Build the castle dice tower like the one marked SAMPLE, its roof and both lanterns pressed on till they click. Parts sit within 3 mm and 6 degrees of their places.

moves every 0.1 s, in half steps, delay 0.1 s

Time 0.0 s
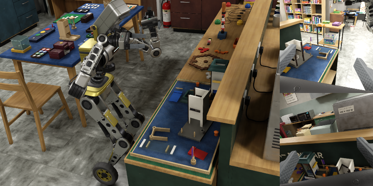C532 R494666638600507494494503400110e401713607 L500693740497510401402521505110e506759804

hold
B500500496
B500500487
B500500475
L499500498 B500500462
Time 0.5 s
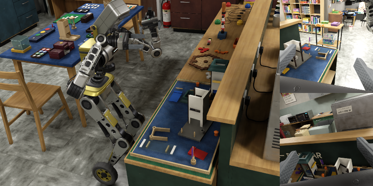C532 R490666635599507490490503401110e396713607 L500693737493510401403521509110e509759800

R497500499 B500500450
B500500441
R497500499 B500500434
B500500429
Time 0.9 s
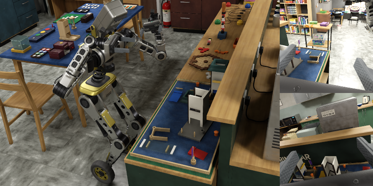C532 R471666624596507473473503404110e374713613 L499693722476510403406521526110e518759784

B500500425
L499500498 B500500424
B500500425
B500500429
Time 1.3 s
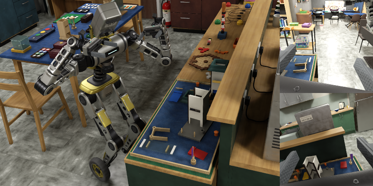C532 R447666616589507455454503411110e353713622 L494693706457510410413521544110e525759766

B500500436
L501500502 B500500444
B500500453
B500500464
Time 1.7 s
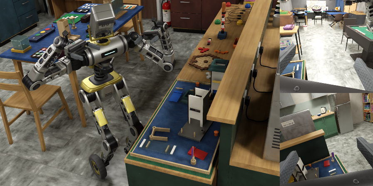C532 R422666612578507438437503422110e328713640 L487693691440510421423521561110e528759740

R502500499 B500500476
L503500501 B500500489
R504500499 B507500494
B521500489
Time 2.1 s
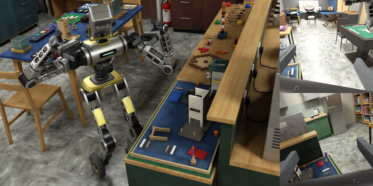C532 R416665612575506434434503425110e325713644 L485693688436510424426521564110e529759734

B533499482
B535499480
R500500500 B525500485
hold
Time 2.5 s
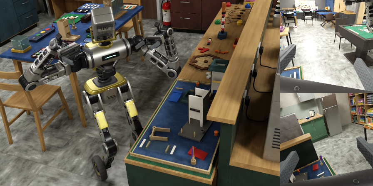C532 R417666599571507430430503429110e327713637 L489693672432511427430521568110e535759717

B501500499
hold
B501500499
B504500498
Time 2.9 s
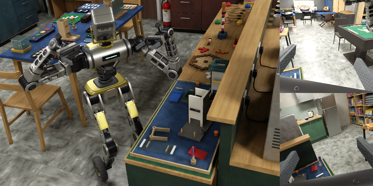C532 R417666600571507430430503429110e327713637 L489693672432510427430521568110e535759716

B505500497
B506500497
B506500497
B507500496
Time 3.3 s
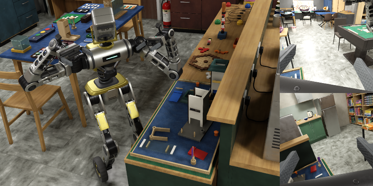C532 R417666598570507429429503430110e327713636 L490693670432510428431521569110e536759713

B508500496
B508500495
L500500500 B509500495
B509500495
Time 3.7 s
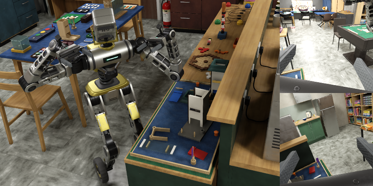C532 R417666595569507428428503431110e327713634 L490693666430510429432521570110e538759709

B510500494
B510500494
B510500494
B510500494
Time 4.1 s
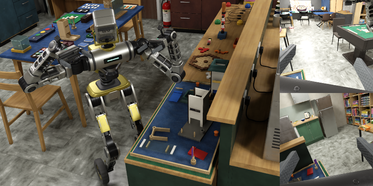C532 R416666591568507427427503432110e328713632 L491693661429510430433521571110e540759703

B511500494
B511500494
B511500494
B511500494
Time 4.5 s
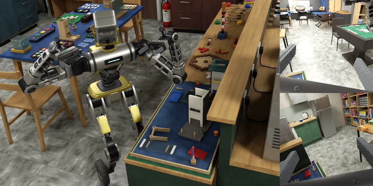C532 R416666587567507426426503433110e328713630 L492693656428510431434521572110e541759698

B510500494
B510500494
B510500494
B509500494
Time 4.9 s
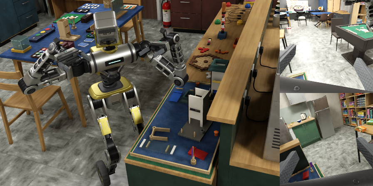C532 R416666583565507425424503435110e329713627 L493693650427510433436521574110e543759690

B509500495
B508500495
B508499496
B507499496
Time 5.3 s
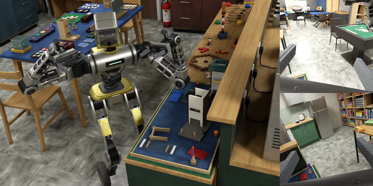C532 R415666580564507424423503436110e329713625 L494693646426510434437521574110e544759685

B506500496
B505501497
B504500498
B504500498
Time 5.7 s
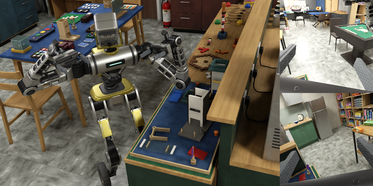C532 R415666578564507423423503436110e329713624 L494693643425510435437521575110e545759682

hold
R500500500 B502500499
hold
hold
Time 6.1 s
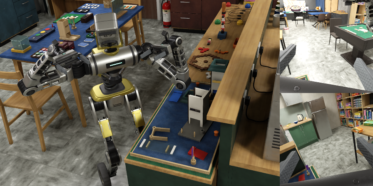C532 R415666577563507423423503437110e329713624 L494693642425510435438521575110e545759681

hold
hold
hold
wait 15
L502506493506498498460
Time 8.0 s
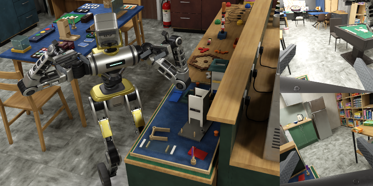C532 R415666577563507423423503437110e329713624 L494693642425510435438521575110e545759681

L503516484511494494460
L505530471519488489460
L504546458526484484468
L508562449533478480500
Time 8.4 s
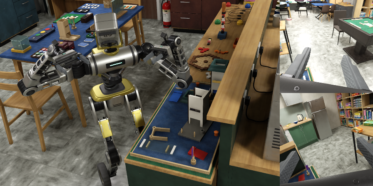C532 R415666577563507423423503437110e329713624 L495699636432525432433516573038e549755683

L509576446538472476500
L509588448541470477500e516470499
L506596451541470477500e506480487
L505600454540472480500
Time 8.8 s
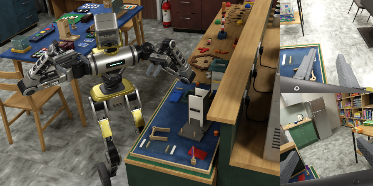C532 R415666577563507423423503437110e329713624 L496718624453556432421508561038e552749683

L504602456536472483500e502486489
L503606459537472485500e502486489
L501610461538474487500
L498610463537478489500e490498478
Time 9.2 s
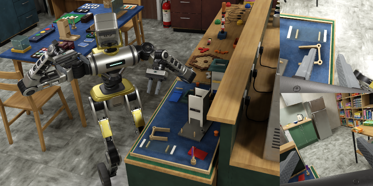C532 R415666577563507423423503437110e329713624 L497741615474578443411503545038e552747680

L496612465535478490500e487502475
L496610470535478490500
L493608473535480492500
L492596477532482493500
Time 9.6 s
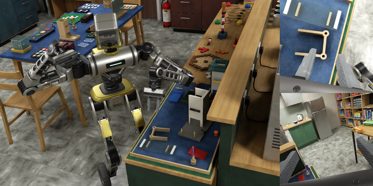C532 R415666577563507423423503437110e329713624 L496762609486591461406500533038e549748675

L494580483525486493500
L496554489515492495500
L497534492
hold
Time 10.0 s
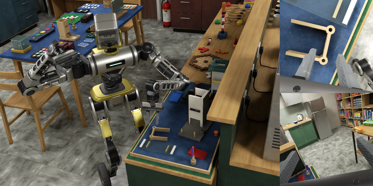C532 R415666577563507423423503437110e329713624 L495778605493597475403500524038e542753669

L500504500500500500500
hold
hold
L499506498
L498514494
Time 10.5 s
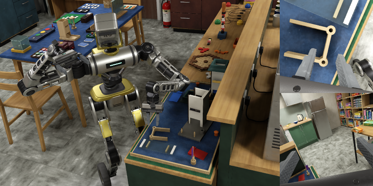C532 R415666577563507423423503437110e329713624 L495779605494597475403500524038e542753670

L495528491
L494540489499500498500
L496546489
L496544489
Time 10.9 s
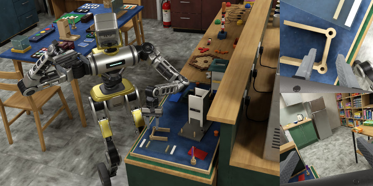C532 R415666577563507423423503437110e329713624 L494787603494597475403501524038e540755670

L497534491
L498522494
hold
hold
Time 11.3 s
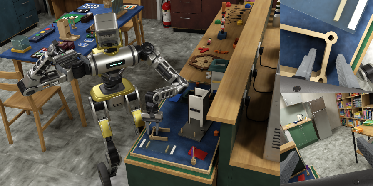C532 R415666577563507423423503437110e329713624 L493792602494597475403501524038e539757671

L502500499500500500462
hold
hold
hold
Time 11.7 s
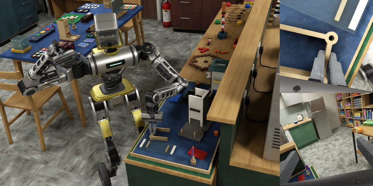C532 R415666577563507423423503437110e329713624 L494792601494597475403500524007e539757671

hold
hold
L500488500
L502476499498498501500
L511458496496492501500
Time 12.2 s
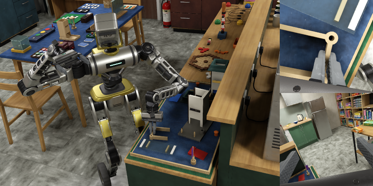C532 R415666577563507423423503437110e329713624 L494790601494596474403501524007e540756670

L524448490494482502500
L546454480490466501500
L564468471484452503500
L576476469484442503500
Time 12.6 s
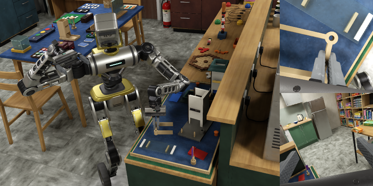C532 R415666577563507423423503437110e329713624 L503780597499594466400499500007e543753671

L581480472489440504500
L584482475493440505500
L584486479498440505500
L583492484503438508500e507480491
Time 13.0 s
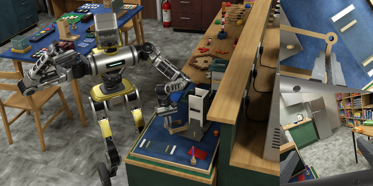C532 R415666577563507423423503437110e329713624 L521777592512592464410495456000e544752672

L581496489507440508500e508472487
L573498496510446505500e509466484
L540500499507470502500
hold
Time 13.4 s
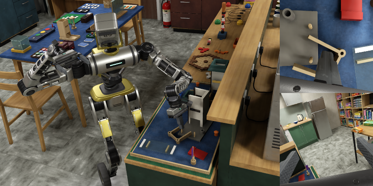C532 R415666577563507423423503437110e329713624 L535776590519595475432495426000e546746669

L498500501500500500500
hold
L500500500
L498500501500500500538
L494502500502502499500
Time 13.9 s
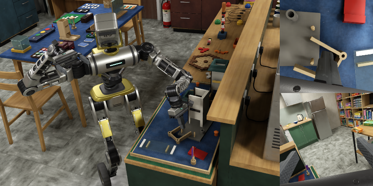C532 R415666577563507423423503437110e329713624 L535776590519595475433495426000e546746669

L487504500505508496500
L478508499509514495500
L468510500511518494500e494488483
L460514501513520494500e493482479
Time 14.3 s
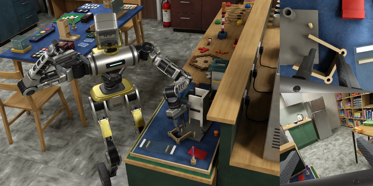C532 R415666577563507423423503437110e329713624 L531777590520595478427500431038e545745666

L456514501514524491500
L454516501516526492500
L461520499514522493500e485488476
L482534498509514497500e495488487
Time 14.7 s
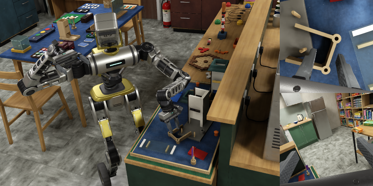C532 R415666577563507423423503437110e329713624 L523780590523596484418510444038e542744662

L499542496504506499500
L509544495
L507536495
L505524496
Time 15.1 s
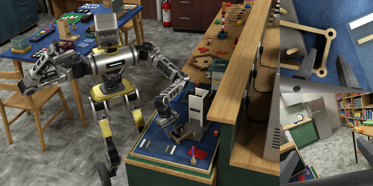C532 R415666577563507423423503437110e329713624 L522789589524596487415514450038e541744661

L504514499
hold
hold
L500500500500500500462
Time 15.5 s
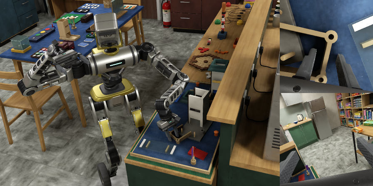C532 R415666577563507423423503437110e329713624 L522792589524596487415514450038e540745661

hold
hold
hold
hold
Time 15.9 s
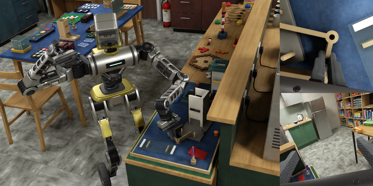C532 R415666577563507423423503437110e329713624 L522792589524596487415514450007e540744661

hold
hold
Le508482497
Le513468495
L500500500e513466495
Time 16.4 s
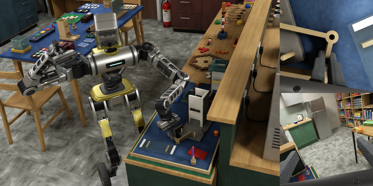C532 R415666577563507423423503437110e329713624 L522792589524596486415514450007e542741661

Le509474497
hold
hold
hold
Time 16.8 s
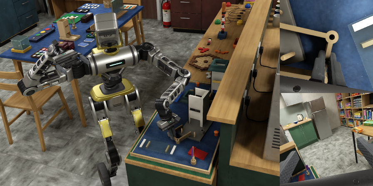C532 R415666577563507423423503437110e329713624 L522792589524596487415514450007e543738660

Le503488497
Le507472495
Le508460493
Le505458490
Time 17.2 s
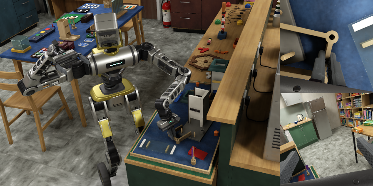C532 R415666577563507423423503437110e329713624 L522792589524596486415514450007e544732659

Le503460490
Le502468493
hold
hold
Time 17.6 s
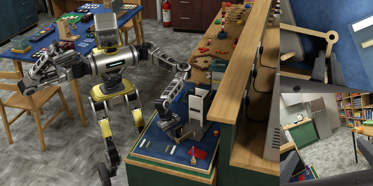C532 R415666577563507423423503437110e329713624 L522792589524596487415514450007e545726658

L500494500
L500484500
L502466499499496503500
L504452501499490503500
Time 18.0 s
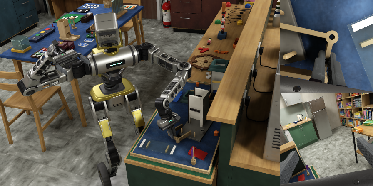C532 R415666577563507423423503437110e329713624 L522789589523596487415514450007e545725658

L513446502497482503500
L523448500493472505500
L540464501491464505500
L553478501492462507500
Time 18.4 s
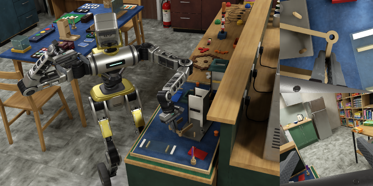C532 R415666577563507423423503437110e329713624 L527778589523596487426508433007e548721661

L561484500492462507500
L559486500491464505500
L548498511493476505500
L534510520496488501500
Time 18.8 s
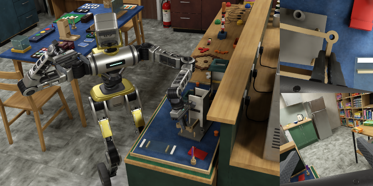C532 R415666577563507423423503437110e329713624 L540776590521597487445500417007e552720666

L520512521498494501500
L510510516
hold
L501502502
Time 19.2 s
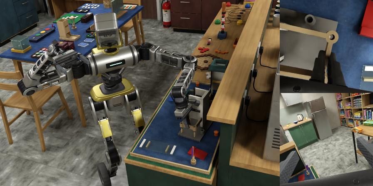C532 R415666577563507423423503437110e329713624 L543778593521597486447499415007e554721669

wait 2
L500502500
L500506500
L500510500
L500512500
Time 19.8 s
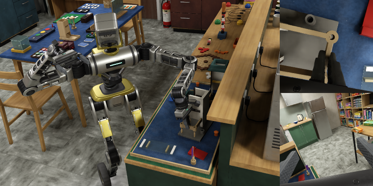C532 R415666577563507423423503437110e329713624 L543779593521597486447500415007e554722669

L500512500
L500510500
L500510500
L500512500
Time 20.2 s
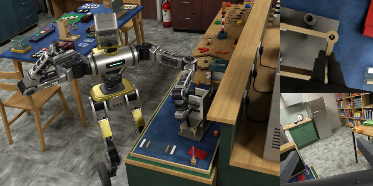C532 R415666577563507423423503437110e329713624 L543781593521597486447500415007e554723669

L500512500
L500514500
L500512500
L500510500
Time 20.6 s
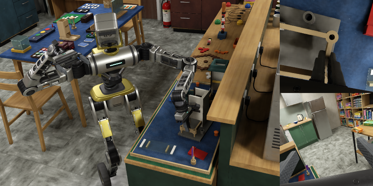C532 R415666577563507423423503437110e329713624 L543784593521597486447500415007e554724669

L500510500
L500512500
L500512500
L500510500
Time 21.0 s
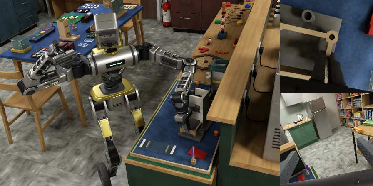C532 R415666577563507423423503437110e329713624 L543786593521597486447500415007e554725669

L500510500
L500512500
L500512500
L500508500
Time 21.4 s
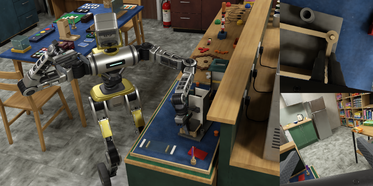C532 R415666577563507423423503437110e329713624 L543789593521597486447500415007e553726669

L500504500
hold
hold
L500502500500500500523
hold
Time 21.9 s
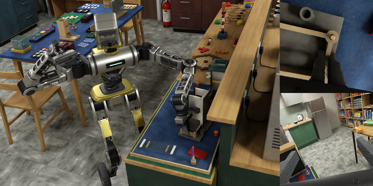C532 R415666577563507423423503437110e329713624 L543789594521597487447500415027e553727669

hold
hold
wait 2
L498486501
L495470504
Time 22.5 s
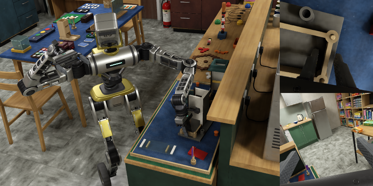C532 R415666577563507423423503437110e329713624 L543789594521597487447500415030e553726669

L486448509499504498500
L479434514501510497540e508466506
L473446524506528492540e510466509
L468470535508548487529
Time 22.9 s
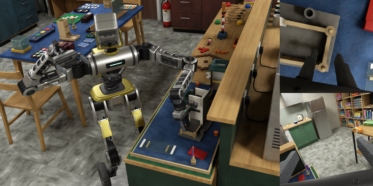C532 R415666577563507423423503437110e329713624 L539777596522596485442501419063e555720671

L466490537510558486500
L471500538510560486500
L473504539510560486500
L475504543510560486500
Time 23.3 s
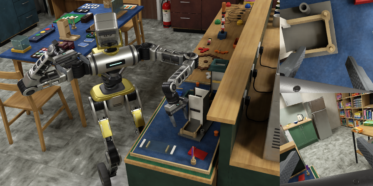C532 R415666577563507423423503437110e329713624 L532776604526595481414514451077e558718675

L480504545512560485500
L484504546512558485500
L491504548511558483500
L496506550513558483500
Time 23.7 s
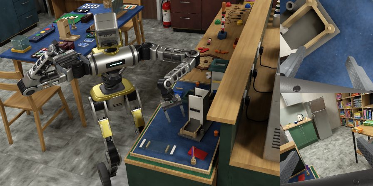C532 R415666577563507423423503437110e329713624 L529776613527594478404525489077e560718680

L505506551516558484500e516486541
L510506552516558484500
L514506552517556481500
L520506550519556481500
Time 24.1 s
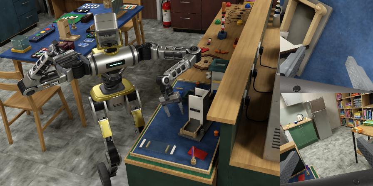C532 R415666577563507423423503437110e329713624 L530778625529592474415537538077e564715691

L526506550519556481500
L530506549521556480500
L535506547522554478500
L540506548522554478500
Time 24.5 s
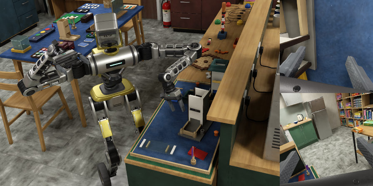C532 R415666577563507423423503437110e329713624 L535779636532591475446540574077e566715703

L544506548524552477500
L546504547524552477500
L547502545526552476500
L551500542523552475500
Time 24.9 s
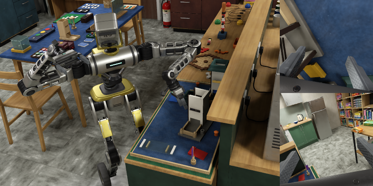C532 R415666577563507423423503437110e329713624 L545780646538589476486531594077e566715718

L554498532521550476500
L553496524521548476500
L553494513519546474500
L553494507515544476500
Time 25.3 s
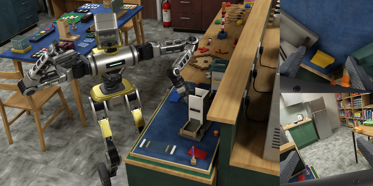C532 R415666577563507423423503437110e329713624 L557779653546585474526515595077e564716730

L551498499512536479500
L544504493509528482500
L529510492504518488500
L518510496502508495500
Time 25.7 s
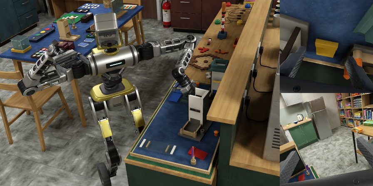C532 R415666577563507423423503437110e329713624 L567779652551580469550502587077e562717735

L508506497
hold
L500500500
hold
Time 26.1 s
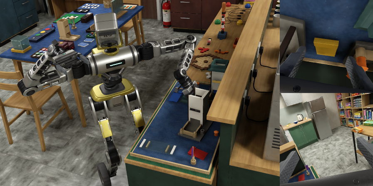C532 R415666577563507423423503437110e329713624 L568781652551580468552501586077e562717735

L500500500
L503506497
L507512495500502500500
L512524492
L517534488498504501500
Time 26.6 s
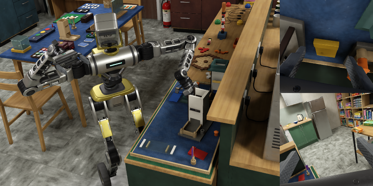C532 R415666577563507423423503437110e329713624 L570783651551580468552501585077e563717734

L521538486
L523536486
L517526488
L509514495
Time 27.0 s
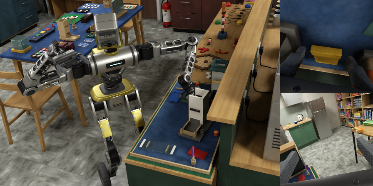C532 R415666577563507423423503437110e329713624 L574791647550580466554502584077e564717730

L504506499
hold
hold
L500500500500500500460
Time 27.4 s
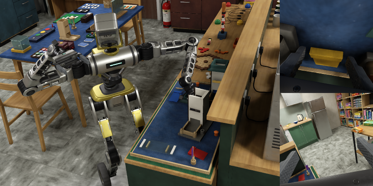C532 R415666577563507423423503437110e329713624 L575792647550580466554502584077e564718729

L500500500500500500460
L500500500500500500460
L500500500500500500490
L500500500500500500490
L500500500500500500490
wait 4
L500496500
L500490500
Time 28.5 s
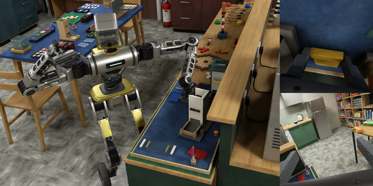C532 R415666577563507423423503437110e329713624 L575791647550580466554502584059e564718729

L500480500
L498472501500498500500
L489466506501494502500
L479466512500490506500
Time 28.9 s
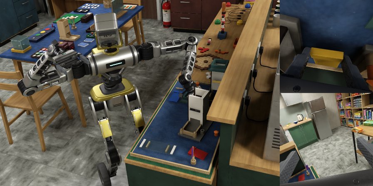C532 R415666577563507423423503437110e329713624 L574786648550580468552502585059e563717731

L467472516497484510500
L460480520498478511500
L450482520497472516500
L436482518497466522500
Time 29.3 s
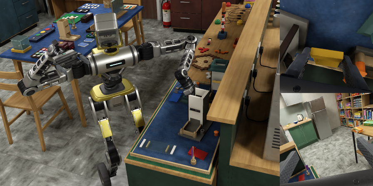C532 R415666577563507423423503437110e329713624 L565781652547584473537508592059e563716732

L424478507498460526500
L416472495501454527500
Re501500502 L415468481501452527500e516472412
L414466466499452528500e511464403
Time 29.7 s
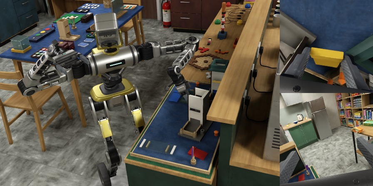C532 R415666577563507423423503437110e329713624 L548775652536592487503513599059e566714719

Re499498503 L420466452501452527500e504468397
L428468438502454525500e494472392
L438466420502458523500
L446464406500460519500
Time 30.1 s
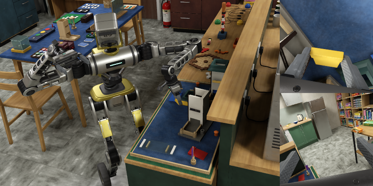C532 R415666577563507423423503437110e329713624 L533768641523597497471510595059e566708702

L458464398501460516500
L472464395501460515500
L492464399501462510500
L514464402504462505500
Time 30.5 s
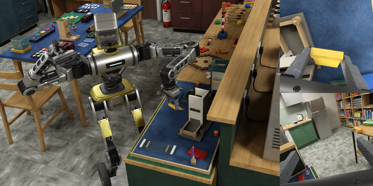C532 R415666577563507423423503437110e329713624 L525759616510599505441502580059e557704675

L536466403506462500500
L555470409507462495500
L566474428506466494500
L570480452506472494500
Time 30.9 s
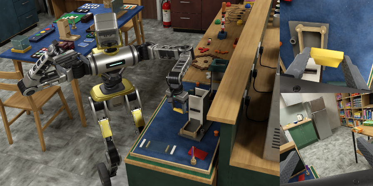C532 R415666577563507423422503437110e329713624 L535752597508599513421499561059e546702660

L557492480504482494500
L537504502502490495500
L520506508
hold
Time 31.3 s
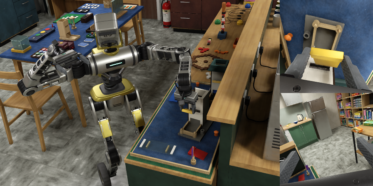C532 R415666577563507423423503437110e329713624 L543752595510598516415500553059e544702658

hold
hold
L503500501499502498500
L502500499499504496500
L500500500498508494500
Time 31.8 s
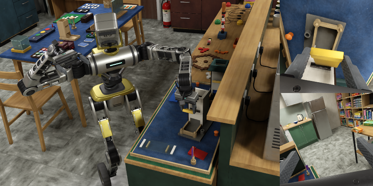C532 R415666577563507423423503437110e329713624 L543752595511598516416501554059e545702658

L500500500496512495500
L501498502495514493500e508490510
L503498501497512492500
L501498502498510494500
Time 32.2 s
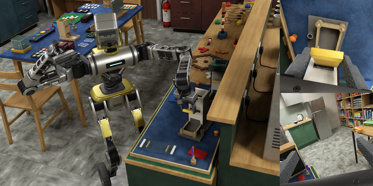C532 R415666577563507423423503437110e329713624 L543752596517598512421506561059e546700660

L500500500499506496500
hold
hold
L500500500
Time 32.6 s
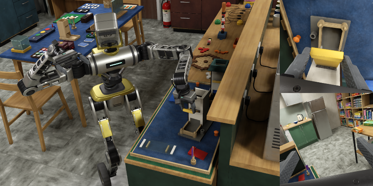C532 R415666577563507423423503437110e329713624 L544752596520597511423508564059e546700661

L501504504
L505506507
L505506509
L505506509
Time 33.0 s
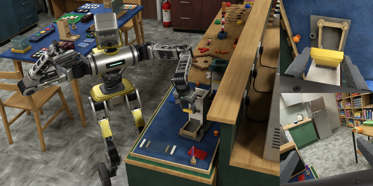C532 R415666577563507423423503437110e329713624 L544753597520597511423509564059e547700662

L505506509
L505506509
L505506509
L505506509
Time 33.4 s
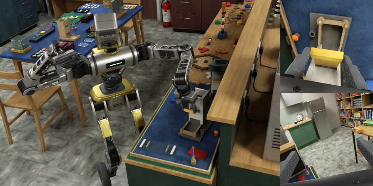C532 R415666577563507423423503437110e329713624 L545754599520597511423509564059e549701663

L505506509
L505506509
L505506507
L504504505
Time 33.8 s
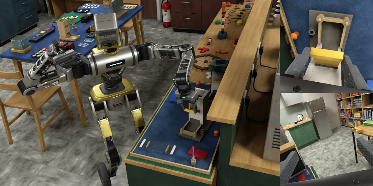C532 R415666577563507423423503437110e329713624 L546755600520597511423509564059e550701665

hold
hold
hold
L501502504
L506506511
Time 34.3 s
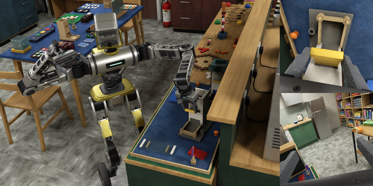C532 R415666577563507423423503437110e329713624 L547755601520597511423508564059e551701665

L514514521
L516518528
L519520531498502501500
L519518529
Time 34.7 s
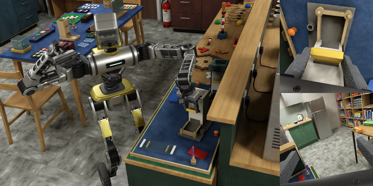C532 R415666577563507423423503437110e329713624 L550759606520598510424509564059e555703671

L514514523
L507510514
L503504508
L501502504500500500510
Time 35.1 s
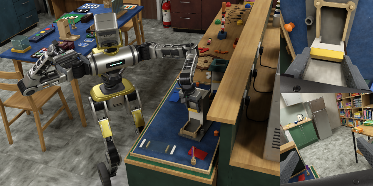C532 R415666577563507423423503437110e329713624 L552761610520598510424509564059e557704675

L500500500500500500507
hold
hold
hold
hold
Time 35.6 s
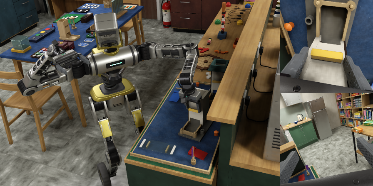C532 R415666577563507423423503437110e329713624 L552761610520598510424509564066e557704675

L499490498
L499478496
L495458493
L494442487500502500500
L490436478499510496500
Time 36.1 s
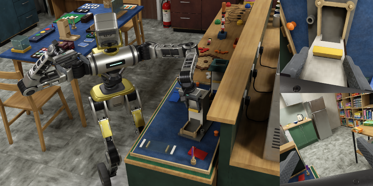C532 R415666577563507423423503437110e329713624 L552755609520598510424509565066e556701674

L486444467495522491500
L482480455491536486500e483480483
L482516447490546482500
L481534445491552480500
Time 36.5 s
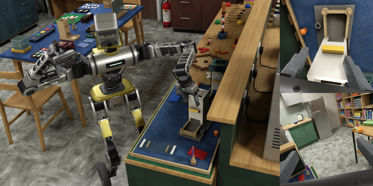C532 R415666577563507423423503437110e329713624 L548747601528596500440517578066e552697669

L480538443491556480522
L478542444495556479500
L478544448498554477500
L474546450502552476500
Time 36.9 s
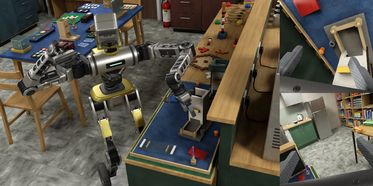C532 R415666577563507423423503437110e329713624 L544756589539590482479528594088e550700664

L475548452504552475500
L476550455509550471500
L479550457513548470500
L477552459515546469500
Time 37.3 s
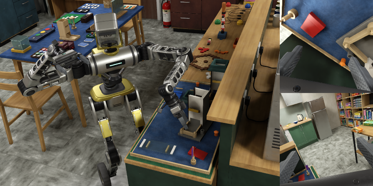C532 R415666577563507423423503437110e329713624 L538766579547583469522523595088e543705657

L480552460515544469500
L488550466514538472500
L496544470511528477500
L503534478507516485500
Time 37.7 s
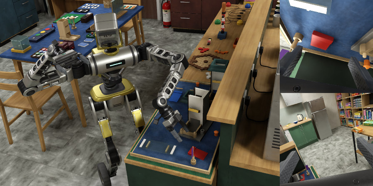C532 R415666577563507423423503437110e329713624 L535777570554575463553504585088e536710650

L508524487504508492500
hold
L502504499
hold
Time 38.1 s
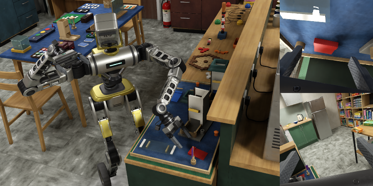C532 R415666577563507423423503437110e329713624 L536782568556573461558499582088e534712648

hold
L505504496
L510510492499498503500
L517522488
L522530484498496501500
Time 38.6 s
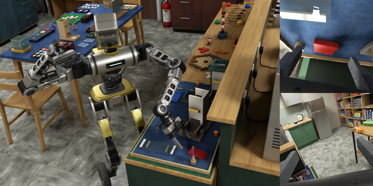C532 R415666577563507423423503437110e329713624 L537783567556574461557500582088e534713648

L525534481
L525532481
L519524487
L513514494
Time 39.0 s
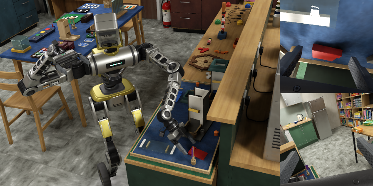C532 R415666577563507423423503437110e329713624 L543790563556573462555501583088e531720646

L505506496
hold
hold
L500500500500500500460
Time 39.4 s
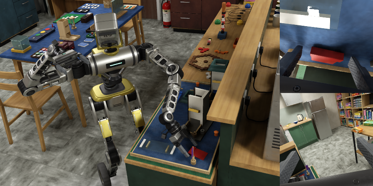C532 R415666577563507423423503437110e329713624 L544792562556573462556501583088e530721646

L500500500500500500460
L500500500500500500460
L500500500500500500490
L500500500500500500490
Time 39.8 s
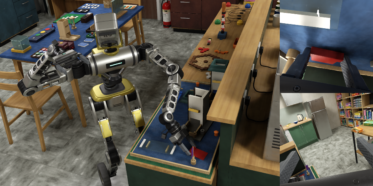C532 R415666577563507423423503437110e329713624 L544792562556573462556501583057e530721646

L500500500500500500490
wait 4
L500486500
L501470502500498500500
L507454508493488505500
L516446516483474512500
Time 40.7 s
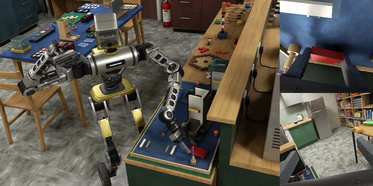C532 R415666577563507423423503437110e329713624 L544787562556573462554501584057e531719646

L525448523474460517500
L527456529471452521500
L528462531469450519500
L530464532469450519500
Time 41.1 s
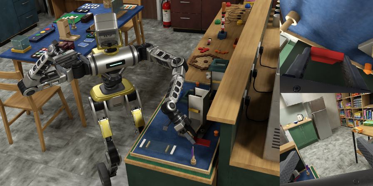C532 R415666577563507423423503437110e329713624 L550776568558574466520528594057e539712652

L530464532467450520500
L530466532467448520500
L530466532467448520500
L530466532469448519500e525486529
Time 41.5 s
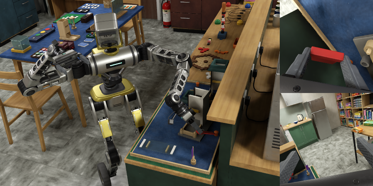C532 R415666577563507423423503437110e329713624 L556769574559575469484548586057e545710657

L530466532469448519500e523484528
L530468532468448518500
L529468534468448518500
L529466534468448518500
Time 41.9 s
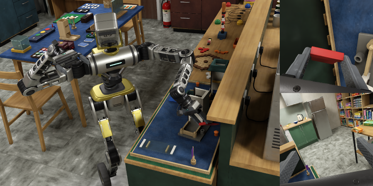C532 R415666577563507423423503437110e329713624 L562762582559577474447561559057e550708663

L530468536469448519500
L530470536468448518500
L528470537470448517500
L528470539470446517500
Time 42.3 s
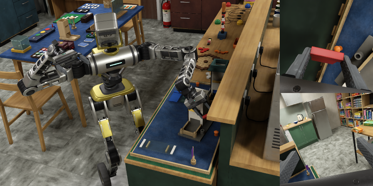C532 R415666577563507423423503437110e329713624 L569754590557579479421560513057e556706672

L529474541470446517500
L530476543472446516500
L528476545472446516500
L529478547472446516500
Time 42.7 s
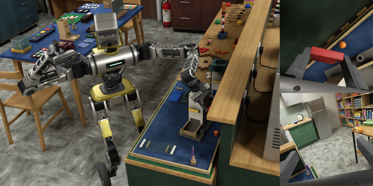C532 R415666577563507423423503437110e329713624 L576748600554582484418547467057e560706679

L530482551472444516500
L529484551474444516500
L527484554476446515500
L526486557476446517500e512494547
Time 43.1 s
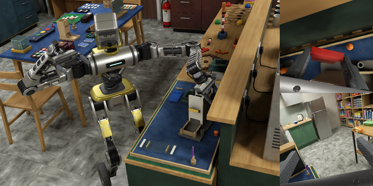C532 R415666577563507423423503437110e329713624 L582744611550586488436527428057e563707689

L524488557476444517500
L520488559477442519500
L514490559479444520500
L510492560480444522500
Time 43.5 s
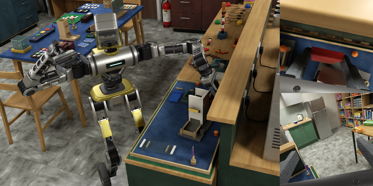C532 R415666577563507423423503437110e329713624 L587742624541591492470506405057e565707699

L507492557482446521500
L503494556482448521500
L498494554484450522500
L494496551485450524500
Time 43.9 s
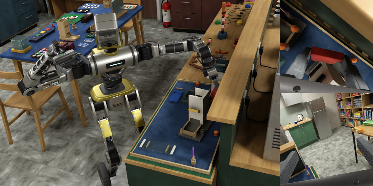C532 R415666577563507423423503437110e329713624 L587741635530595493505492400057e566708706

L492498545486450526500
L490498544486452528500
L489498542485452531500
L486498539485452531500
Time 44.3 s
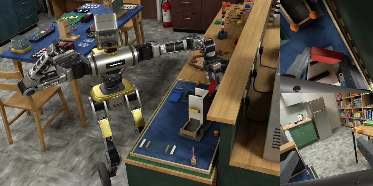C532 R415666577563507423423503437110e329713624 L585740646511599490547486413057e566710718

L483496531486450532500
L479496526487452534500
L481500517488456532500
L481502507490464527500
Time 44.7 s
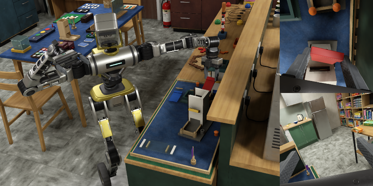C532 R415666577563507423423503437110e329713624 L581739652492598480577494437057e565712726

L482504498494476519500
L485506493496486512500
L492506494
hold
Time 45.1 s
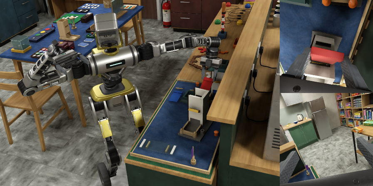C532 R415666577563507423423503437110e329713624 L578740651485596476585500447057e564712728

L502500499500500500500
hold
L499500498
L497502497
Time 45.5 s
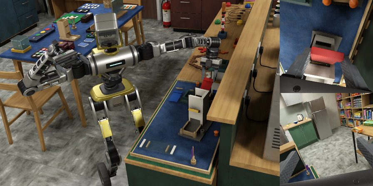C532 R415666577563507423423503437110e329713624 L579740651484596476585500447057e564712728

L494504494
L493504492
L495504491
L495504491
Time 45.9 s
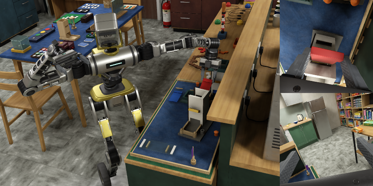C532 R415666577563507423423503437110e329713624 L577741649485596476585500447057e565712727

L493504492
L493504492
L495506491
L497506491
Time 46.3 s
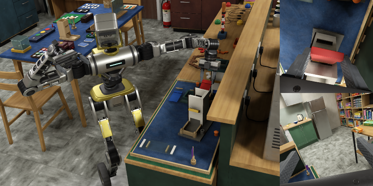C532 R415666577563507423423503437110e329713624 L576742647484596476585500447057e565712726

L495506491
L495504491
L495504491
L495504493
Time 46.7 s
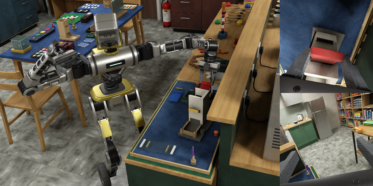C532 R415666577563507423423503437110e329713624 L575743645484596476585500447057e565712725

hold
hold
L498504494
L494508487
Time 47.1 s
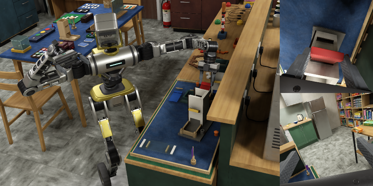C532 R415666577563507423423503437110e329713624 L574744645484596476585500447057e565713725

L486514479
L481518471
L478522467498500501500
L479522469
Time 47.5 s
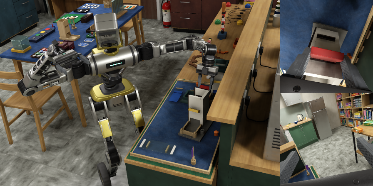C532 R415666577563507423423503437110e329713624 L571748639484596475585500447057e566713721

L485516476
L490508484e499496492
L495504493e499492498
L499500498500500500523
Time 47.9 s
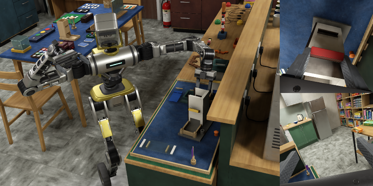C532 R415666577563507423423503437110e329713624 L568751635484596475585500447057e566712719

hold
hold
hold
hold
hold
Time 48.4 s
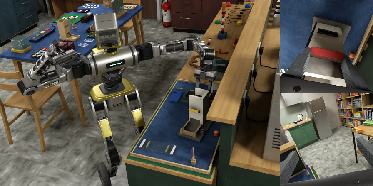C532 R415666577563507423423503437110e329713624 L568751635484596475585500447057e566712719

hold
hold
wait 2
L501488504
L503472508
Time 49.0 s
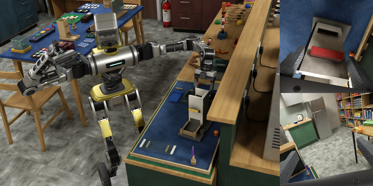C532 R415666577563507423423503437110e329713624 L568750635484596475585500447080e566712719

L507448514499502498500
L510432516498506494500
L505438507494522483500
L496454495491538469500
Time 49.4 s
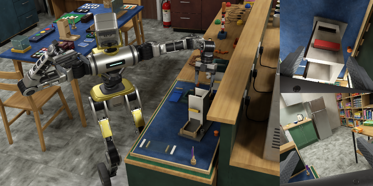C532 R415666577563507423423503437110e329713624 L570739638487596474583496444080e566711719

L489470487491546463500
L485480482491548463500
L485482480489548463500
L485482480489550463500
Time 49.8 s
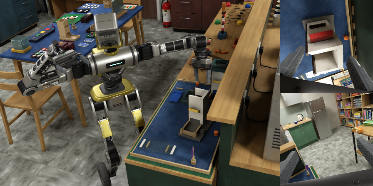C532 R415666577563507423423503437110e329713624 L567732634505595468550470419080e566709718

L483482481491550463500
L480482479494550464500
L478482480494550464500
L478482478494550466500
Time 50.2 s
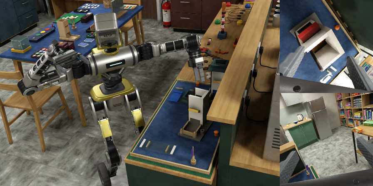C532 R415666577563507423423503437110e329713624 L563728630516589458506457410080e566709718

L476484481496550465500
L476484479496550465500
L474484479496552465500
L472484480497552467500e498490501
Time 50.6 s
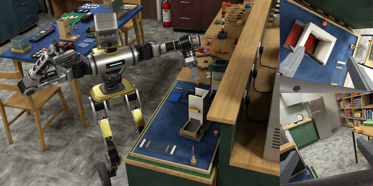C532 R415666577563507423423503437110e329713624 L557724626521583448461459418080e566708717

L470484481497552467500e499494498
L469484479497552467500e499494496
L467488480499552466500e500496494
L467484480499552466500
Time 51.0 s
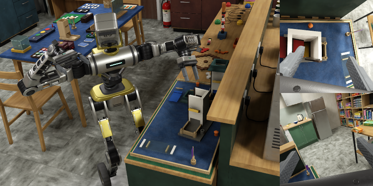C532 R415666577563507423423503437110e329713624 L550721621519577439424472441080e566707716

L466486482498552469500
L467488484498550469500
L471488485498544471500
L476490487498538477500
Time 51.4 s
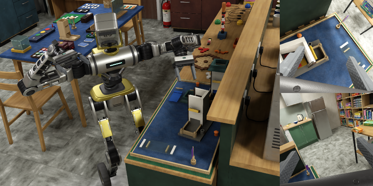C532 R415666577563507423423503437110e329713624 L544718618513573432405490470080e566707715

L485494493499526485500
L492498496499516490500
hold
hold
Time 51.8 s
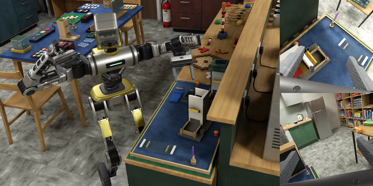C532 R415666577563507423423503437110e329713624 L541717617509571430401501488080e566707714

L500500500
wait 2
B500500504
B500500511
B500500519
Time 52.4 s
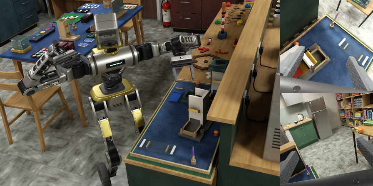C532 R417666577564507424423503436110e330713622 L542717618510571430401500486080e566707716

B500500526
R502500499 L501500502 B500500534
B500500541
B500500548
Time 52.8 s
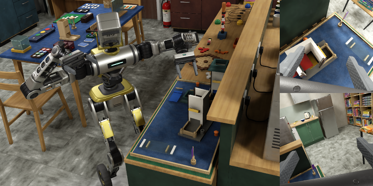C532 R429666576572507430430503428110e339713612 L550717629517571431403500476080e564707729

B500500554
L503500501 B500500560
B500500565
R503500501 B500500570
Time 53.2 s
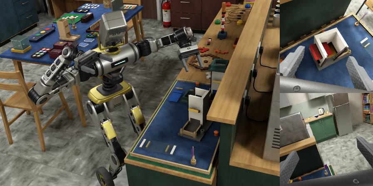C532 R451666576583507444444503417110e356713596 L561717651529571435409500459080e556707752

B500500573
B500500577
B500500580
B500500582
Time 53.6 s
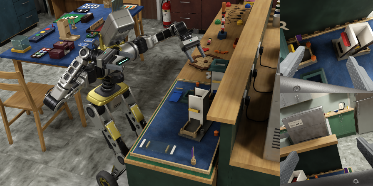C532 R480666583593507465465503406110e383713580 L569717681543571444420500439080e541707778

B500500582
B500500583
B500500583
B500500582
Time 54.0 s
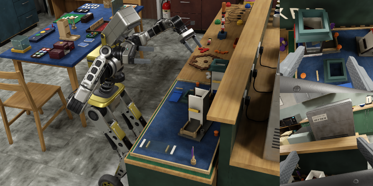C532 R505666596599507486486503401110e406713572 L570717711554571455436500423080e525707797

B500500580
B500500577
B500500574
B500500570
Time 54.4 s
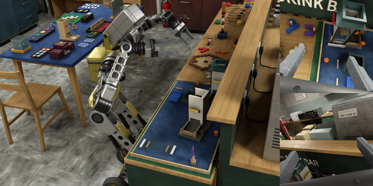C532 R530666618599507513513503401110e445713569 L563717746564571471458500409080e493707819

B500500566
B500500561
B500500555
B500500549
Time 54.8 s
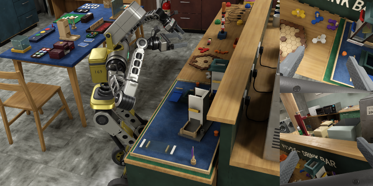C532 R544666637595507531531503405110e470713574 L552717769569571483476500403080e469707827

R499500498 L499500498 B500500542
B500500535
R499500498 B500500528
R499500498 L502500499 B500500521
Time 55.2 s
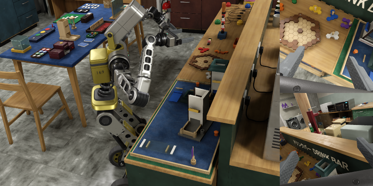C532 R550666649591507542541503409110e483713578 L544717781570571491487500401080e455707830

B500500513
R499500498 L501500497
hold
hold
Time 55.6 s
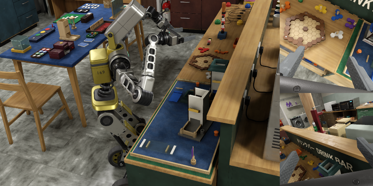C532 R551666651590507544544503410110e486713579 L542717783570571493489500401080e453707830

hold
hold
R503510490497502503460
R508522480494502508460
R515542463490504514460
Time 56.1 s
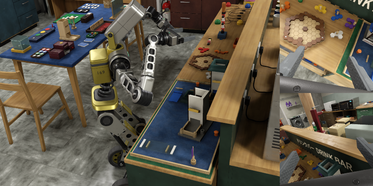C532 R551667650590509543543503410080e484713578 L542717783570571493489500401080e453707830

R519560445486508520483
R522578429483510525500
R524590417481510530500
R525596413481510530500
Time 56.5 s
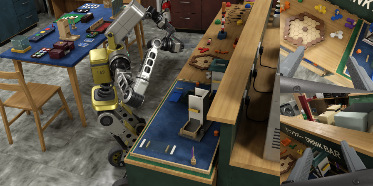C532 R556681637589528536537499407053e468710574 L542717783570571492489500401080e453707830

R525598413482510527500
R521598414483510525500
R517598414485508524500e462486501
R514598413489506523500e468492500
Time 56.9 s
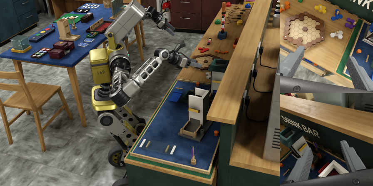C532 R561703618584549525531494405053e456706573 L542717783570571492489500401080e453707830

R512598413490504520500
R508598414490502520500
R508600419492502520500
R506606426493500517500
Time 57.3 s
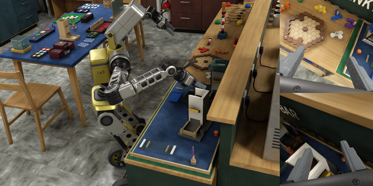C532 R563724600575563519530492405053e453704574 L542717783570571493489500401080e453707830

R503610435495498515500
R501616447496496514500
R501620460499494515500
R506620468501494515500
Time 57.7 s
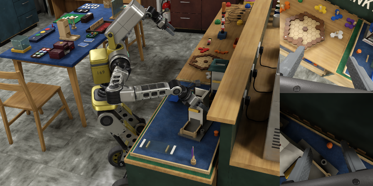C532 R563749586567572518533493406053e456705574 L542717783570571493489500401080e453707830

R510614475503494514500
R514600485502494512500
R517582494501496510500
R517556500502498506500
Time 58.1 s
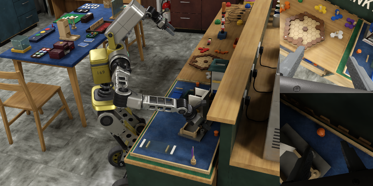C532 R566772582559578523538498408053e465711574 L542717783570571493489500401080e453707830

R513532502
R507512502
R503502501500500500500
R500500500
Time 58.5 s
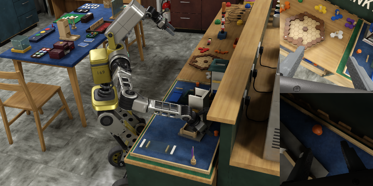C532 R568779582557579524539500408053e468713574 L542717783570571493489500401080e453707830

hold
R502500499
R505500496497498499500
R508502493494494496500
R515506495494488494500
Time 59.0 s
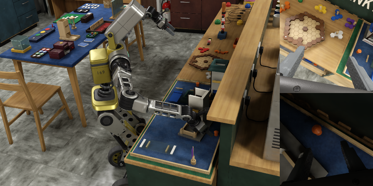C532 R569779581557579524540499408053e469714574 L542717783570571493489500401080e453707830

R523510498495480491500
R523510507499472492500
R519508517506468494500
R516506528513468495500
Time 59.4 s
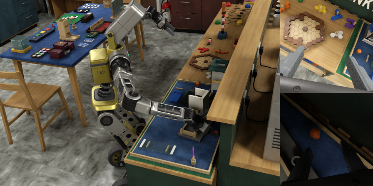C532 R573781582557576532554494416053e475718575 L542717783570571493489500401080e453707830

R514512535516470497500
R519524536512482498500
R526536531
R526538527
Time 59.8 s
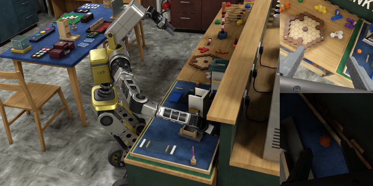C532 R577783588552571548568500426053e481723577 L542717783570571493489500401080e453707830

R523534524
R516524516
R510518511
R508518510501498502500
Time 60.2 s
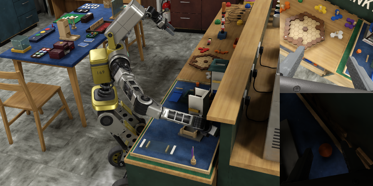C532 R581789593553570547567499426053e486727580 L542717783571570492489500401080e453707830

R503518508501498502460
R500518506501498504460
R499518509502496506460
R496518508499496504490
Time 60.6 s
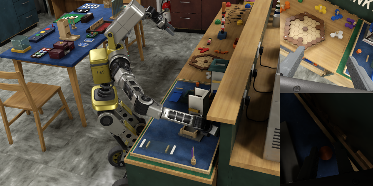C532 R583789593554570547567499426023e487727580 L542717784570571493489500401080e453707830

R496518508499498504490
R496518508502498506490
hold
hold
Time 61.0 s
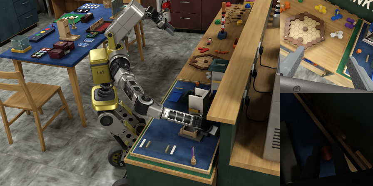C532 R583789593554570547567498426022e487727580 L542717784571570493489500401080e453707830

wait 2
R498508505501498502531
R500502500500500500500
R502500499
R512500485
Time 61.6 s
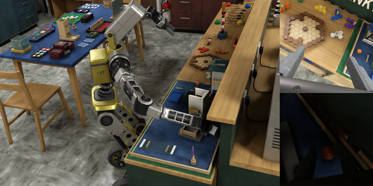C532 R582789593554570547567498426053e486727580 L541717784571570492489500401080e453707830

R499498498
R490492495
R483484489501500502500
R477476483
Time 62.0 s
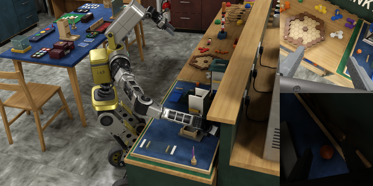C532 R582788592554570547567499426053e485726579 L542717783570571493489500401080e453707830

R474472479501498502500
R474474481
R481482488501498502500
R487490492
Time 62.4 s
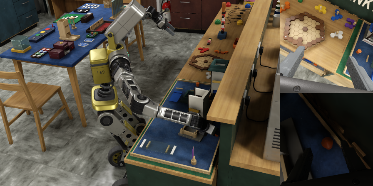C532 R576782588552570548568500427053e480722577 L542717783570571493489500401080e453707830

hold
hold
hold
R501502496497502499500
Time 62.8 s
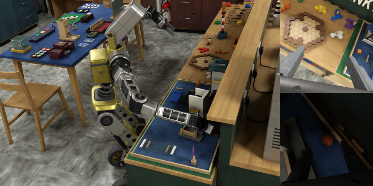C532 R575782587552571548568500427053e480722577 L542717783570571493489500401080e453707830

R501504491495504498500
R500508481495508491500
R498512475496510489500
R497508484506504487500
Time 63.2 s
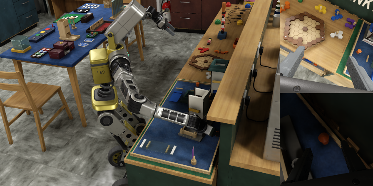C532 R575783583558569543564494424053e477721576 L542717783570571493489500401080e453707830

R498502501515498488500
R503504516520492491500
R511508526519490493500
R521518531512494498500
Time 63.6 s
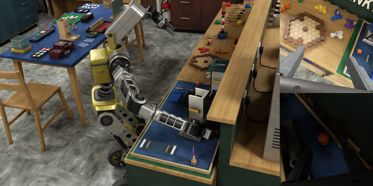C532 R576784586560559554567499426053e480724577 L542717783570571493489500401080e453707830

R530526530e535518515
R529526528e531516515
R524522521
R513518514
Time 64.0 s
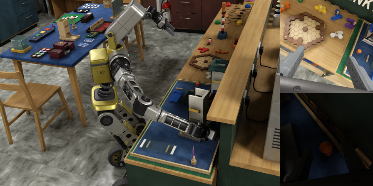C532 R582789591560557555568500426053e485728580 L542717783570571493489500401080e453707830

R508518510
R502518506
R498518501499498504460
R495512504499498504460
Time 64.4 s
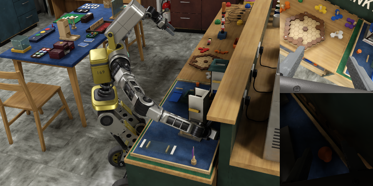C532 R584790592561557555567499426053e487729581 L542717783570571493489500401080e453707830

R493510505499498504460
R484516514502496506475
hold
hold
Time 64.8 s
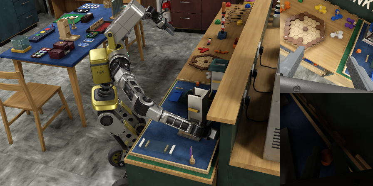C532 R584789593562556555567499426022e487729581 L542717784571570492489500401080e453707830

hold
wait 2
R496510501499498503532
R498502501499500503500
R500502500
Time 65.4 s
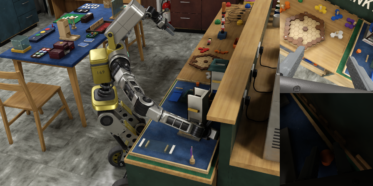C532 R583789593561556555568499426054e486729581 L542717783570571493489500401080e453707830

R501498497500500500500
R494496496
R488492491
R481488483501500502500
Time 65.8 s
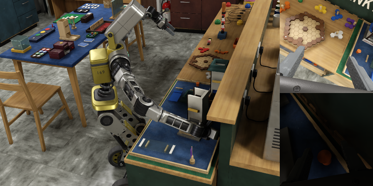C532 R582788592561556555567499426054e485728580 L542717783570571493489500401080e453707830

R473484478
R470480474499500503500
R471480476499498503500
R478486484
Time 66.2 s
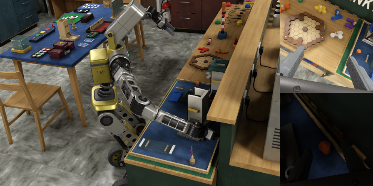C532 R577785587561557555568500426054e482725578 L542717783570571493489500401080e453707830

R486492490
R494496494
hold
hold
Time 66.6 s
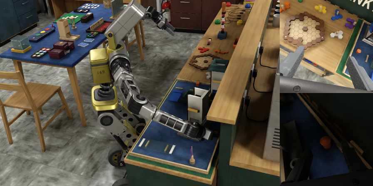C532 R574783585560558556568500427054e479723577 L542717783570571493489500401080e453707830

hold
R501502497496502501500
R502504493491506503500
R501506485482510504500
R500506481479512507500
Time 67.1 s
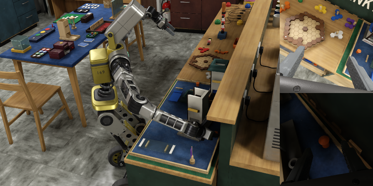C532 R575784584561561551566497425054e478721576 L542717783570571493489500401080e453707830

R500494500488502513500
R500488523498490518500
R512506534503490514500
R524528534503494508500
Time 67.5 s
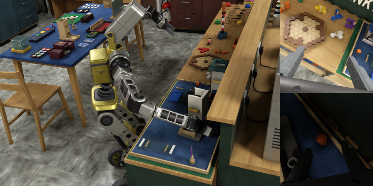C532 R575783586554570547567498426054e480722577 L542717783570571493489500401080e453707830

R528538531
R526534525
R517526517
R510520511
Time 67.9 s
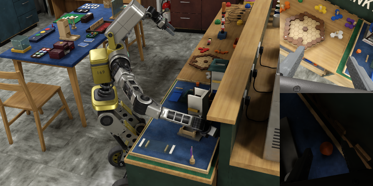C532 R580789591552571548568500427053e486726580 L542717783571570492489500401080e453707830

R506520511
R503520509501498502460
R503520508501498504460
R501520508502498506460
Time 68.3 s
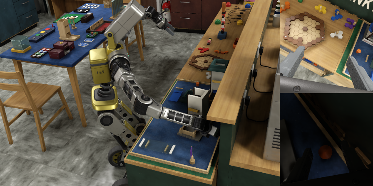C532 R582789591554570547567498426037e486727580 L542717784571570493489500401080e453707830

R495520510502498506476
hold
hold
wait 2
R498510505501498504531
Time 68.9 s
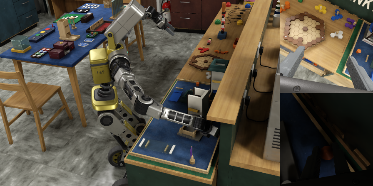C532 R582789591554570547567498426022e486727580 L542717784571570493489500401080e453707830

R501504502501500502500
R503502497
R501498497500500500500
R497492497
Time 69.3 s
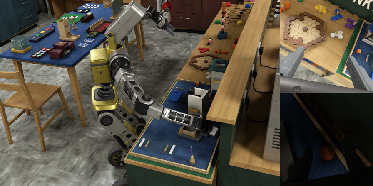C532 R582789592554570547567499426053e486727580 L542717783570571493489500401080e453707830

R491490493
R483484487
R475478483501498502500
R473476482
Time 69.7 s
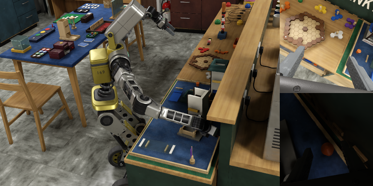C532 R579786589553570547567499426053e483724578 L542717783570571493489500401080e453707830

R474476481501498502500
R480482486
R488488491501500502500
hold
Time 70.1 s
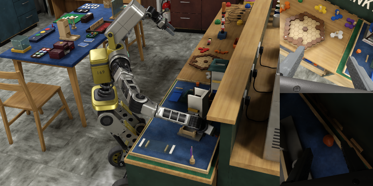C532 R575782586552571548568500426053e479721577 L542717783570571493489500401080e453707830

hold
hold
R502500499498504501489
R504498499495510504500
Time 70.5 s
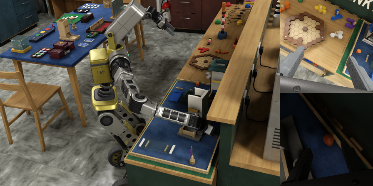C532 R575782586552571547567500426043e479721577 L542717783570571493489500401080e453707830

R509494495491520505500
R513490495487530506500
R516486497487542506500
R519480500489550506500
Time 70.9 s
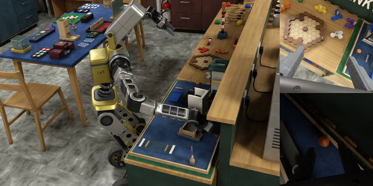C532 R577780585557577529549496413042e477718576 L542717783570571493489500401080e453707830

R522478507496552506500
R523478517503552503500
R520484521507544502500
R515490520507532502500
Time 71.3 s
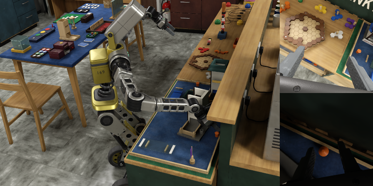C532 R582775588562578508516498401042e478718576 L542717783570571493489500401080e453707830

R509500514505520502500
R503506508503512501500
R501506502
R500504500
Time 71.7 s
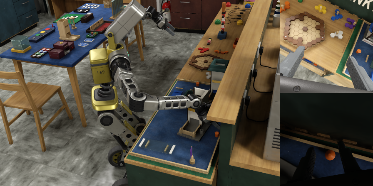C532 R583776590561579504505500400042e479719577 L542717783570571493489500401080e453707830

hold
hold
R500506500
R499516498
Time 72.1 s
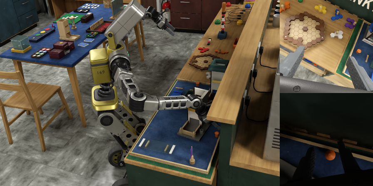C532 R583776590561579504506500400042e479719577 L542717783570571493489500401080e453707830

R499530498
R497540499498502501500
R498546501
R500544500
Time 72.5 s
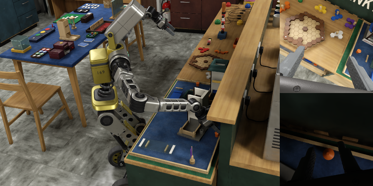C532 R583784590561579502505499400042e481721577 L542717783570571493489500401080e453707830

R500534500
R500520500
R500508500
R500502500
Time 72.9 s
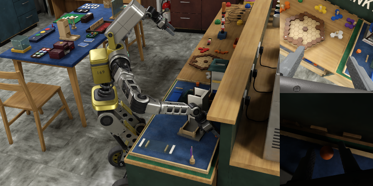C532 R583789590561579502505499400042e482722578 L542717783570571493489500401080e453707830

hold
R500500500500500500460
R500500500500500500460
R500500500500500500460
hold
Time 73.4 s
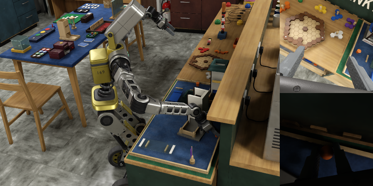C532 R583789590561579502505499400023e482722578 L542717783570571493489500401080e453707830

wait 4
R500494500
R500486500
R499474498
R496464495
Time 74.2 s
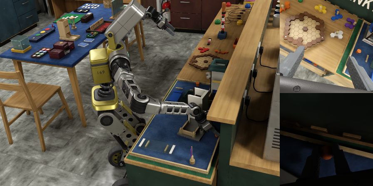C532 R583787590561579502505499400023e481722577 L542717783570571493489500401080e453707830

R484458484499502498500
R467458471497502497500
R446458466494504496500
R427460473493504498500
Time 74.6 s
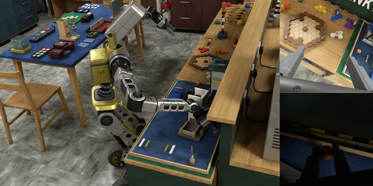C532 R577778586563578500503497400023e472716575 L542717783570571493489500401080e453707830

R411466495498500501500e415458487
R405474518503498501500e413466494
R415486530507496502500
R432500530508496504500
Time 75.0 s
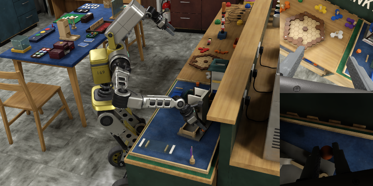C532 R558771586563578499503496400023e454707573 L542717783570571493489500401080e453707830

R460514520506496504500
R484520508
R497514503502498499500
hold
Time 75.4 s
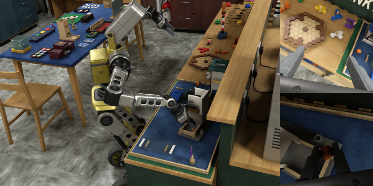C532 R551773590562579503505500400023e451706574 L542717783570571493489500401080e453707830

hold
hold
R499502498
R500506500
R502510499
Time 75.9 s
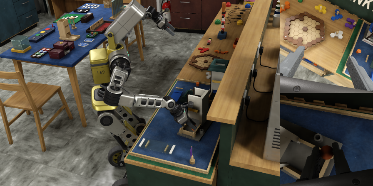C532 R551775590562578504505500400023e451706574 L542717783570571493489500401080e453707830

R502512499
R502512499
R500510500
R500510500
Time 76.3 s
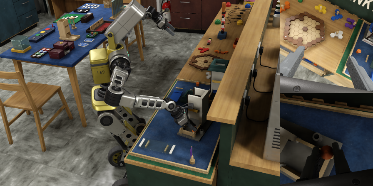C532 R551777590562578504506500400023e452706574 L542717783570571493489500401080e453707830

R500512500
R500512500
R500512500
R500510500
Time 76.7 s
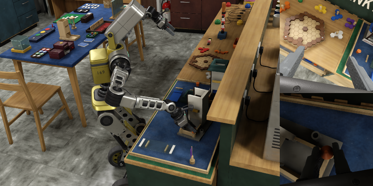C532 R551780590562578504506500400023e453707573 L542717783570571493489500401080e453707830

R500510500
R500510500
R500500500
hold
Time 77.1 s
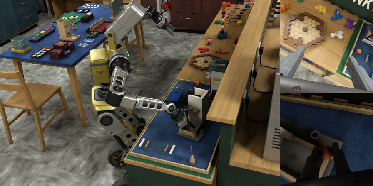C532 R551780590562578504505500400023e453707573 L542717783570571493489500401080e453707830

hold
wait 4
R500504500
R500506500
R502510499
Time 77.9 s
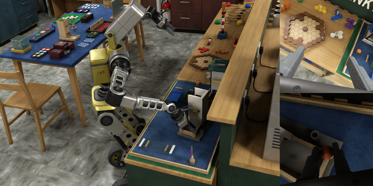C532 R551780590562578504505500400023e454707573 L542717783570571493489500401080e453707830

R502512499
R502516499
R502520499
R504522501
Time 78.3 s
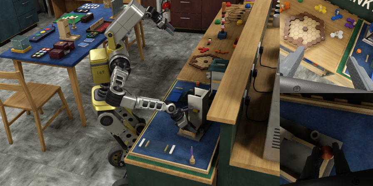C532 R551780590563578504505500400023e454707573 L542717784571570492489500401080e453707830

R504526501
R504528501
R504532501
R504534499
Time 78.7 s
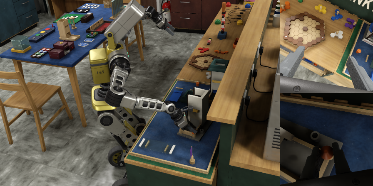C532 R552781590564577503505500400023e454707573 L542717784571570492489500401080e453707830

R499504498501500504500
hold
hold
hold
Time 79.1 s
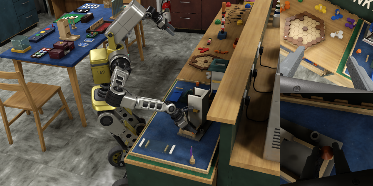C532 R552781590563578504505501400023e454707573 L542717783570571493489500401080e453707830

hold
hold
R498504501499500503500
R496502501
hold
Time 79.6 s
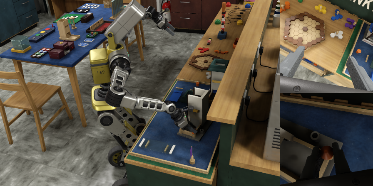C532 R552781590563578503505500400023e454707573 L542717783570571493489500401080e453707830

hold
R498502501501500502522
hold
hold
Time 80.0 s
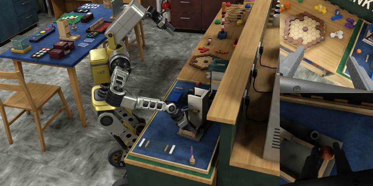C532 R551781590562578503505500400041e454707573 L542717783570571493489500401080e453707830

hold
hold
hold
R491488499
R482476498
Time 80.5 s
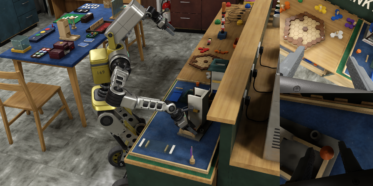C532 R551780590562578504506500400045e453706573 L542717783570571493489500401080e453707830

R475458494498504505500
R478450491494506513500
R498462488492510532500
R520482491492514549460
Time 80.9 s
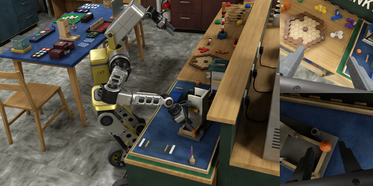C532 R547771588552585498501497400045e451704574 L542717783571570493489500401080e453707830

R522498501499512553460
R510502509508508546466
R499504509507504533500
R498508507505502521500
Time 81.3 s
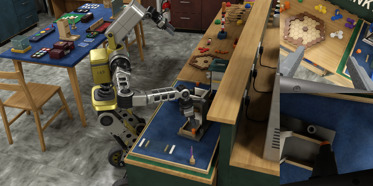C532 R550771589521598498496499400000e468712574 L542717783570571493489500401080e453707830

hold
R500502500501500502500
hold
hold
R500502500
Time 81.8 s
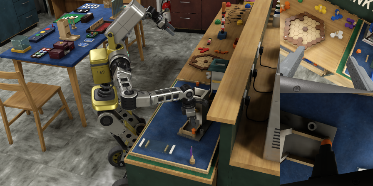C532 R550772589517599499495500400000e470713574 L542717783570571493489500401080e453707830

R500506500
R500510500
R500512500
R500512500
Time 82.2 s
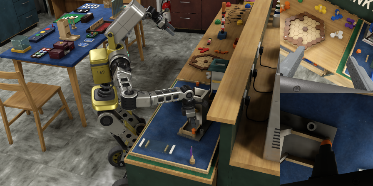C532 R550773589517599499495500400000e470713574 L542717783570571493489500401080e453707830

R500510500
R500510500
R500512500
R500512500
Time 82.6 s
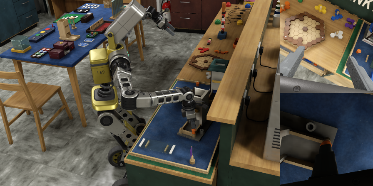C532 R550776589517599499495500400000e470714574 L542717783570571493489500401080e453707830

R500512500
R500510500
R500508500
R498512501
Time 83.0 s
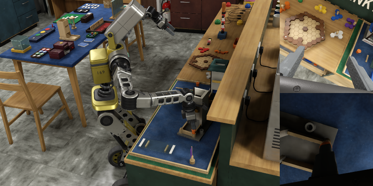C532 R550777589518598499495500400000e470714574 L542717784571571493489500401080e453707830

R498516501
R500518500
R500522500
R498526501
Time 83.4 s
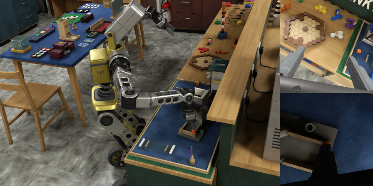C532 R550777589518598499495500400000e470714574 L542717784571570492489500401080e453707830

R498528501
R498532501
R498534501
R498538501
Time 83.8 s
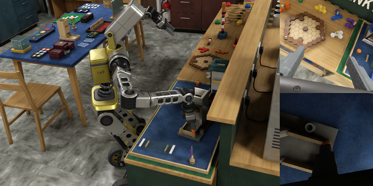C532 R550777589519598499495500400000e470714574 L541717784571570492489500401080e453707830

R498540501
R498544501
R503506497501500502500
R502506499
R502506499
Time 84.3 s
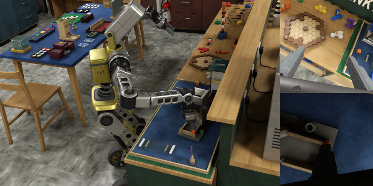C532 R550777589519598499495500400000e470714574 L542717784571570492489500401080e453707830

hold
hold
hold
R498496501499498503500
R498486501
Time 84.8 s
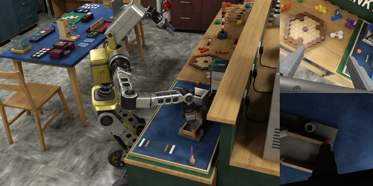C532 R550777589518598499495500400000e470714574 L542717783571571493489500401080e453707830

R501476502501500502500
R500474500
R500484500
hold
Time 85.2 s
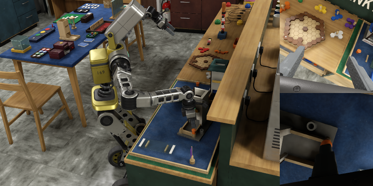C532 R550773589517599499496500400000e470713574 L542717783570571493489500401080e453707830

hold
hold
R497488499
R494472500
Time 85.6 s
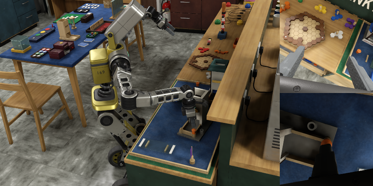C532 R549772589517599499495500400000e470713574 L542717783570571493489500401080e453707830

R489444498499502498500
R486426490499510498540
R487442469500530494540
R492472446500550487526
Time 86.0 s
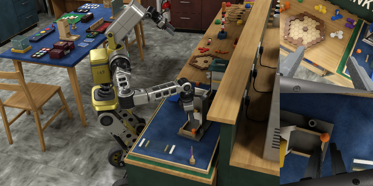C532 R547759586519598497485500401040e466711574 L542717783570571493489500401080e453707830

R493490432500560487500
R493498431500562489500
R493502431504562492500
R494506428504564494500
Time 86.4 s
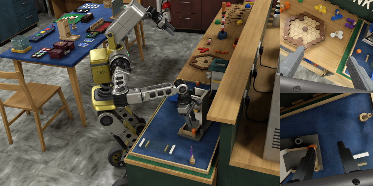C532 R545758571524596488443504418041e460707573 L542717783570571493489500401080e453707830

R495512430508564497500
R493514432511562500500
R493518437514560504500
R492520441515560507500
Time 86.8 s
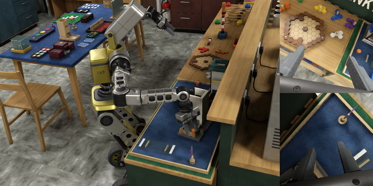C532 R543761556517598486412509454041e463709573 L542717783570571493489500401080e453707830

R493522443516558509500
R494524447517556511500
R495526455517550511500
R496524463514544510500
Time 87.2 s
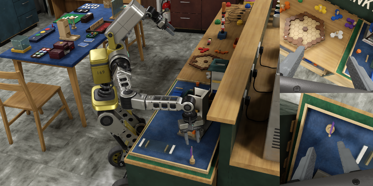C532 R542765546506600493401506491041e469712574 L542717783570571493489500401080e453707830

R496526476509532507500
R495530487506520504500
R497526492503510503500
R499516496
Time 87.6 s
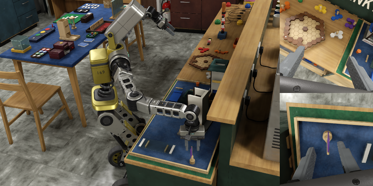C532 R541771541501600500401501513041e477717576 L542717783570571493489500401080e453707830

hold
R500502500500500500500
hold
hold
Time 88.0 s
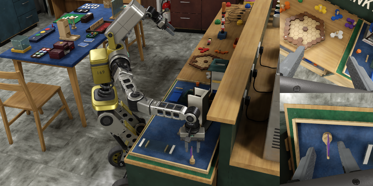C532 R541773541500600500401500513041e478718576 L542717783570571493489500401080e453707830

R501506502
R499514504500496500500
R499528509498494501500
R499540509498494501500
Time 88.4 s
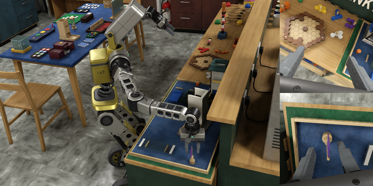C532 R541776542500600500401500511041e477718576 L542717783570571493489500401080e453707830

R500546506500496500500
R501546502
R500534500
R500520500
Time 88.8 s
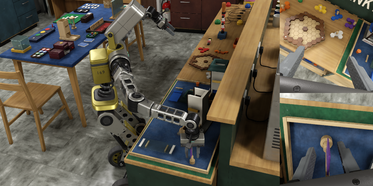C532 R541785543500600500400500509041e478720576 L542717783570571493489500401080e453707830

hold
R500504500
R500502500500500500460
hold
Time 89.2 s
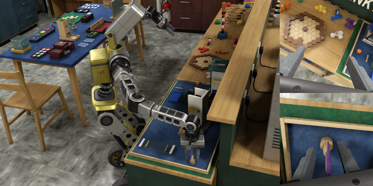C532 R541786543500600500400500509039e478720576 L542717783570571493489500401080e453707830

hold
hold
hold
hold
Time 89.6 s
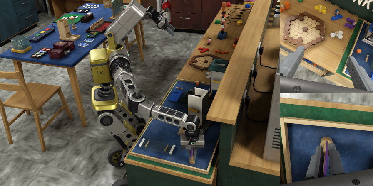C532 R541786543500600500400500509010e478720576 L542717783570571493489500401080e453707830

R500494500
R500488500
R500476500
R500466500
R502456499498502501500
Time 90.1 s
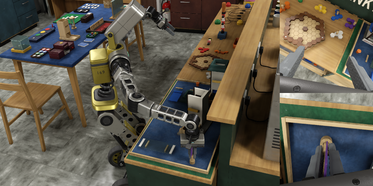C532 R541783543500600500400500509010e477719576 L542717783570571493489500401080e453707830

R505452502496502499500
R515458518494502494500
R525466536492502488500
R537472557488504485500
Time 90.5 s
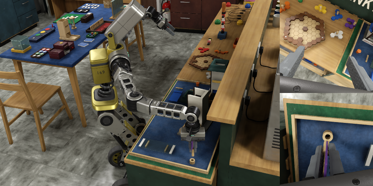C532 R543773546503600496401504510010e474716575 L542717783570571493489500401080e453707830

R547476573488504485500
R550482589492506488500
R550488601495508491500
R543494610499508498500
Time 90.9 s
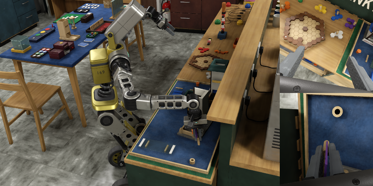C532 R553768562513598488402514514010e476716575 L542717783570571493489500401080e453707830

R533500613505510507500e555520517
R524504610507510514500
R518506600508510518500 L500502500
R509518575508508516500
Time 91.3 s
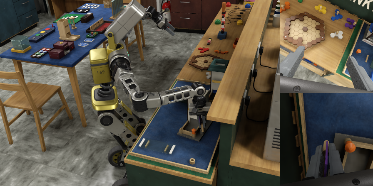C532 R560768584508599489403510520010e485720579 L542717783570571493489500401080e453707830

R504524547506506511500
R500524523503504508500
R501518508
hold
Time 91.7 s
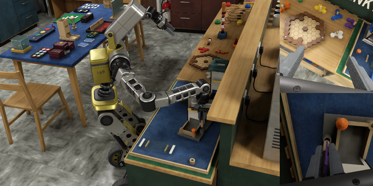C532 R561772595498600493403500525010e492724583 L542717783570571493489500401080e453707830

R501506502
hold
hold
R501504502
R501508502499498498500
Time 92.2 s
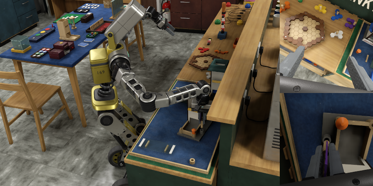C532 R561773595498600494403499525010e492724583 L542717783570571493489500401080e453707830

R501512502
R501514502499500498500
R499514503499500498500
R499514503499500498500
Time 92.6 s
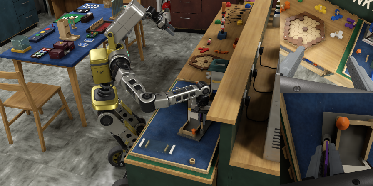C532 R561776596499600496403501526010e491724582 L542717783570571493489500401080e453707830

R501512502499500496500
R500512500
R500512500
R500512500
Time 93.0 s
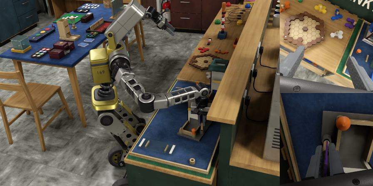C532 R561778596501600496403502526010e490725582 L542717783570571493489500401080e453707830

R500512500
R500516500
R500514500
R500512500
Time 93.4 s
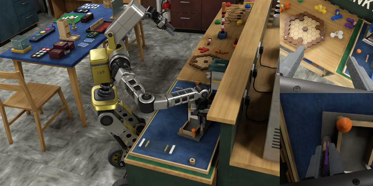C532 R561780596501600496403502525010e490725582 L542717783570571493489500401080e453707830

R500512500
R500512500
R500510500
R500508500
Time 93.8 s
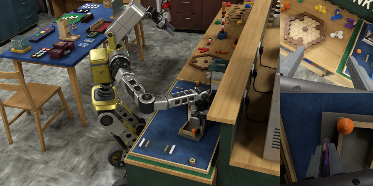C532 R561783596501600496403502525010e490726582 L542717783570571493489500401080e453707830

hold
hold
R500500500
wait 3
R500500500500500500523
hold
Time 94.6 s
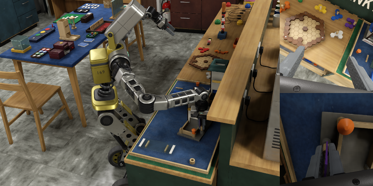C532 R561783596501600495403502525010e490726582 L542717783570571493489500401080e453707830

hold
hold
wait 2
R500492500
R500480500
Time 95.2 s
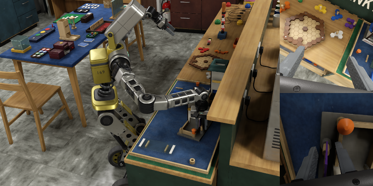C532 R561783596501600496403502525033e490726582 L542717783570571493489500401080e453707830

R502452499
R500428500
R500406500
R501396502499496498540
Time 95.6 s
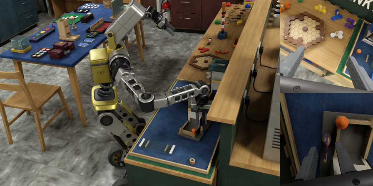C532 R561768596501600495403503525033e491723582 L542717783570571493489500401080e453707830

R504406511495478491540
R505424521488462483529
R507440527484452478500
R507450533483446476500
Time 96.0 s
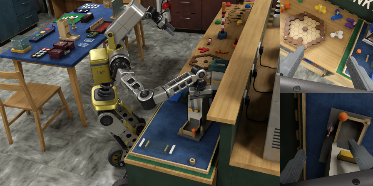C532 R562751600514598490401514501080e490719581 L542717783570571493489500401080e453707830

R509454537483444476500
R507452538482446479500
R504454543483446481500
R504456547483444481500
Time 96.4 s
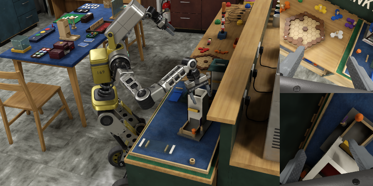C532 R564740608535593487413527458080e488717580 L542717783570571493489500401080e453707830

R504458549481444481500
R503462552481444481500
R501466559481444483500
R500468561481444483500
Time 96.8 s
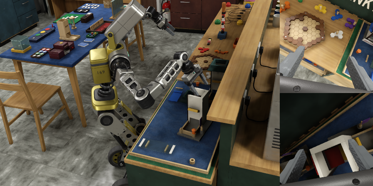C532 R564732620552585492443528423080e488717580 L542717783570571493489500401080e453707830

R501468563481444483500
R499470564482444485500
R496472567482442485500e510490503
R496472567481442483500e508492506
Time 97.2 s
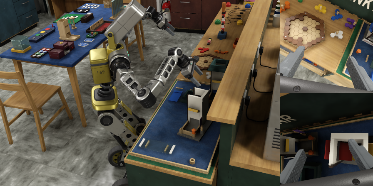C532 R564725634562578506484520403080e490716581 L542717783570571493489500401080e453707830

R493472566483444483500
R493476564484444484500
R493480558485450488500
R494482549488458489500
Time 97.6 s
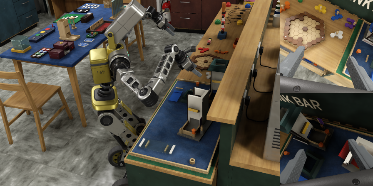C532 R563720648565572522526506404080e493716583 L542717783570571493489500401080e453707830

R497488533491472493500
R498492518494484494500
R498496507497492497500
hold
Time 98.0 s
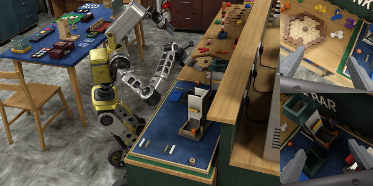C532 R562718653565571528540500408080e495716584 L542717783570571493489500401080e453707830

hold
hold
B500500494
B500500485
B500500473
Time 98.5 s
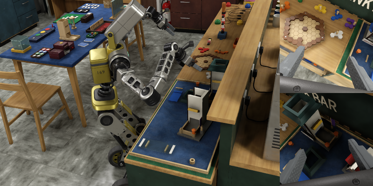C532 R561718651565571528539500408080e493716582 L543717782570571492488500401080e455707830

L501500497 B500500462
R499500498 B500500453
B500500444
R499500498 B500500437
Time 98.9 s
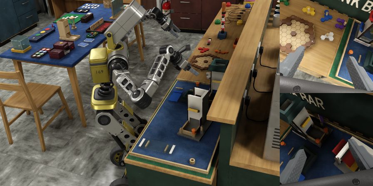C532 R554718636568571519528500404080e476716576 L552717768569571483476500403080e473707826

B500500431
R499500498 L501500497 B500500426
B500500423
B500500421
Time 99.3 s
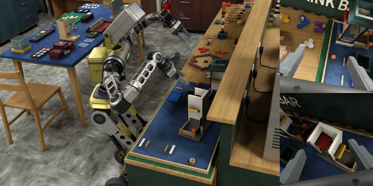C532 R540718615570571507510500400080e455716571 L563717746565571471459500409080e493707818

B500500422
B500500423
B500500427
B500500432
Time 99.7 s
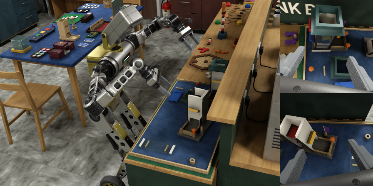C532 R514718591570571488483500401080e416716571 L570717710555571455436500423080e525707797

B500500439
B500500446
L501498502 B500500455
B500500465
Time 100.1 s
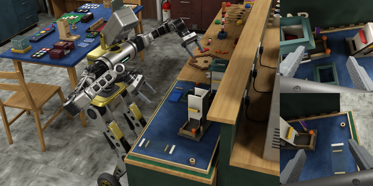C532 R493718578566571476466500406080e395716576 L570717686546571446423500436080e539707781

R503500501 L501500502 B500500475
B500500486
R503500501 L499500504
hold
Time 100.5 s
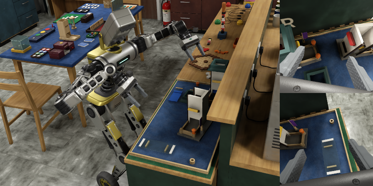C532 R485718575565571471460500409080e389716578 L569717678542571443419500441080e543707776

L501500502
hold
hold
hold
L499506504499496504489
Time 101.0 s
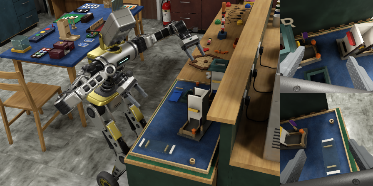C532 R486718575565571471460500408080e390716578 L569717678542571443419500441080e543707776

L497516510497488510500
L493530522494478519500
L492540530492470526500
L490550537490462533500
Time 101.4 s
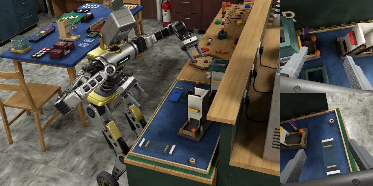C532 R486718575565571471460500408080e390716578 L568722682541573446427490432069e541708779

L487558541488456538500
L485562543489452542500
L484562544489452542500
L483560542489454542500
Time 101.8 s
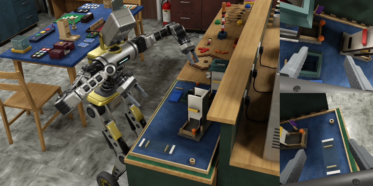C532 R486718575565571471460500408080e390716578 L565734691536580453460467414069e536712786

L480558541490456544500
L478558540490456544500
L477558538490454544500
L476556534492456545500
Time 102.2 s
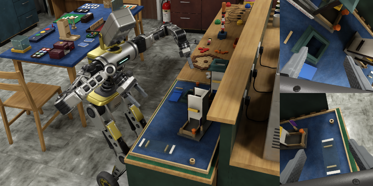C532 R486718575565571471460500408080e390716578 L561747699524587456503454411069e529713793

L473556533493458547500
L473556531493458547500
L470554530493458547500
L469552528494458549500
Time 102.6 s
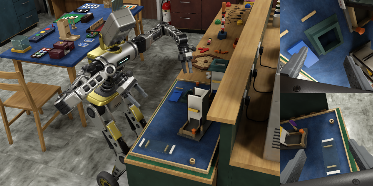C532 R486718575565571471460500408080e390716578 L555760706507590457547459422069e523713797

L469550526494458549500e478502516
L468550524496460548500e480504515
L466548523496462548500e482502510
L467548516496466544500e489498506
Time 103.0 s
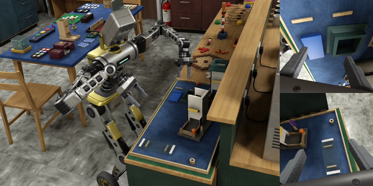C532 R486718575565571471460500408080e390716578 L549769711490588453577477441069e519714800

L471546508498472537500e499500503
L480538498500482523500
L487526494500492511500
L494514494499496504500
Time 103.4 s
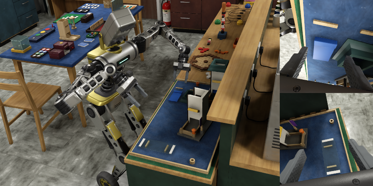C532 R486718575565571471460500408080e390716578 L543780713477582448591499459069e518714800

hold
hold
hold
L499504496499502498500
L497512492
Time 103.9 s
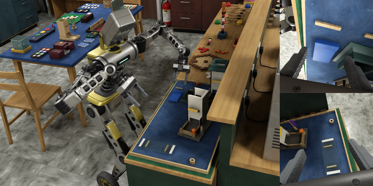C532 R486718575565571471460500408080e390716578 L542781712477582447592500461069e519714800

L493524486
L493534479500502500500
L490538476
L490536476
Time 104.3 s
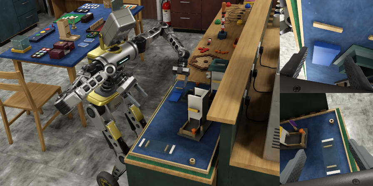C532 R486718575565571471460500408080e390716578 L541787709477582447591500459069e524715797

L492526484
L497516491
L498508494
hold
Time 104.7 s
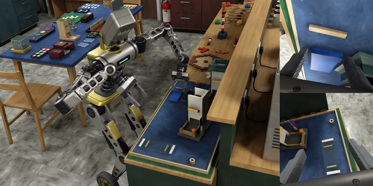C532 R486718575565571471460500408080e390716578 L539792706477582448591500459069e527716794

hold
L500498500500500500460
L501498502500500500460
L500500500500500500460
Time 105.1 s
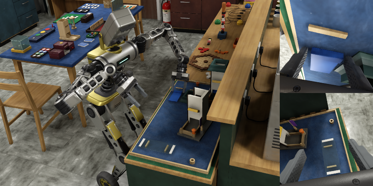C532 R486718575565571471460500408080e390716578 L539792705477582448591500459057e527715794

L500500500500500500490
L500500500500500500490
L500500500500500500490
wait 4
L500492500
L502482499
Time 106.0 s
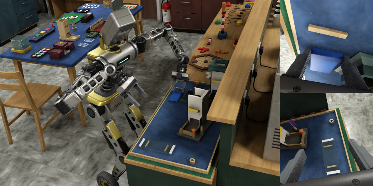C532 R486718575565571471460500408080e390716578 L539791705477582448591500459057e527715795

L505466496501500497500
L511450488502500495500
L527442467504502488500
L547440446508506480500
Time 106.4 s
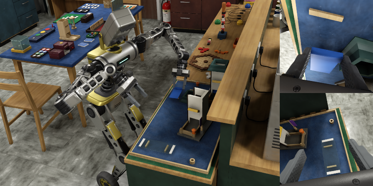C532 R486718575565571471460500408080e390716578 L542781702480584449591496459057e527715794

L559440431512506475500
L563440425515506471500
Re499500498 L562440421516506473500e573488411
L561442419519504476500e569478400
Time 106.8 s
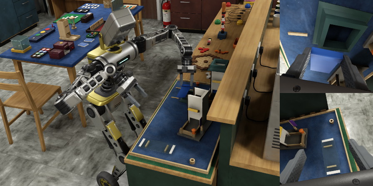C532 R486718575565571471460500409080e390716578 L555768686495591459587484453057e541715779

L567446424521504482500e561472390
L571452429524502490500
L573462436525500498500
L571474441524500502500
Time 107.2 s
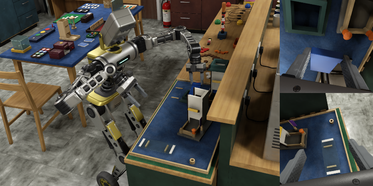C532 R486718575565571471460500409080e390716578 L570758671502597476585486449057e553709754

L564490448522500507500
L556504455518502509500
L536514462513502506500
L514520468508500504500
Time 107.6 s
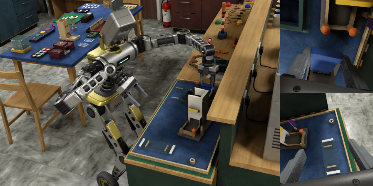C532 R486718575565571471460500409080e390716578 L581757660497599490585498447057e555707732

L501518478
L497510486501500502500
L498504494
hold
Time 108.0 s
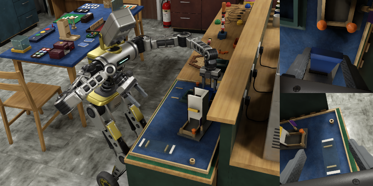C532 R486718575565571471460500408080e390716578 L581760657495600492585500447057e554708727

hold
hold
L500502500
L497506497
L496508495
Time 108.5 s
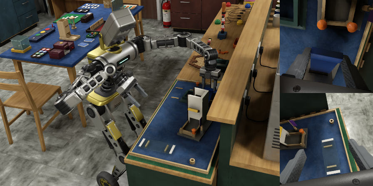C532 R486718575565571471460500408080e390716578 L581760656495600492585500447057e554708727

L494508494
L494506494
L495506493
L495506491
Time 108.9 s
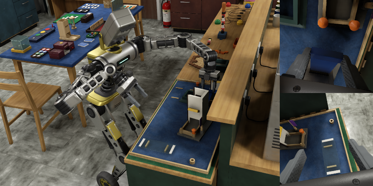C532 R486718575565571471460500408080e390716578 L580762655495600492585500447057e554709726

L495506491
L495506491
L495506491
L495506493
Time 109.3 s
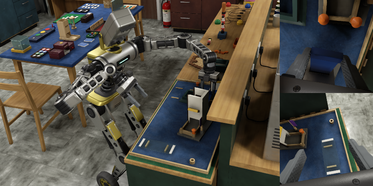C532 R486718575565571471460500408080e390716578 L579763653495600491585500447057e554709725

L495506493
L495506493
hold
L499502498
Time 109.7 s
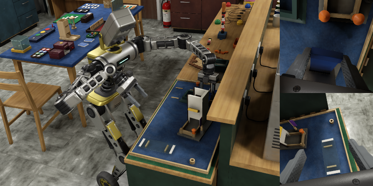C532 R486718575565571471460500408080e390716578 L577764652495600492585500447057e554710724

hold
hold
L498504494
L494508489
L486514479
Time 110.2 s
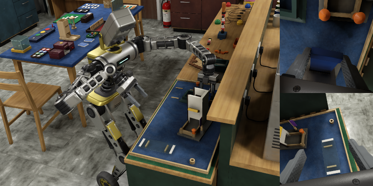C532 R486718575565571471460500408080e390716578 L577765651495600492585500447057e554710723

L482520472502500499500
L480522467
L481522469
L485518476
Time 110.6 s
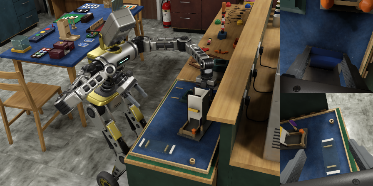C532 R486718575565571471460500408080e390716578 L573769644495600492584500446057e553712717

L491512486
L496506495
L499504498500500500510
L500502500500500500509
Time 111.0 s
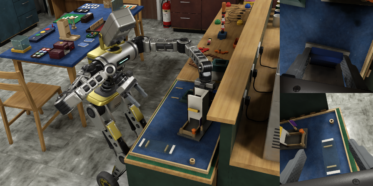C532 R486718575565571471460500408080e390716578 L571770642495600492585500447059e552713715

hold
hold
hold
hold
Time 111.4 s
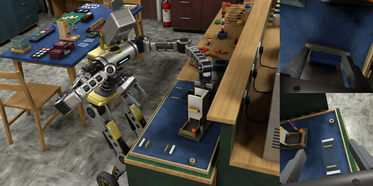C532 R486718575565571471460500408080e390716578 L571770642495600492585500447066e552713715

hold
hold
hold
hold
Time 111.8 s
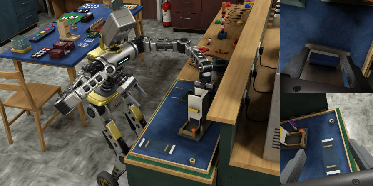C532 R486718575565571471460500408080e390716578 L571770642495600492585500447066e552713715

hold
hold
hold
L500492500
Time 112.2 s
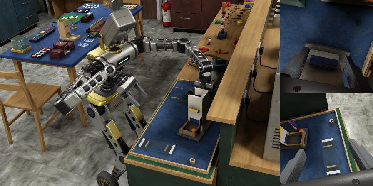C532 R486718575565571471460500408080e390716578 L571770642495600492585500447066e552713715

L501478502
L501456504
L502442512501502497478
L504446537502508487500
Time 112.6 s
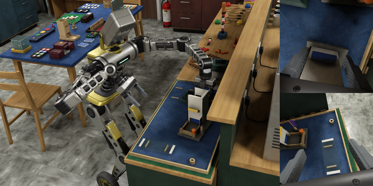C532 R486718575565571471460500408080e390716578 L572762643496600492584499446064e552709717

L504462566502516476500
L502488590504522469500
L499508602507526466500e505486604
L497520607510526469500
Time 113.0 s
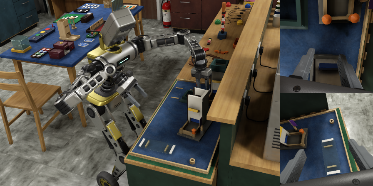C532 R486718575565571472460500408080e390716578 L573758661517598494573483434044e554704736

L494528610512526473500
L491534613517524475500
L488534612520520478500
L488536612525518481500
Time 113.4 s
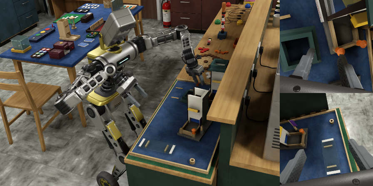C532 R486718575565571472460500408080e390716578 L571764683534594499558478422044e553706753

L487538615528516484500
L486538613530514488500
L487538608531512491500
L492538594529508492500
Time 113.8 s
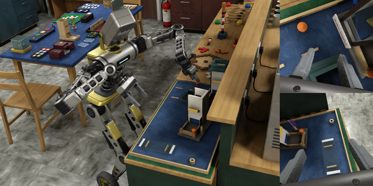C532 R486718575565571472460500408080e390716578 L569773710546588514545491411044e545711773

L498536575523506494500
L504530547514504497500
L506522523506500498500e493502509
L505512509e498498501
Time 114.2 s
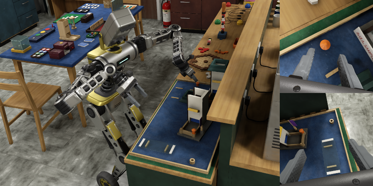C532 R486718575565571471460500408080e390716578 L569779721549584523542500409044e542714778

Le499496496
L502500499
hold
hold
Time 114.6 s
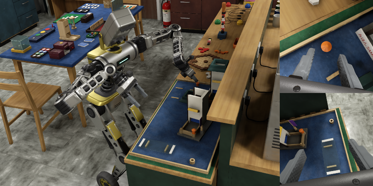C532 R486718575565571471460500408080e390716578 L569780722549584523543500410044e542713778

L503506501
L508514504
L513526506
L518536509501502502500
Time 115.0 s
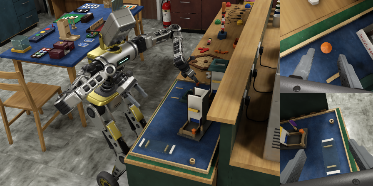C532 R486718575565571471460500408080e390716578 L571783722549584523543500410044e542714778

L523540511
L523538511
L516528509
L508518506
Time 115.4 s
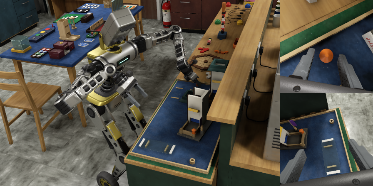C532 R486718575565571471460500408080e390716578 L575791724549584523542501409044e542716778

L504508501
L502502499
hold
L500500500500500500460
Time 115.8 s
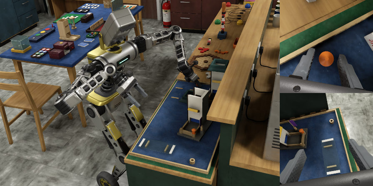C532 R486718575565571471460500408080e390716578 L576792725549584523542500409044e542716777

L500500500500500500460
L500500500500500500461
hold
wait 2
L500486500
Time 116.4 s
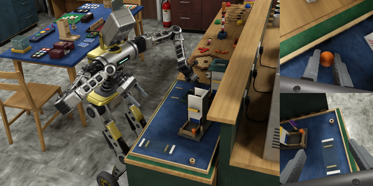C532 R486718575565571471460500408080e390716578 L576792725549584523542500409023e542716777

L499472496
L492458477499508498500
L487450451497518499500
L478456419496528499500
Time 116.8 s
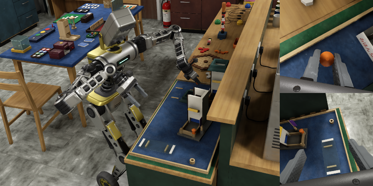C532 R486718575565571471460500408080e390716578 L574784719551584519536499407023e542714777

L471468393494536500500e533480442
L468478384496540499500
L466480383496540501500
L461484382494540502500
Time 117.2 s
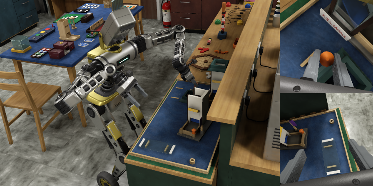C532 R486718575565571471460500408080e389715578 L567778695554584501509496400023e550711763

L461486382494542500500e524488422
L457490384496540499500e520486412
L455490384498540501500e515486408
L453492383498538501500
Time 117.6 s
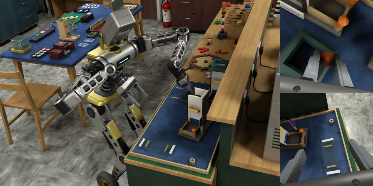C532 R486718575565571471460500408080e390716578 L558775670551584483478494403023e554708744

L451492384498538501500
L450494386500536500500
L448494387500536500500e491496408
L448494387501534497500e485494408
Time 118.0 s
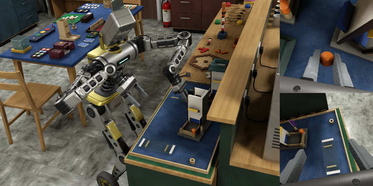C532 R486718575565571471460500408080e390715578 L547774645544585470453494412023e554708723

L448494387501534496500e475496405
L450498386501532497500e470504409
L455496384502532495500e465506413
L467498388502530495500e462508420
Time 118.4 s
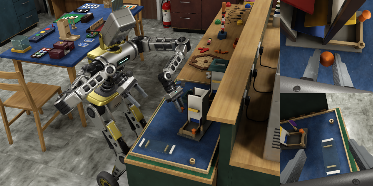C532 R486717575565571471460500408080e389715578 L536773620538584462432497426023e547708703

L482502394502528495500e461510431
L496508410501526497500e466514446
L505514430501520497500
L510520461499512498500
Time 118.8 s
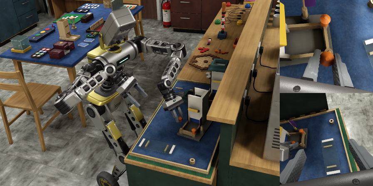C532 R486718575565571471460500408080e389715578 L533774602533584457421500439023e541710692

L507518483500506500500
L503512497500502500500
hold
hold
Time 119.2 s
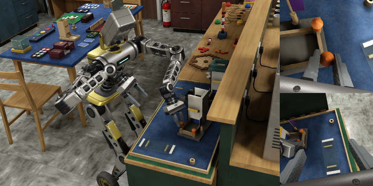C532 R486718575565571471460500408080e390716578 L534777598532584455418501443023e538713689

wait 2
L500502500
L500506500
L501510502
L501510502
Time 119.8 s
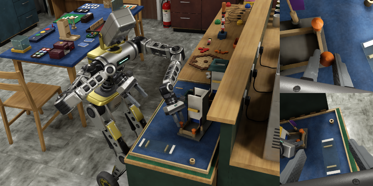C532 R486718575565571471460500408080e390716578 L534778598532584456418500442023e538714689

L501510502
L500510500
L500512500
L500512500
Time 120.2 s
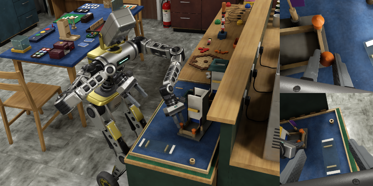C532 R486718575565571471460500408080e390716578 L534780598532584456418500442023e538715689

L500512500
L500512500
L500510500
L500510500
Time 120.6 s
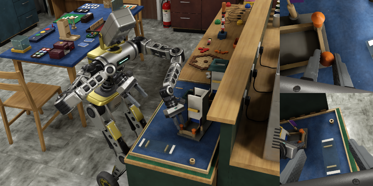C532 R486718575565571471460500408080e390716578 L534783598532584456418501442023e538716689

hold
L500500500
hold
hold
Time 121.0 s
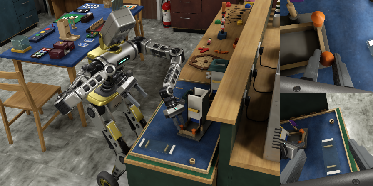C532 R486718575565571471460500408080e390716578 L534783598532584455418501442023e538716689

hold
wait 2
L500500500500500500522
hold
hold
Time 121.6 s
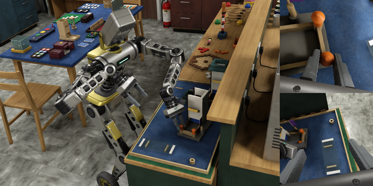C532 R486718575565571471460500408080e390716578 L534783598532584456418500442045e538716689

hold
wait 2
L498490505
L493478511
L484458516501502502500
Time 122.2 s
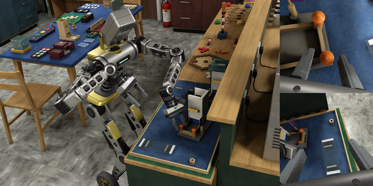C532 R486718575565571471460500408080e390716578 L534782599532584455418500442045e538716689

L483448517506504504500
L494456496519512512500
L505472473533518522460
L508486480538516525460
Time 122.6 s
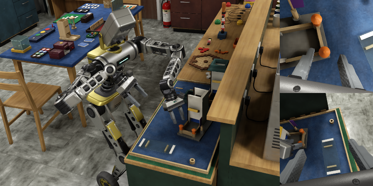C532 R486718575565571471460500408080e390716578 L532772599521591465414500449040e537710687

L505496502535510522460
L503502509526506514500
L503506508515502507500
L501506504507500502500
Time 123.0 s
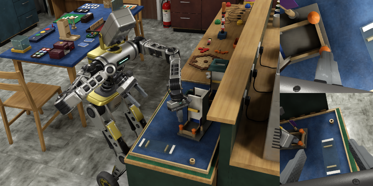C532 R486718575565571471460500408080e390716578 L533772599508598484411500454000e530712680

hold
L500500500500500500500
hold
L502500499
hold
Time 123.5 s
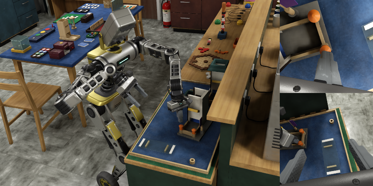C532 R486718575565571471460500408080e390716578 L533772600508598485412500453000e530712680

hold
hold
L500504500
L500508500
L500510500
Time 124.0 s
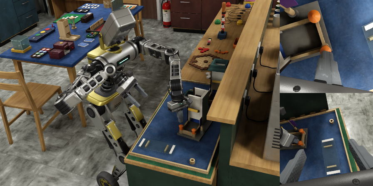C532 R486718575565571471460500408080e390716578 L533772600508598485412500453000e530712680

L500510500
L500512500
L500512500
L500512500
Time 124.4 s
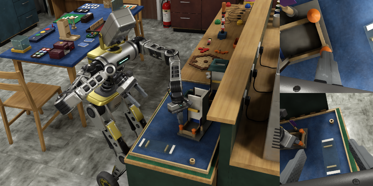C532 R486718575565571471460500408080e390716578 L533775599508598485412500453000e530714680

L500512500
L500510500
L500510500
L500508500
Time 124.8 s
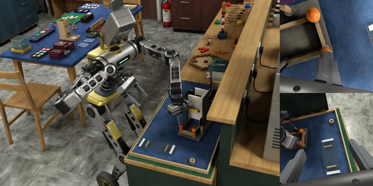C532 R486718575565571471460500408080e390716578 L533777599508598484412500453000e530715680

L500512500
L500514500
L500518500
L500522500
L500524500
L500528500
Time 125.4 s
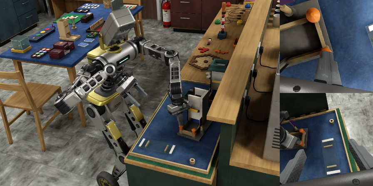C532 R486717575565571471460500408080e390716578 L533777599508598484412500453000e529715680

L500530500
L500534500
L500536500
L500540500
L500544500
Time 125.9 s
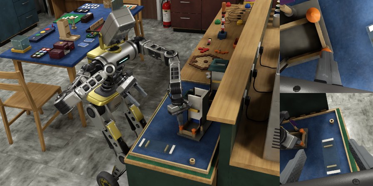C532 R485717576565571471460500408080e390716578 L533777599509598483412500453000e529716680

L501504497501500502500
L502504499503500501500
hold
hold
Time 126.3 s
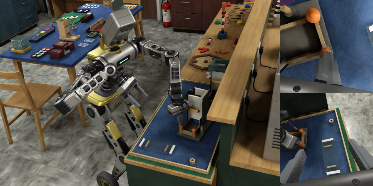C532 R486718575565571471460500408080e390716578 L533777599509598484412500453000e529715680

hold
hold
L498496501
L498486501
L498476501
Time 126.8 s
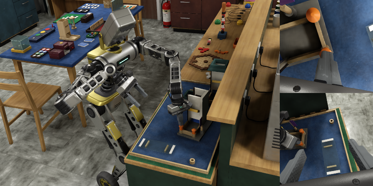C532 R486718575565571471460500408080e390716578 L533776599508598484412500453000e530715680

L501474502
L500484500
L500494500
hold
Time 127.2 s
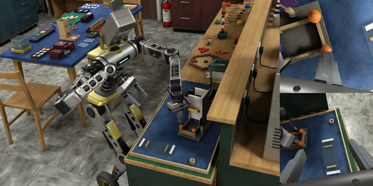C532 R486718575565571471460500408080e390716578 L533773600508598484412500453000e530713680

hold
R500506500496496501529 L498488501
R498512501489488506500 L497474503
R496520501481480511500 L496450508
R494530502473472514500 L498428511500502500540
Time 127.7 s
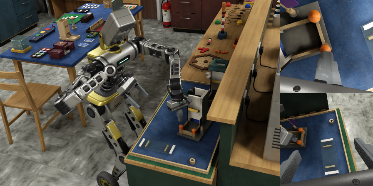C532 R486719575565571472464496407109e389716578 L533770600508598484412500453000e530711681

R492538503467462516500 L502406518492502494540
R491542503462456519500 L509394526482502491540
R491546503459456523500 L520398540477502489540
R491548505459456523500 L529410553477502489500
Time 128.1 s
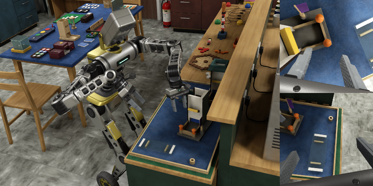C532 R484728576563572471496466406109e384717580 L534748605513596475411500455070e538698692

R491546505459454521500 L538426567479500488500
R491546505460454520500 L547438581482498489500
R491544505461454522500 L553452592483498489500
R491544505461454522500 L556462599484496491500
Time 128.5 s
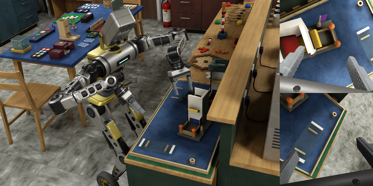C532 R482738577561573470533442425109e380718582 L543732621521589461411501454080e549692715

R489544506461452522500 L555468604485494493500
R488544508461452522500 L554470606487494492500
R488544508463452521500 L552470607487494492500
R489546506463452521500 L549472610487492492500e489516627
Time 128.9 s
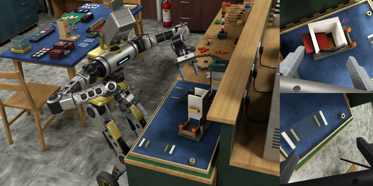C532 R480748578559575470564433462109e376718583 L555725643529582451413501450080e552695743

R489544506463452521500 L548474613487490492500e478520624
R488544508463450521500 L544476609487490492500e469528619
R486544509465450521500 L538480597489492493500
R486544509465450521500 L533484582492492494500
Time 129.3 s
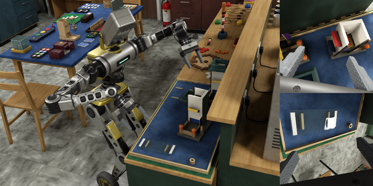C532 R477757580558576471580441507109e374718585 L565719667537575445417500445080e546700768

R488544508465450521500 L522490556492494496500
R489544510467450520500 L514494533495496498500
R485544512467450520500 L505498515
R481542513467448520500
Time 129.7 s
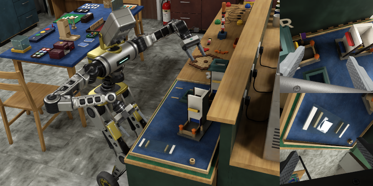C532 R475767582557577473577461550109e372718586 L570717678541571443419500442080e542704777

R478538516466448518500
R475536519466450518500
R479538520469456515500
R486536515474462511500
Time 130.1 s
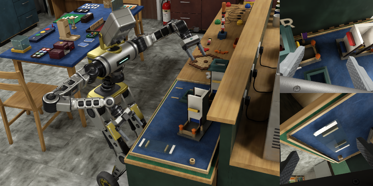C532 R470775586556579474555488583109e369717588 L569717678541571443419500442080e542704777

R497530510484474508500
R503524503491488505500
R506514500497496503500
hold
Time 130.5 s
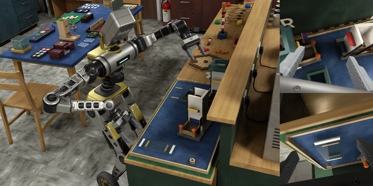C532 R469782588556579475541500591109e371719587 L569717678541571443419500441080e542704777

R500500500500500500500
hold
hold
R504504499
R509510497
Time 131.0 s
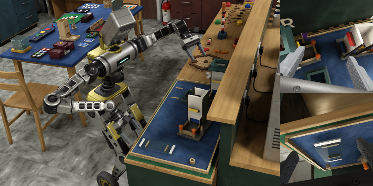C532 R469782588556579475541500591109e371719587 L569717678541571443419500442080e542704777

R517522494
R522530490
R524532490
R522532490
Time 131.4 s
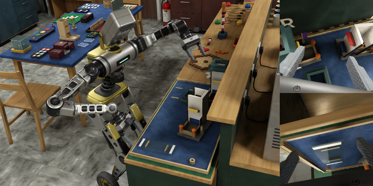C532 R473786586556579475541500591109e374723585 L569717678541571443419500442080e542704777

R516524492
R511516496
R506506498
hold
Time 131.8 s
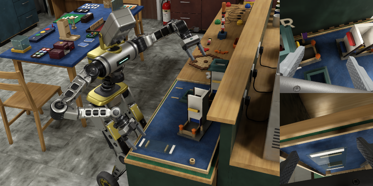C532 R477792585556579475541500591109e378728584 L569717678541571443419500442080e542704777

hold
R500500500502498499460
R500500500502498499460
R500500500500500500460
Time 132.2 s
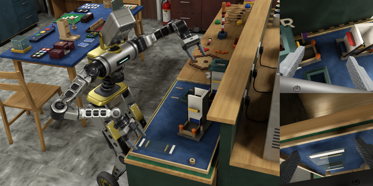C532 R477792584556579476540499592078e378727584 L569717678541571443419500442080e542704777

R500500500500500500460
R500500500500500500490
R500500500500500500490
R500500500500500500490
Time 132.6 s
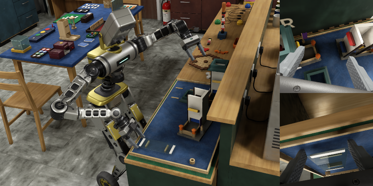C532 R477792584556579476540500592078e378727584 L569717678541571443419500442080e542704777

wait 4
R500486500
R503472501502500499500
R510458503513502494500
R517450507525504487500
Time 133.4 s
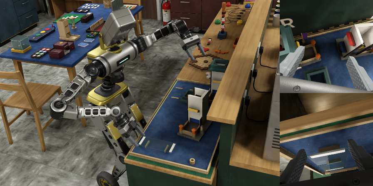C532 R478786585557579479541495591078e377725584 L569717678541571443419500441080e542704777

R531446510540506480500
R541448513550508474500
R545448514553510471500
R547446513553512471500
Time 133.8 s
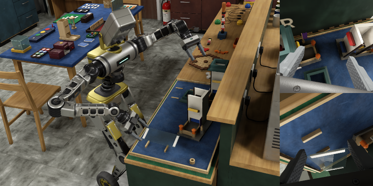C532 R485775587570571501541458581078e376722584 L569717678541571443419500442080e542704777

R547444513553512471500e507496495
R546444516555514470500
R546446516556516472500
R548450515555516475500
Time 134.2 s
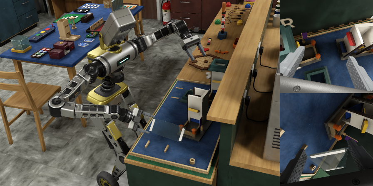C532 R494764590583553516536426556078e377722583 L569717678541571443419500442080e542704777

R550452515553518475500
R551452514553520475500
R552450516553522475500
R551450514553522475500
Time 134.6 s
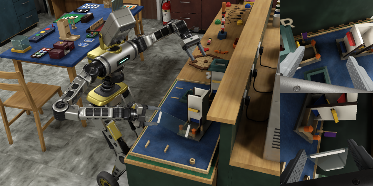C532 R507752593595525519523403512078e383728582 L569717678541571443419500441080e542704777

R550446516552520473500
R548442517552520473500
R549434519552520478500
R551428518552518480500
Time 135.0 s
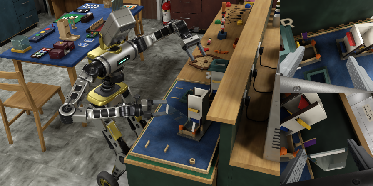C532 R518740597600501509503405470078e392730579 L569717678541571443419500441080e542704777

R555426517551520482500e568502487
R557428518552520486500
R560428519551522493500
R560428521549524500500
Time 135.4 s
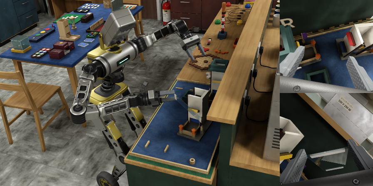C532 R530724600599490492487423437078e409729576 L569717678541571443419500441080e542704776

R556428527549524506500
R550428529548526511500
R543428534547528513500
R538432537545528514500
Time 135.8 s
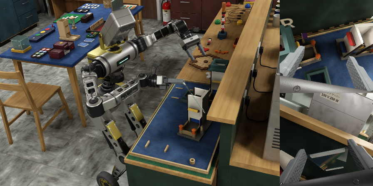C532 R541708607596503471477449417078e433719578 L569717678541571443419500441080e542704776

R530436538544526516500
R526442538542526517500
R522448539539524516500
R522456539539524516500
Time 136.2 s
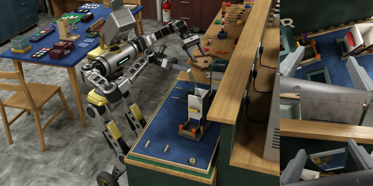C532 R548695615587526458465474410078e454706589 L569717678541571443419500441080e542704776

R522464539541524520500
R521472543540524522500
R515488543536522519500
R511502537531518517500
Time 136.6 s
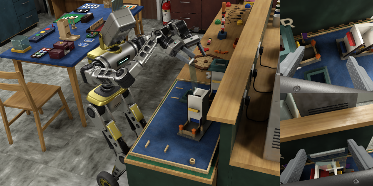C532 R552690625573552456452494413078e467696604 L569717678541571443419500441080e542704776

R505512521519512512500
R504516511511506507500
R501510504505502502500
R500504500
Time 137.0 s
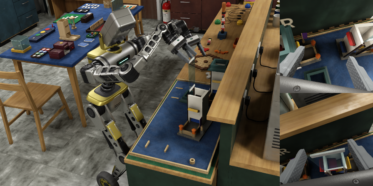C532 R553692628567561458447500415078e470695609 L569717678541571443419500442080e542704776

hold
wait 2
R499504498500502500500
R499508496
R499510496
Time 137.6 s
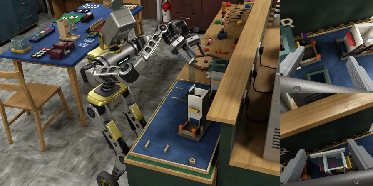C532 R553693628567561457446500416078e470696609 L569717678541571443419500442080e542704777

R499510498
R500510500
R500512500
R500512500
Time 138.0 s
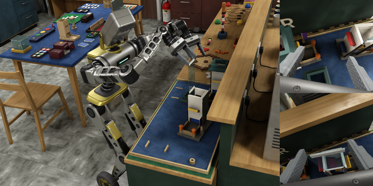C532 R553695627567561457446500416078e470697608 L569717678541571443419500442080e542704777

R500512500
R500510500
R500510500
R500508500
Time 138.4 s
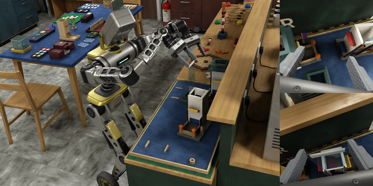C532 R553698627567561457446500416078e470699607 L569717678541571443419500441080e542704777

hold
hold
hold
R501508502
R501520502
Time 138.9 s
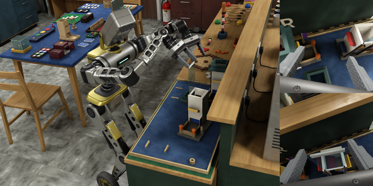C532 R553699627567561457446500416078e470699607 L569717678541571443419500442080e542704776

R500538500
R500552500
R500564500501500502500
R501572502
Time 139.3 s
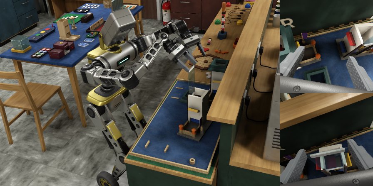C532 R553708627567561457446500416078e470706605 L569717678541571443419500442080e542704776

R501574502
R501574502
R501572502
R501572502
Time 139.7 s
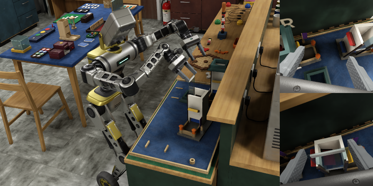C532 R553724628566562457446499416078e469715602 L569717678541571443419500442080e542704777

R501566502
R500558500
R500542500500500500500
R501526502
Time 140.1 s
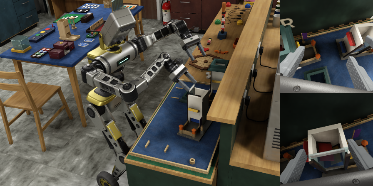C532 R553738628566562457446499416078e467721602 L569717678541571443419500442080e542704777

R501510502
R500504500500500500523
R500500500
hold
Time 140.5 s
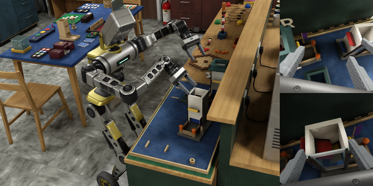C532 R553740628566561456446499416095e467722602 L569717678541571443419500441080e542704777

hold
hold
hold
R491492505 L498510501500498500530
R479482512 L495524504503494501500
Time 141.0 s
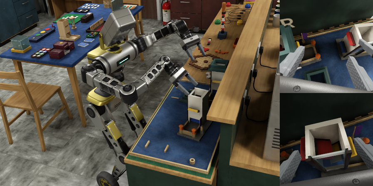C532 R553740628566561457446499416101e467722602 L569717678541571443419500441080e542704777

R459464521 L488546508506488506500
R441452519501498502479 L481568513510482509500
R428452481504492505500 L476590517510478511500
R419462437507488508500 L474606517513476514500
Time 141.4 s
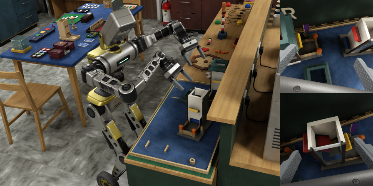C532 R543731631566562458447499415086e463718597 L566729680543576451426499433110e543706777

R414470411509490507500 L472614516515474518500e510510486
R414476405507490508500 L471614519516476522500e512506479
R414478405505492507500 L471612521517476524500
R414480405504494505500 L472610518519478523500
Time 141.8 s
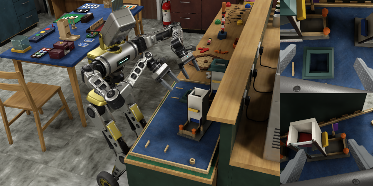C532 R524725613566568467454501411080e441719581 L560753684539586468439498420110e545709773

R414480405502494506500e383506462 L477596514515482520500
R413480408e383508473 L484578510512486515500
R411480410499498504500e380498483 L495554504507492508500
R410482413499498504500e379496493 L502532499
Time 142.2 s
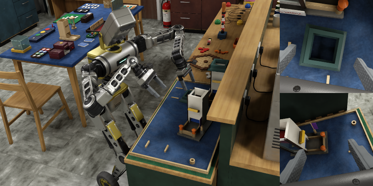C532 R505721593565570470458501409080e415720575 L556773687530594482450499413110e548713767

R420482422 L504514499
R431486435500498500500
R453490455
R471494472
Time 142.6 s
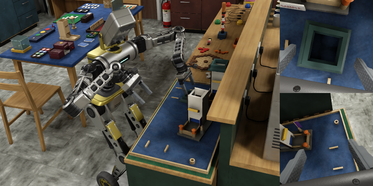C532 R490717579565571471459500409080e397719576 L557776687530594483451500413110e548713767

R489498487
hold
R500500500
hold
hold
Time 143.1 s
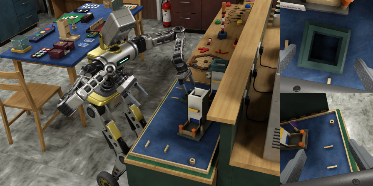C532 R486717575565571471459500409080e392718577 L557776687530594483450500413110e548713767

L502506499
L504514499
L508528497503498501500
L511538494
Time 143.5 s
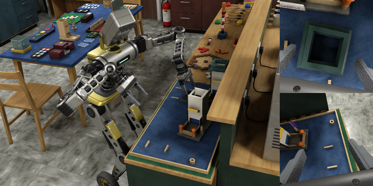C532 R486717575565571471459500409080e392718577 L558779686530594483451500413110e549714766

L513544494
L513542494
L509530495
L506518498
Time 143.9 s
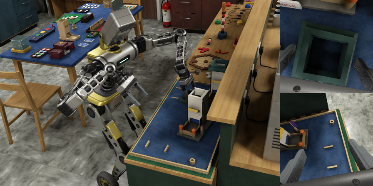C532 R486717575565571471459500409080e392718577 L560787685530594484451500413110e550717764

L502508499
hold
hold
L502500499500500500460
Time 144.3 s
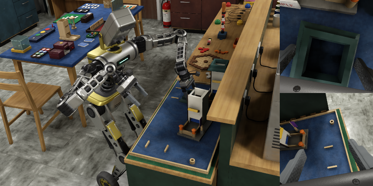C532 R486717575565571471459500409080e392718577 L560789685530594484451500413110e550718763

L502500499500500500460
L500500500500500500460
L500500500500500500490
L500500500500500500490
L500500500500500500490
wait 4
L500490500
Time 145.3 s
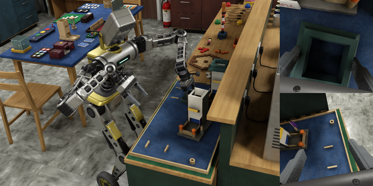C532 R486717575565571471459500409080e392718577 L561789685530594484451501413091e550718763

L500480500
L499462496497500499500
L495444493
Re500500500 L493424479496500499500e501472497
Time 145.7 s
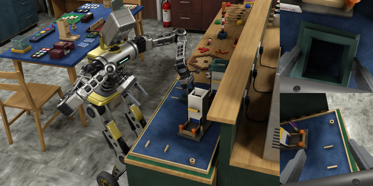C532 R486717575565571471459500409080e392718577 L560781684530594483451500413091e550715764

L490410465492500496500e505466485
L494400453490502495500e507462478
L505394447490502495500
L514390442489502493500
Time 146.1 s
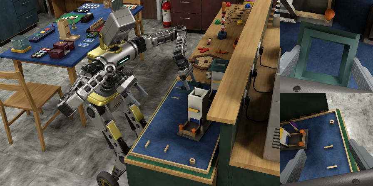C532 R486716575565571471459500409080e392718577 L559760675533591476450495413091e551707759

L519392438489502493500
L520396430492502496500
L519406419495502498500
L511426405500502500500
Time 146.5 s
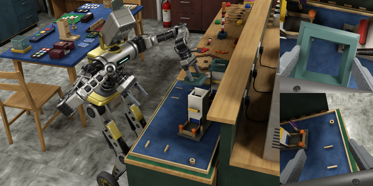C532 R486717575565571471459500409080e392718577 L563737660535589471449492414091e553699747

L502446391503504501500e497458387
L495466383508504504500
L493482384512504504500
L492500397513502506500
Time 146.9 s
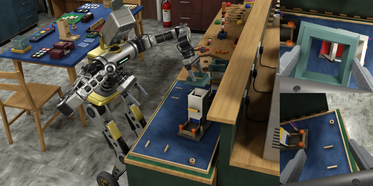C532 R486717575565571471459500409080e392718577 L562729635531592475447495415091e550692720

L493510418512502504500
R501500502500498500500 L496520451507500502500
L499524479503500501500
L502516495
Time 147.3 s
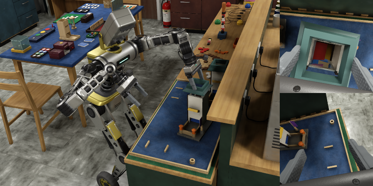C532 R486717575565571472460500408080e392718577 L561732623529594481446499416091e545693705

hold
L500502500
hold
hold
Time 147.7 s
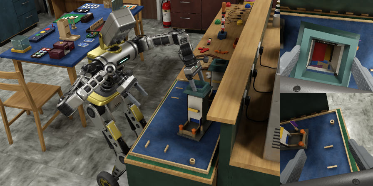C532 R486717575565571472460500408080e392718577 L561733623529594481446499416091e545693705

hold
L500502500
L500506500502500499500
L500510500
L500512500502500499500
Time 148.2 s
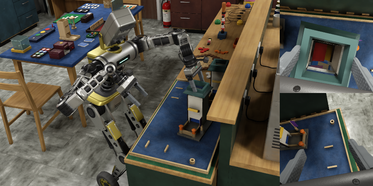C532 R486717575565571472460500408080e392718577 L561734623529594482446500416091e545694704

L500512500502500499500
L500510500502500499500
L500510500
L502510499
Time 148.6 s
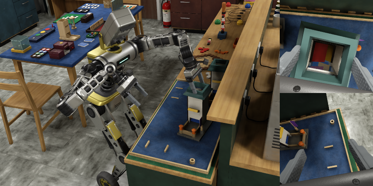C532 R486717575565571472460500408080e392718577 L561737623529594483446501416091e545695704

L502510499
L500512500
L500512500
L500512500
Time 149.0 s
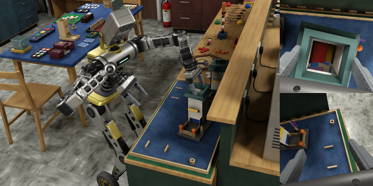C532 R486717575565571472460500408080e392718577 L561739623529594483446501416091e545696704

L500500500
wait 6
L502502499
L502506499
L502510499
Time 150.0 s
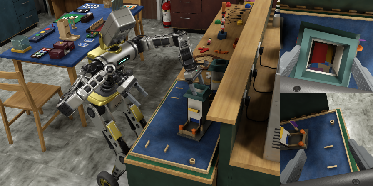C532 R486717575565571472460500408080e392718577 L561739623529594483446501416091e545696704

L502512499
L502516499
L504518499
L504522499
L504526499
L504528499
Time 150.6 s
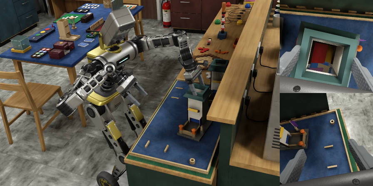C532 R486716575565571472460500408080e392718577 L561739623530594482446501416091e546696704

L504532499
L506534498
L504502499
L502502499503500501500
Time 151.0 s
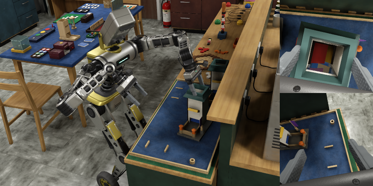C532 R486717575565571472460500408080e392718577 L561739623530594482446501416091e546696704

hold
L500502500
hold
hold
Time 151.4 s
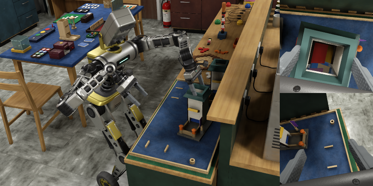C532 R486717575565571472460500408080e392718577 L561739623530594482446501416091e546696704

L500500500503500501500
L500496500
hold
hold
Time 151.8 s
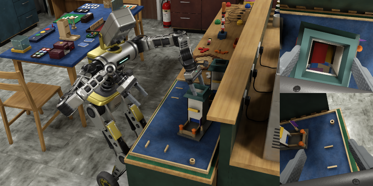C532 R486717575565571472460500408080e392718577 L561739623529594482446501416091e546696704

hold
L498496501502500499519
hold
hold
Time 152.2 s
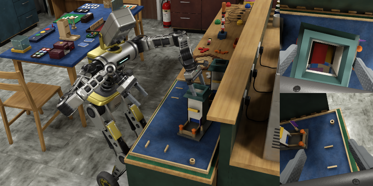C532 R486717575565571472460500408080e392718577 L561738623530594482446501416110e545696704

hold
hold
hold
L497492503
L493478505
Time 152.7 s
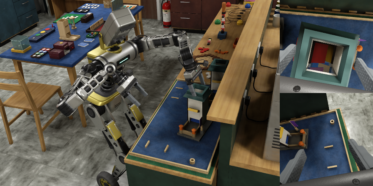C532 R486717575565571472460500408080e392718577 L561738623529594483446502416110e545695704

L486454509
L485438518500502500470
L496436542492510494500
L511444568483516487500
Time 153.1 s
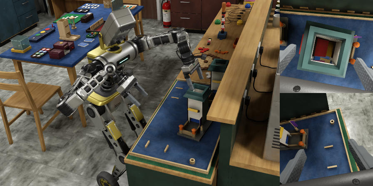C532 R486717575565571472460500408080e392718577 L559726627530593480444500417081e546690709

L525458589479520482500
L528470598479524482500
L527480603481524483500
L524486606485520482500
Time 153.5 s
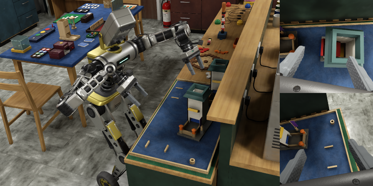C532 R486717575565571472460500408080e392718577 L564719645537585462432497427080e551691731

L520490607488518483500
L515492605488516485500
L513494593489514487500
L509496575492512490500
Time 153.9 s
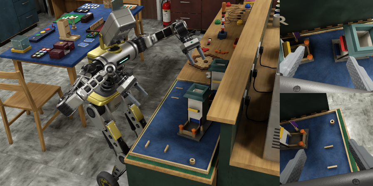C532 R486717575565571472460500408080e392718577 L568717670541574447422499438080e547701767

L505498551495508493500
L502500531497504497500
L503500514497502499500
hold
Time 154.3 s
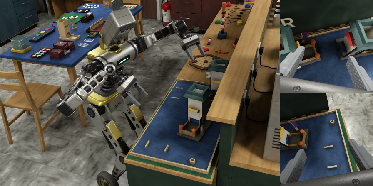C532 R486717575565571472460500408080e392718577 L569716678542571443419500441080e543705776

hold
hold
hold
hold
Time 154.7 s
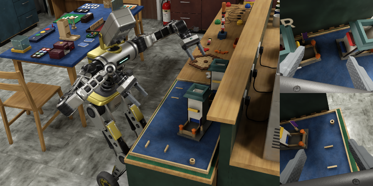C532 R486717575565571472460500408080e392718577 L569717678541571443419500441080e543705776

hold
hold
hold
hold
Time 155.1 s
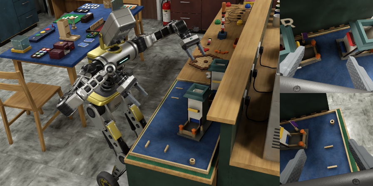C532 R486717575565571472460500408080e392718577 L569717678541571443419500441080e543705776

done
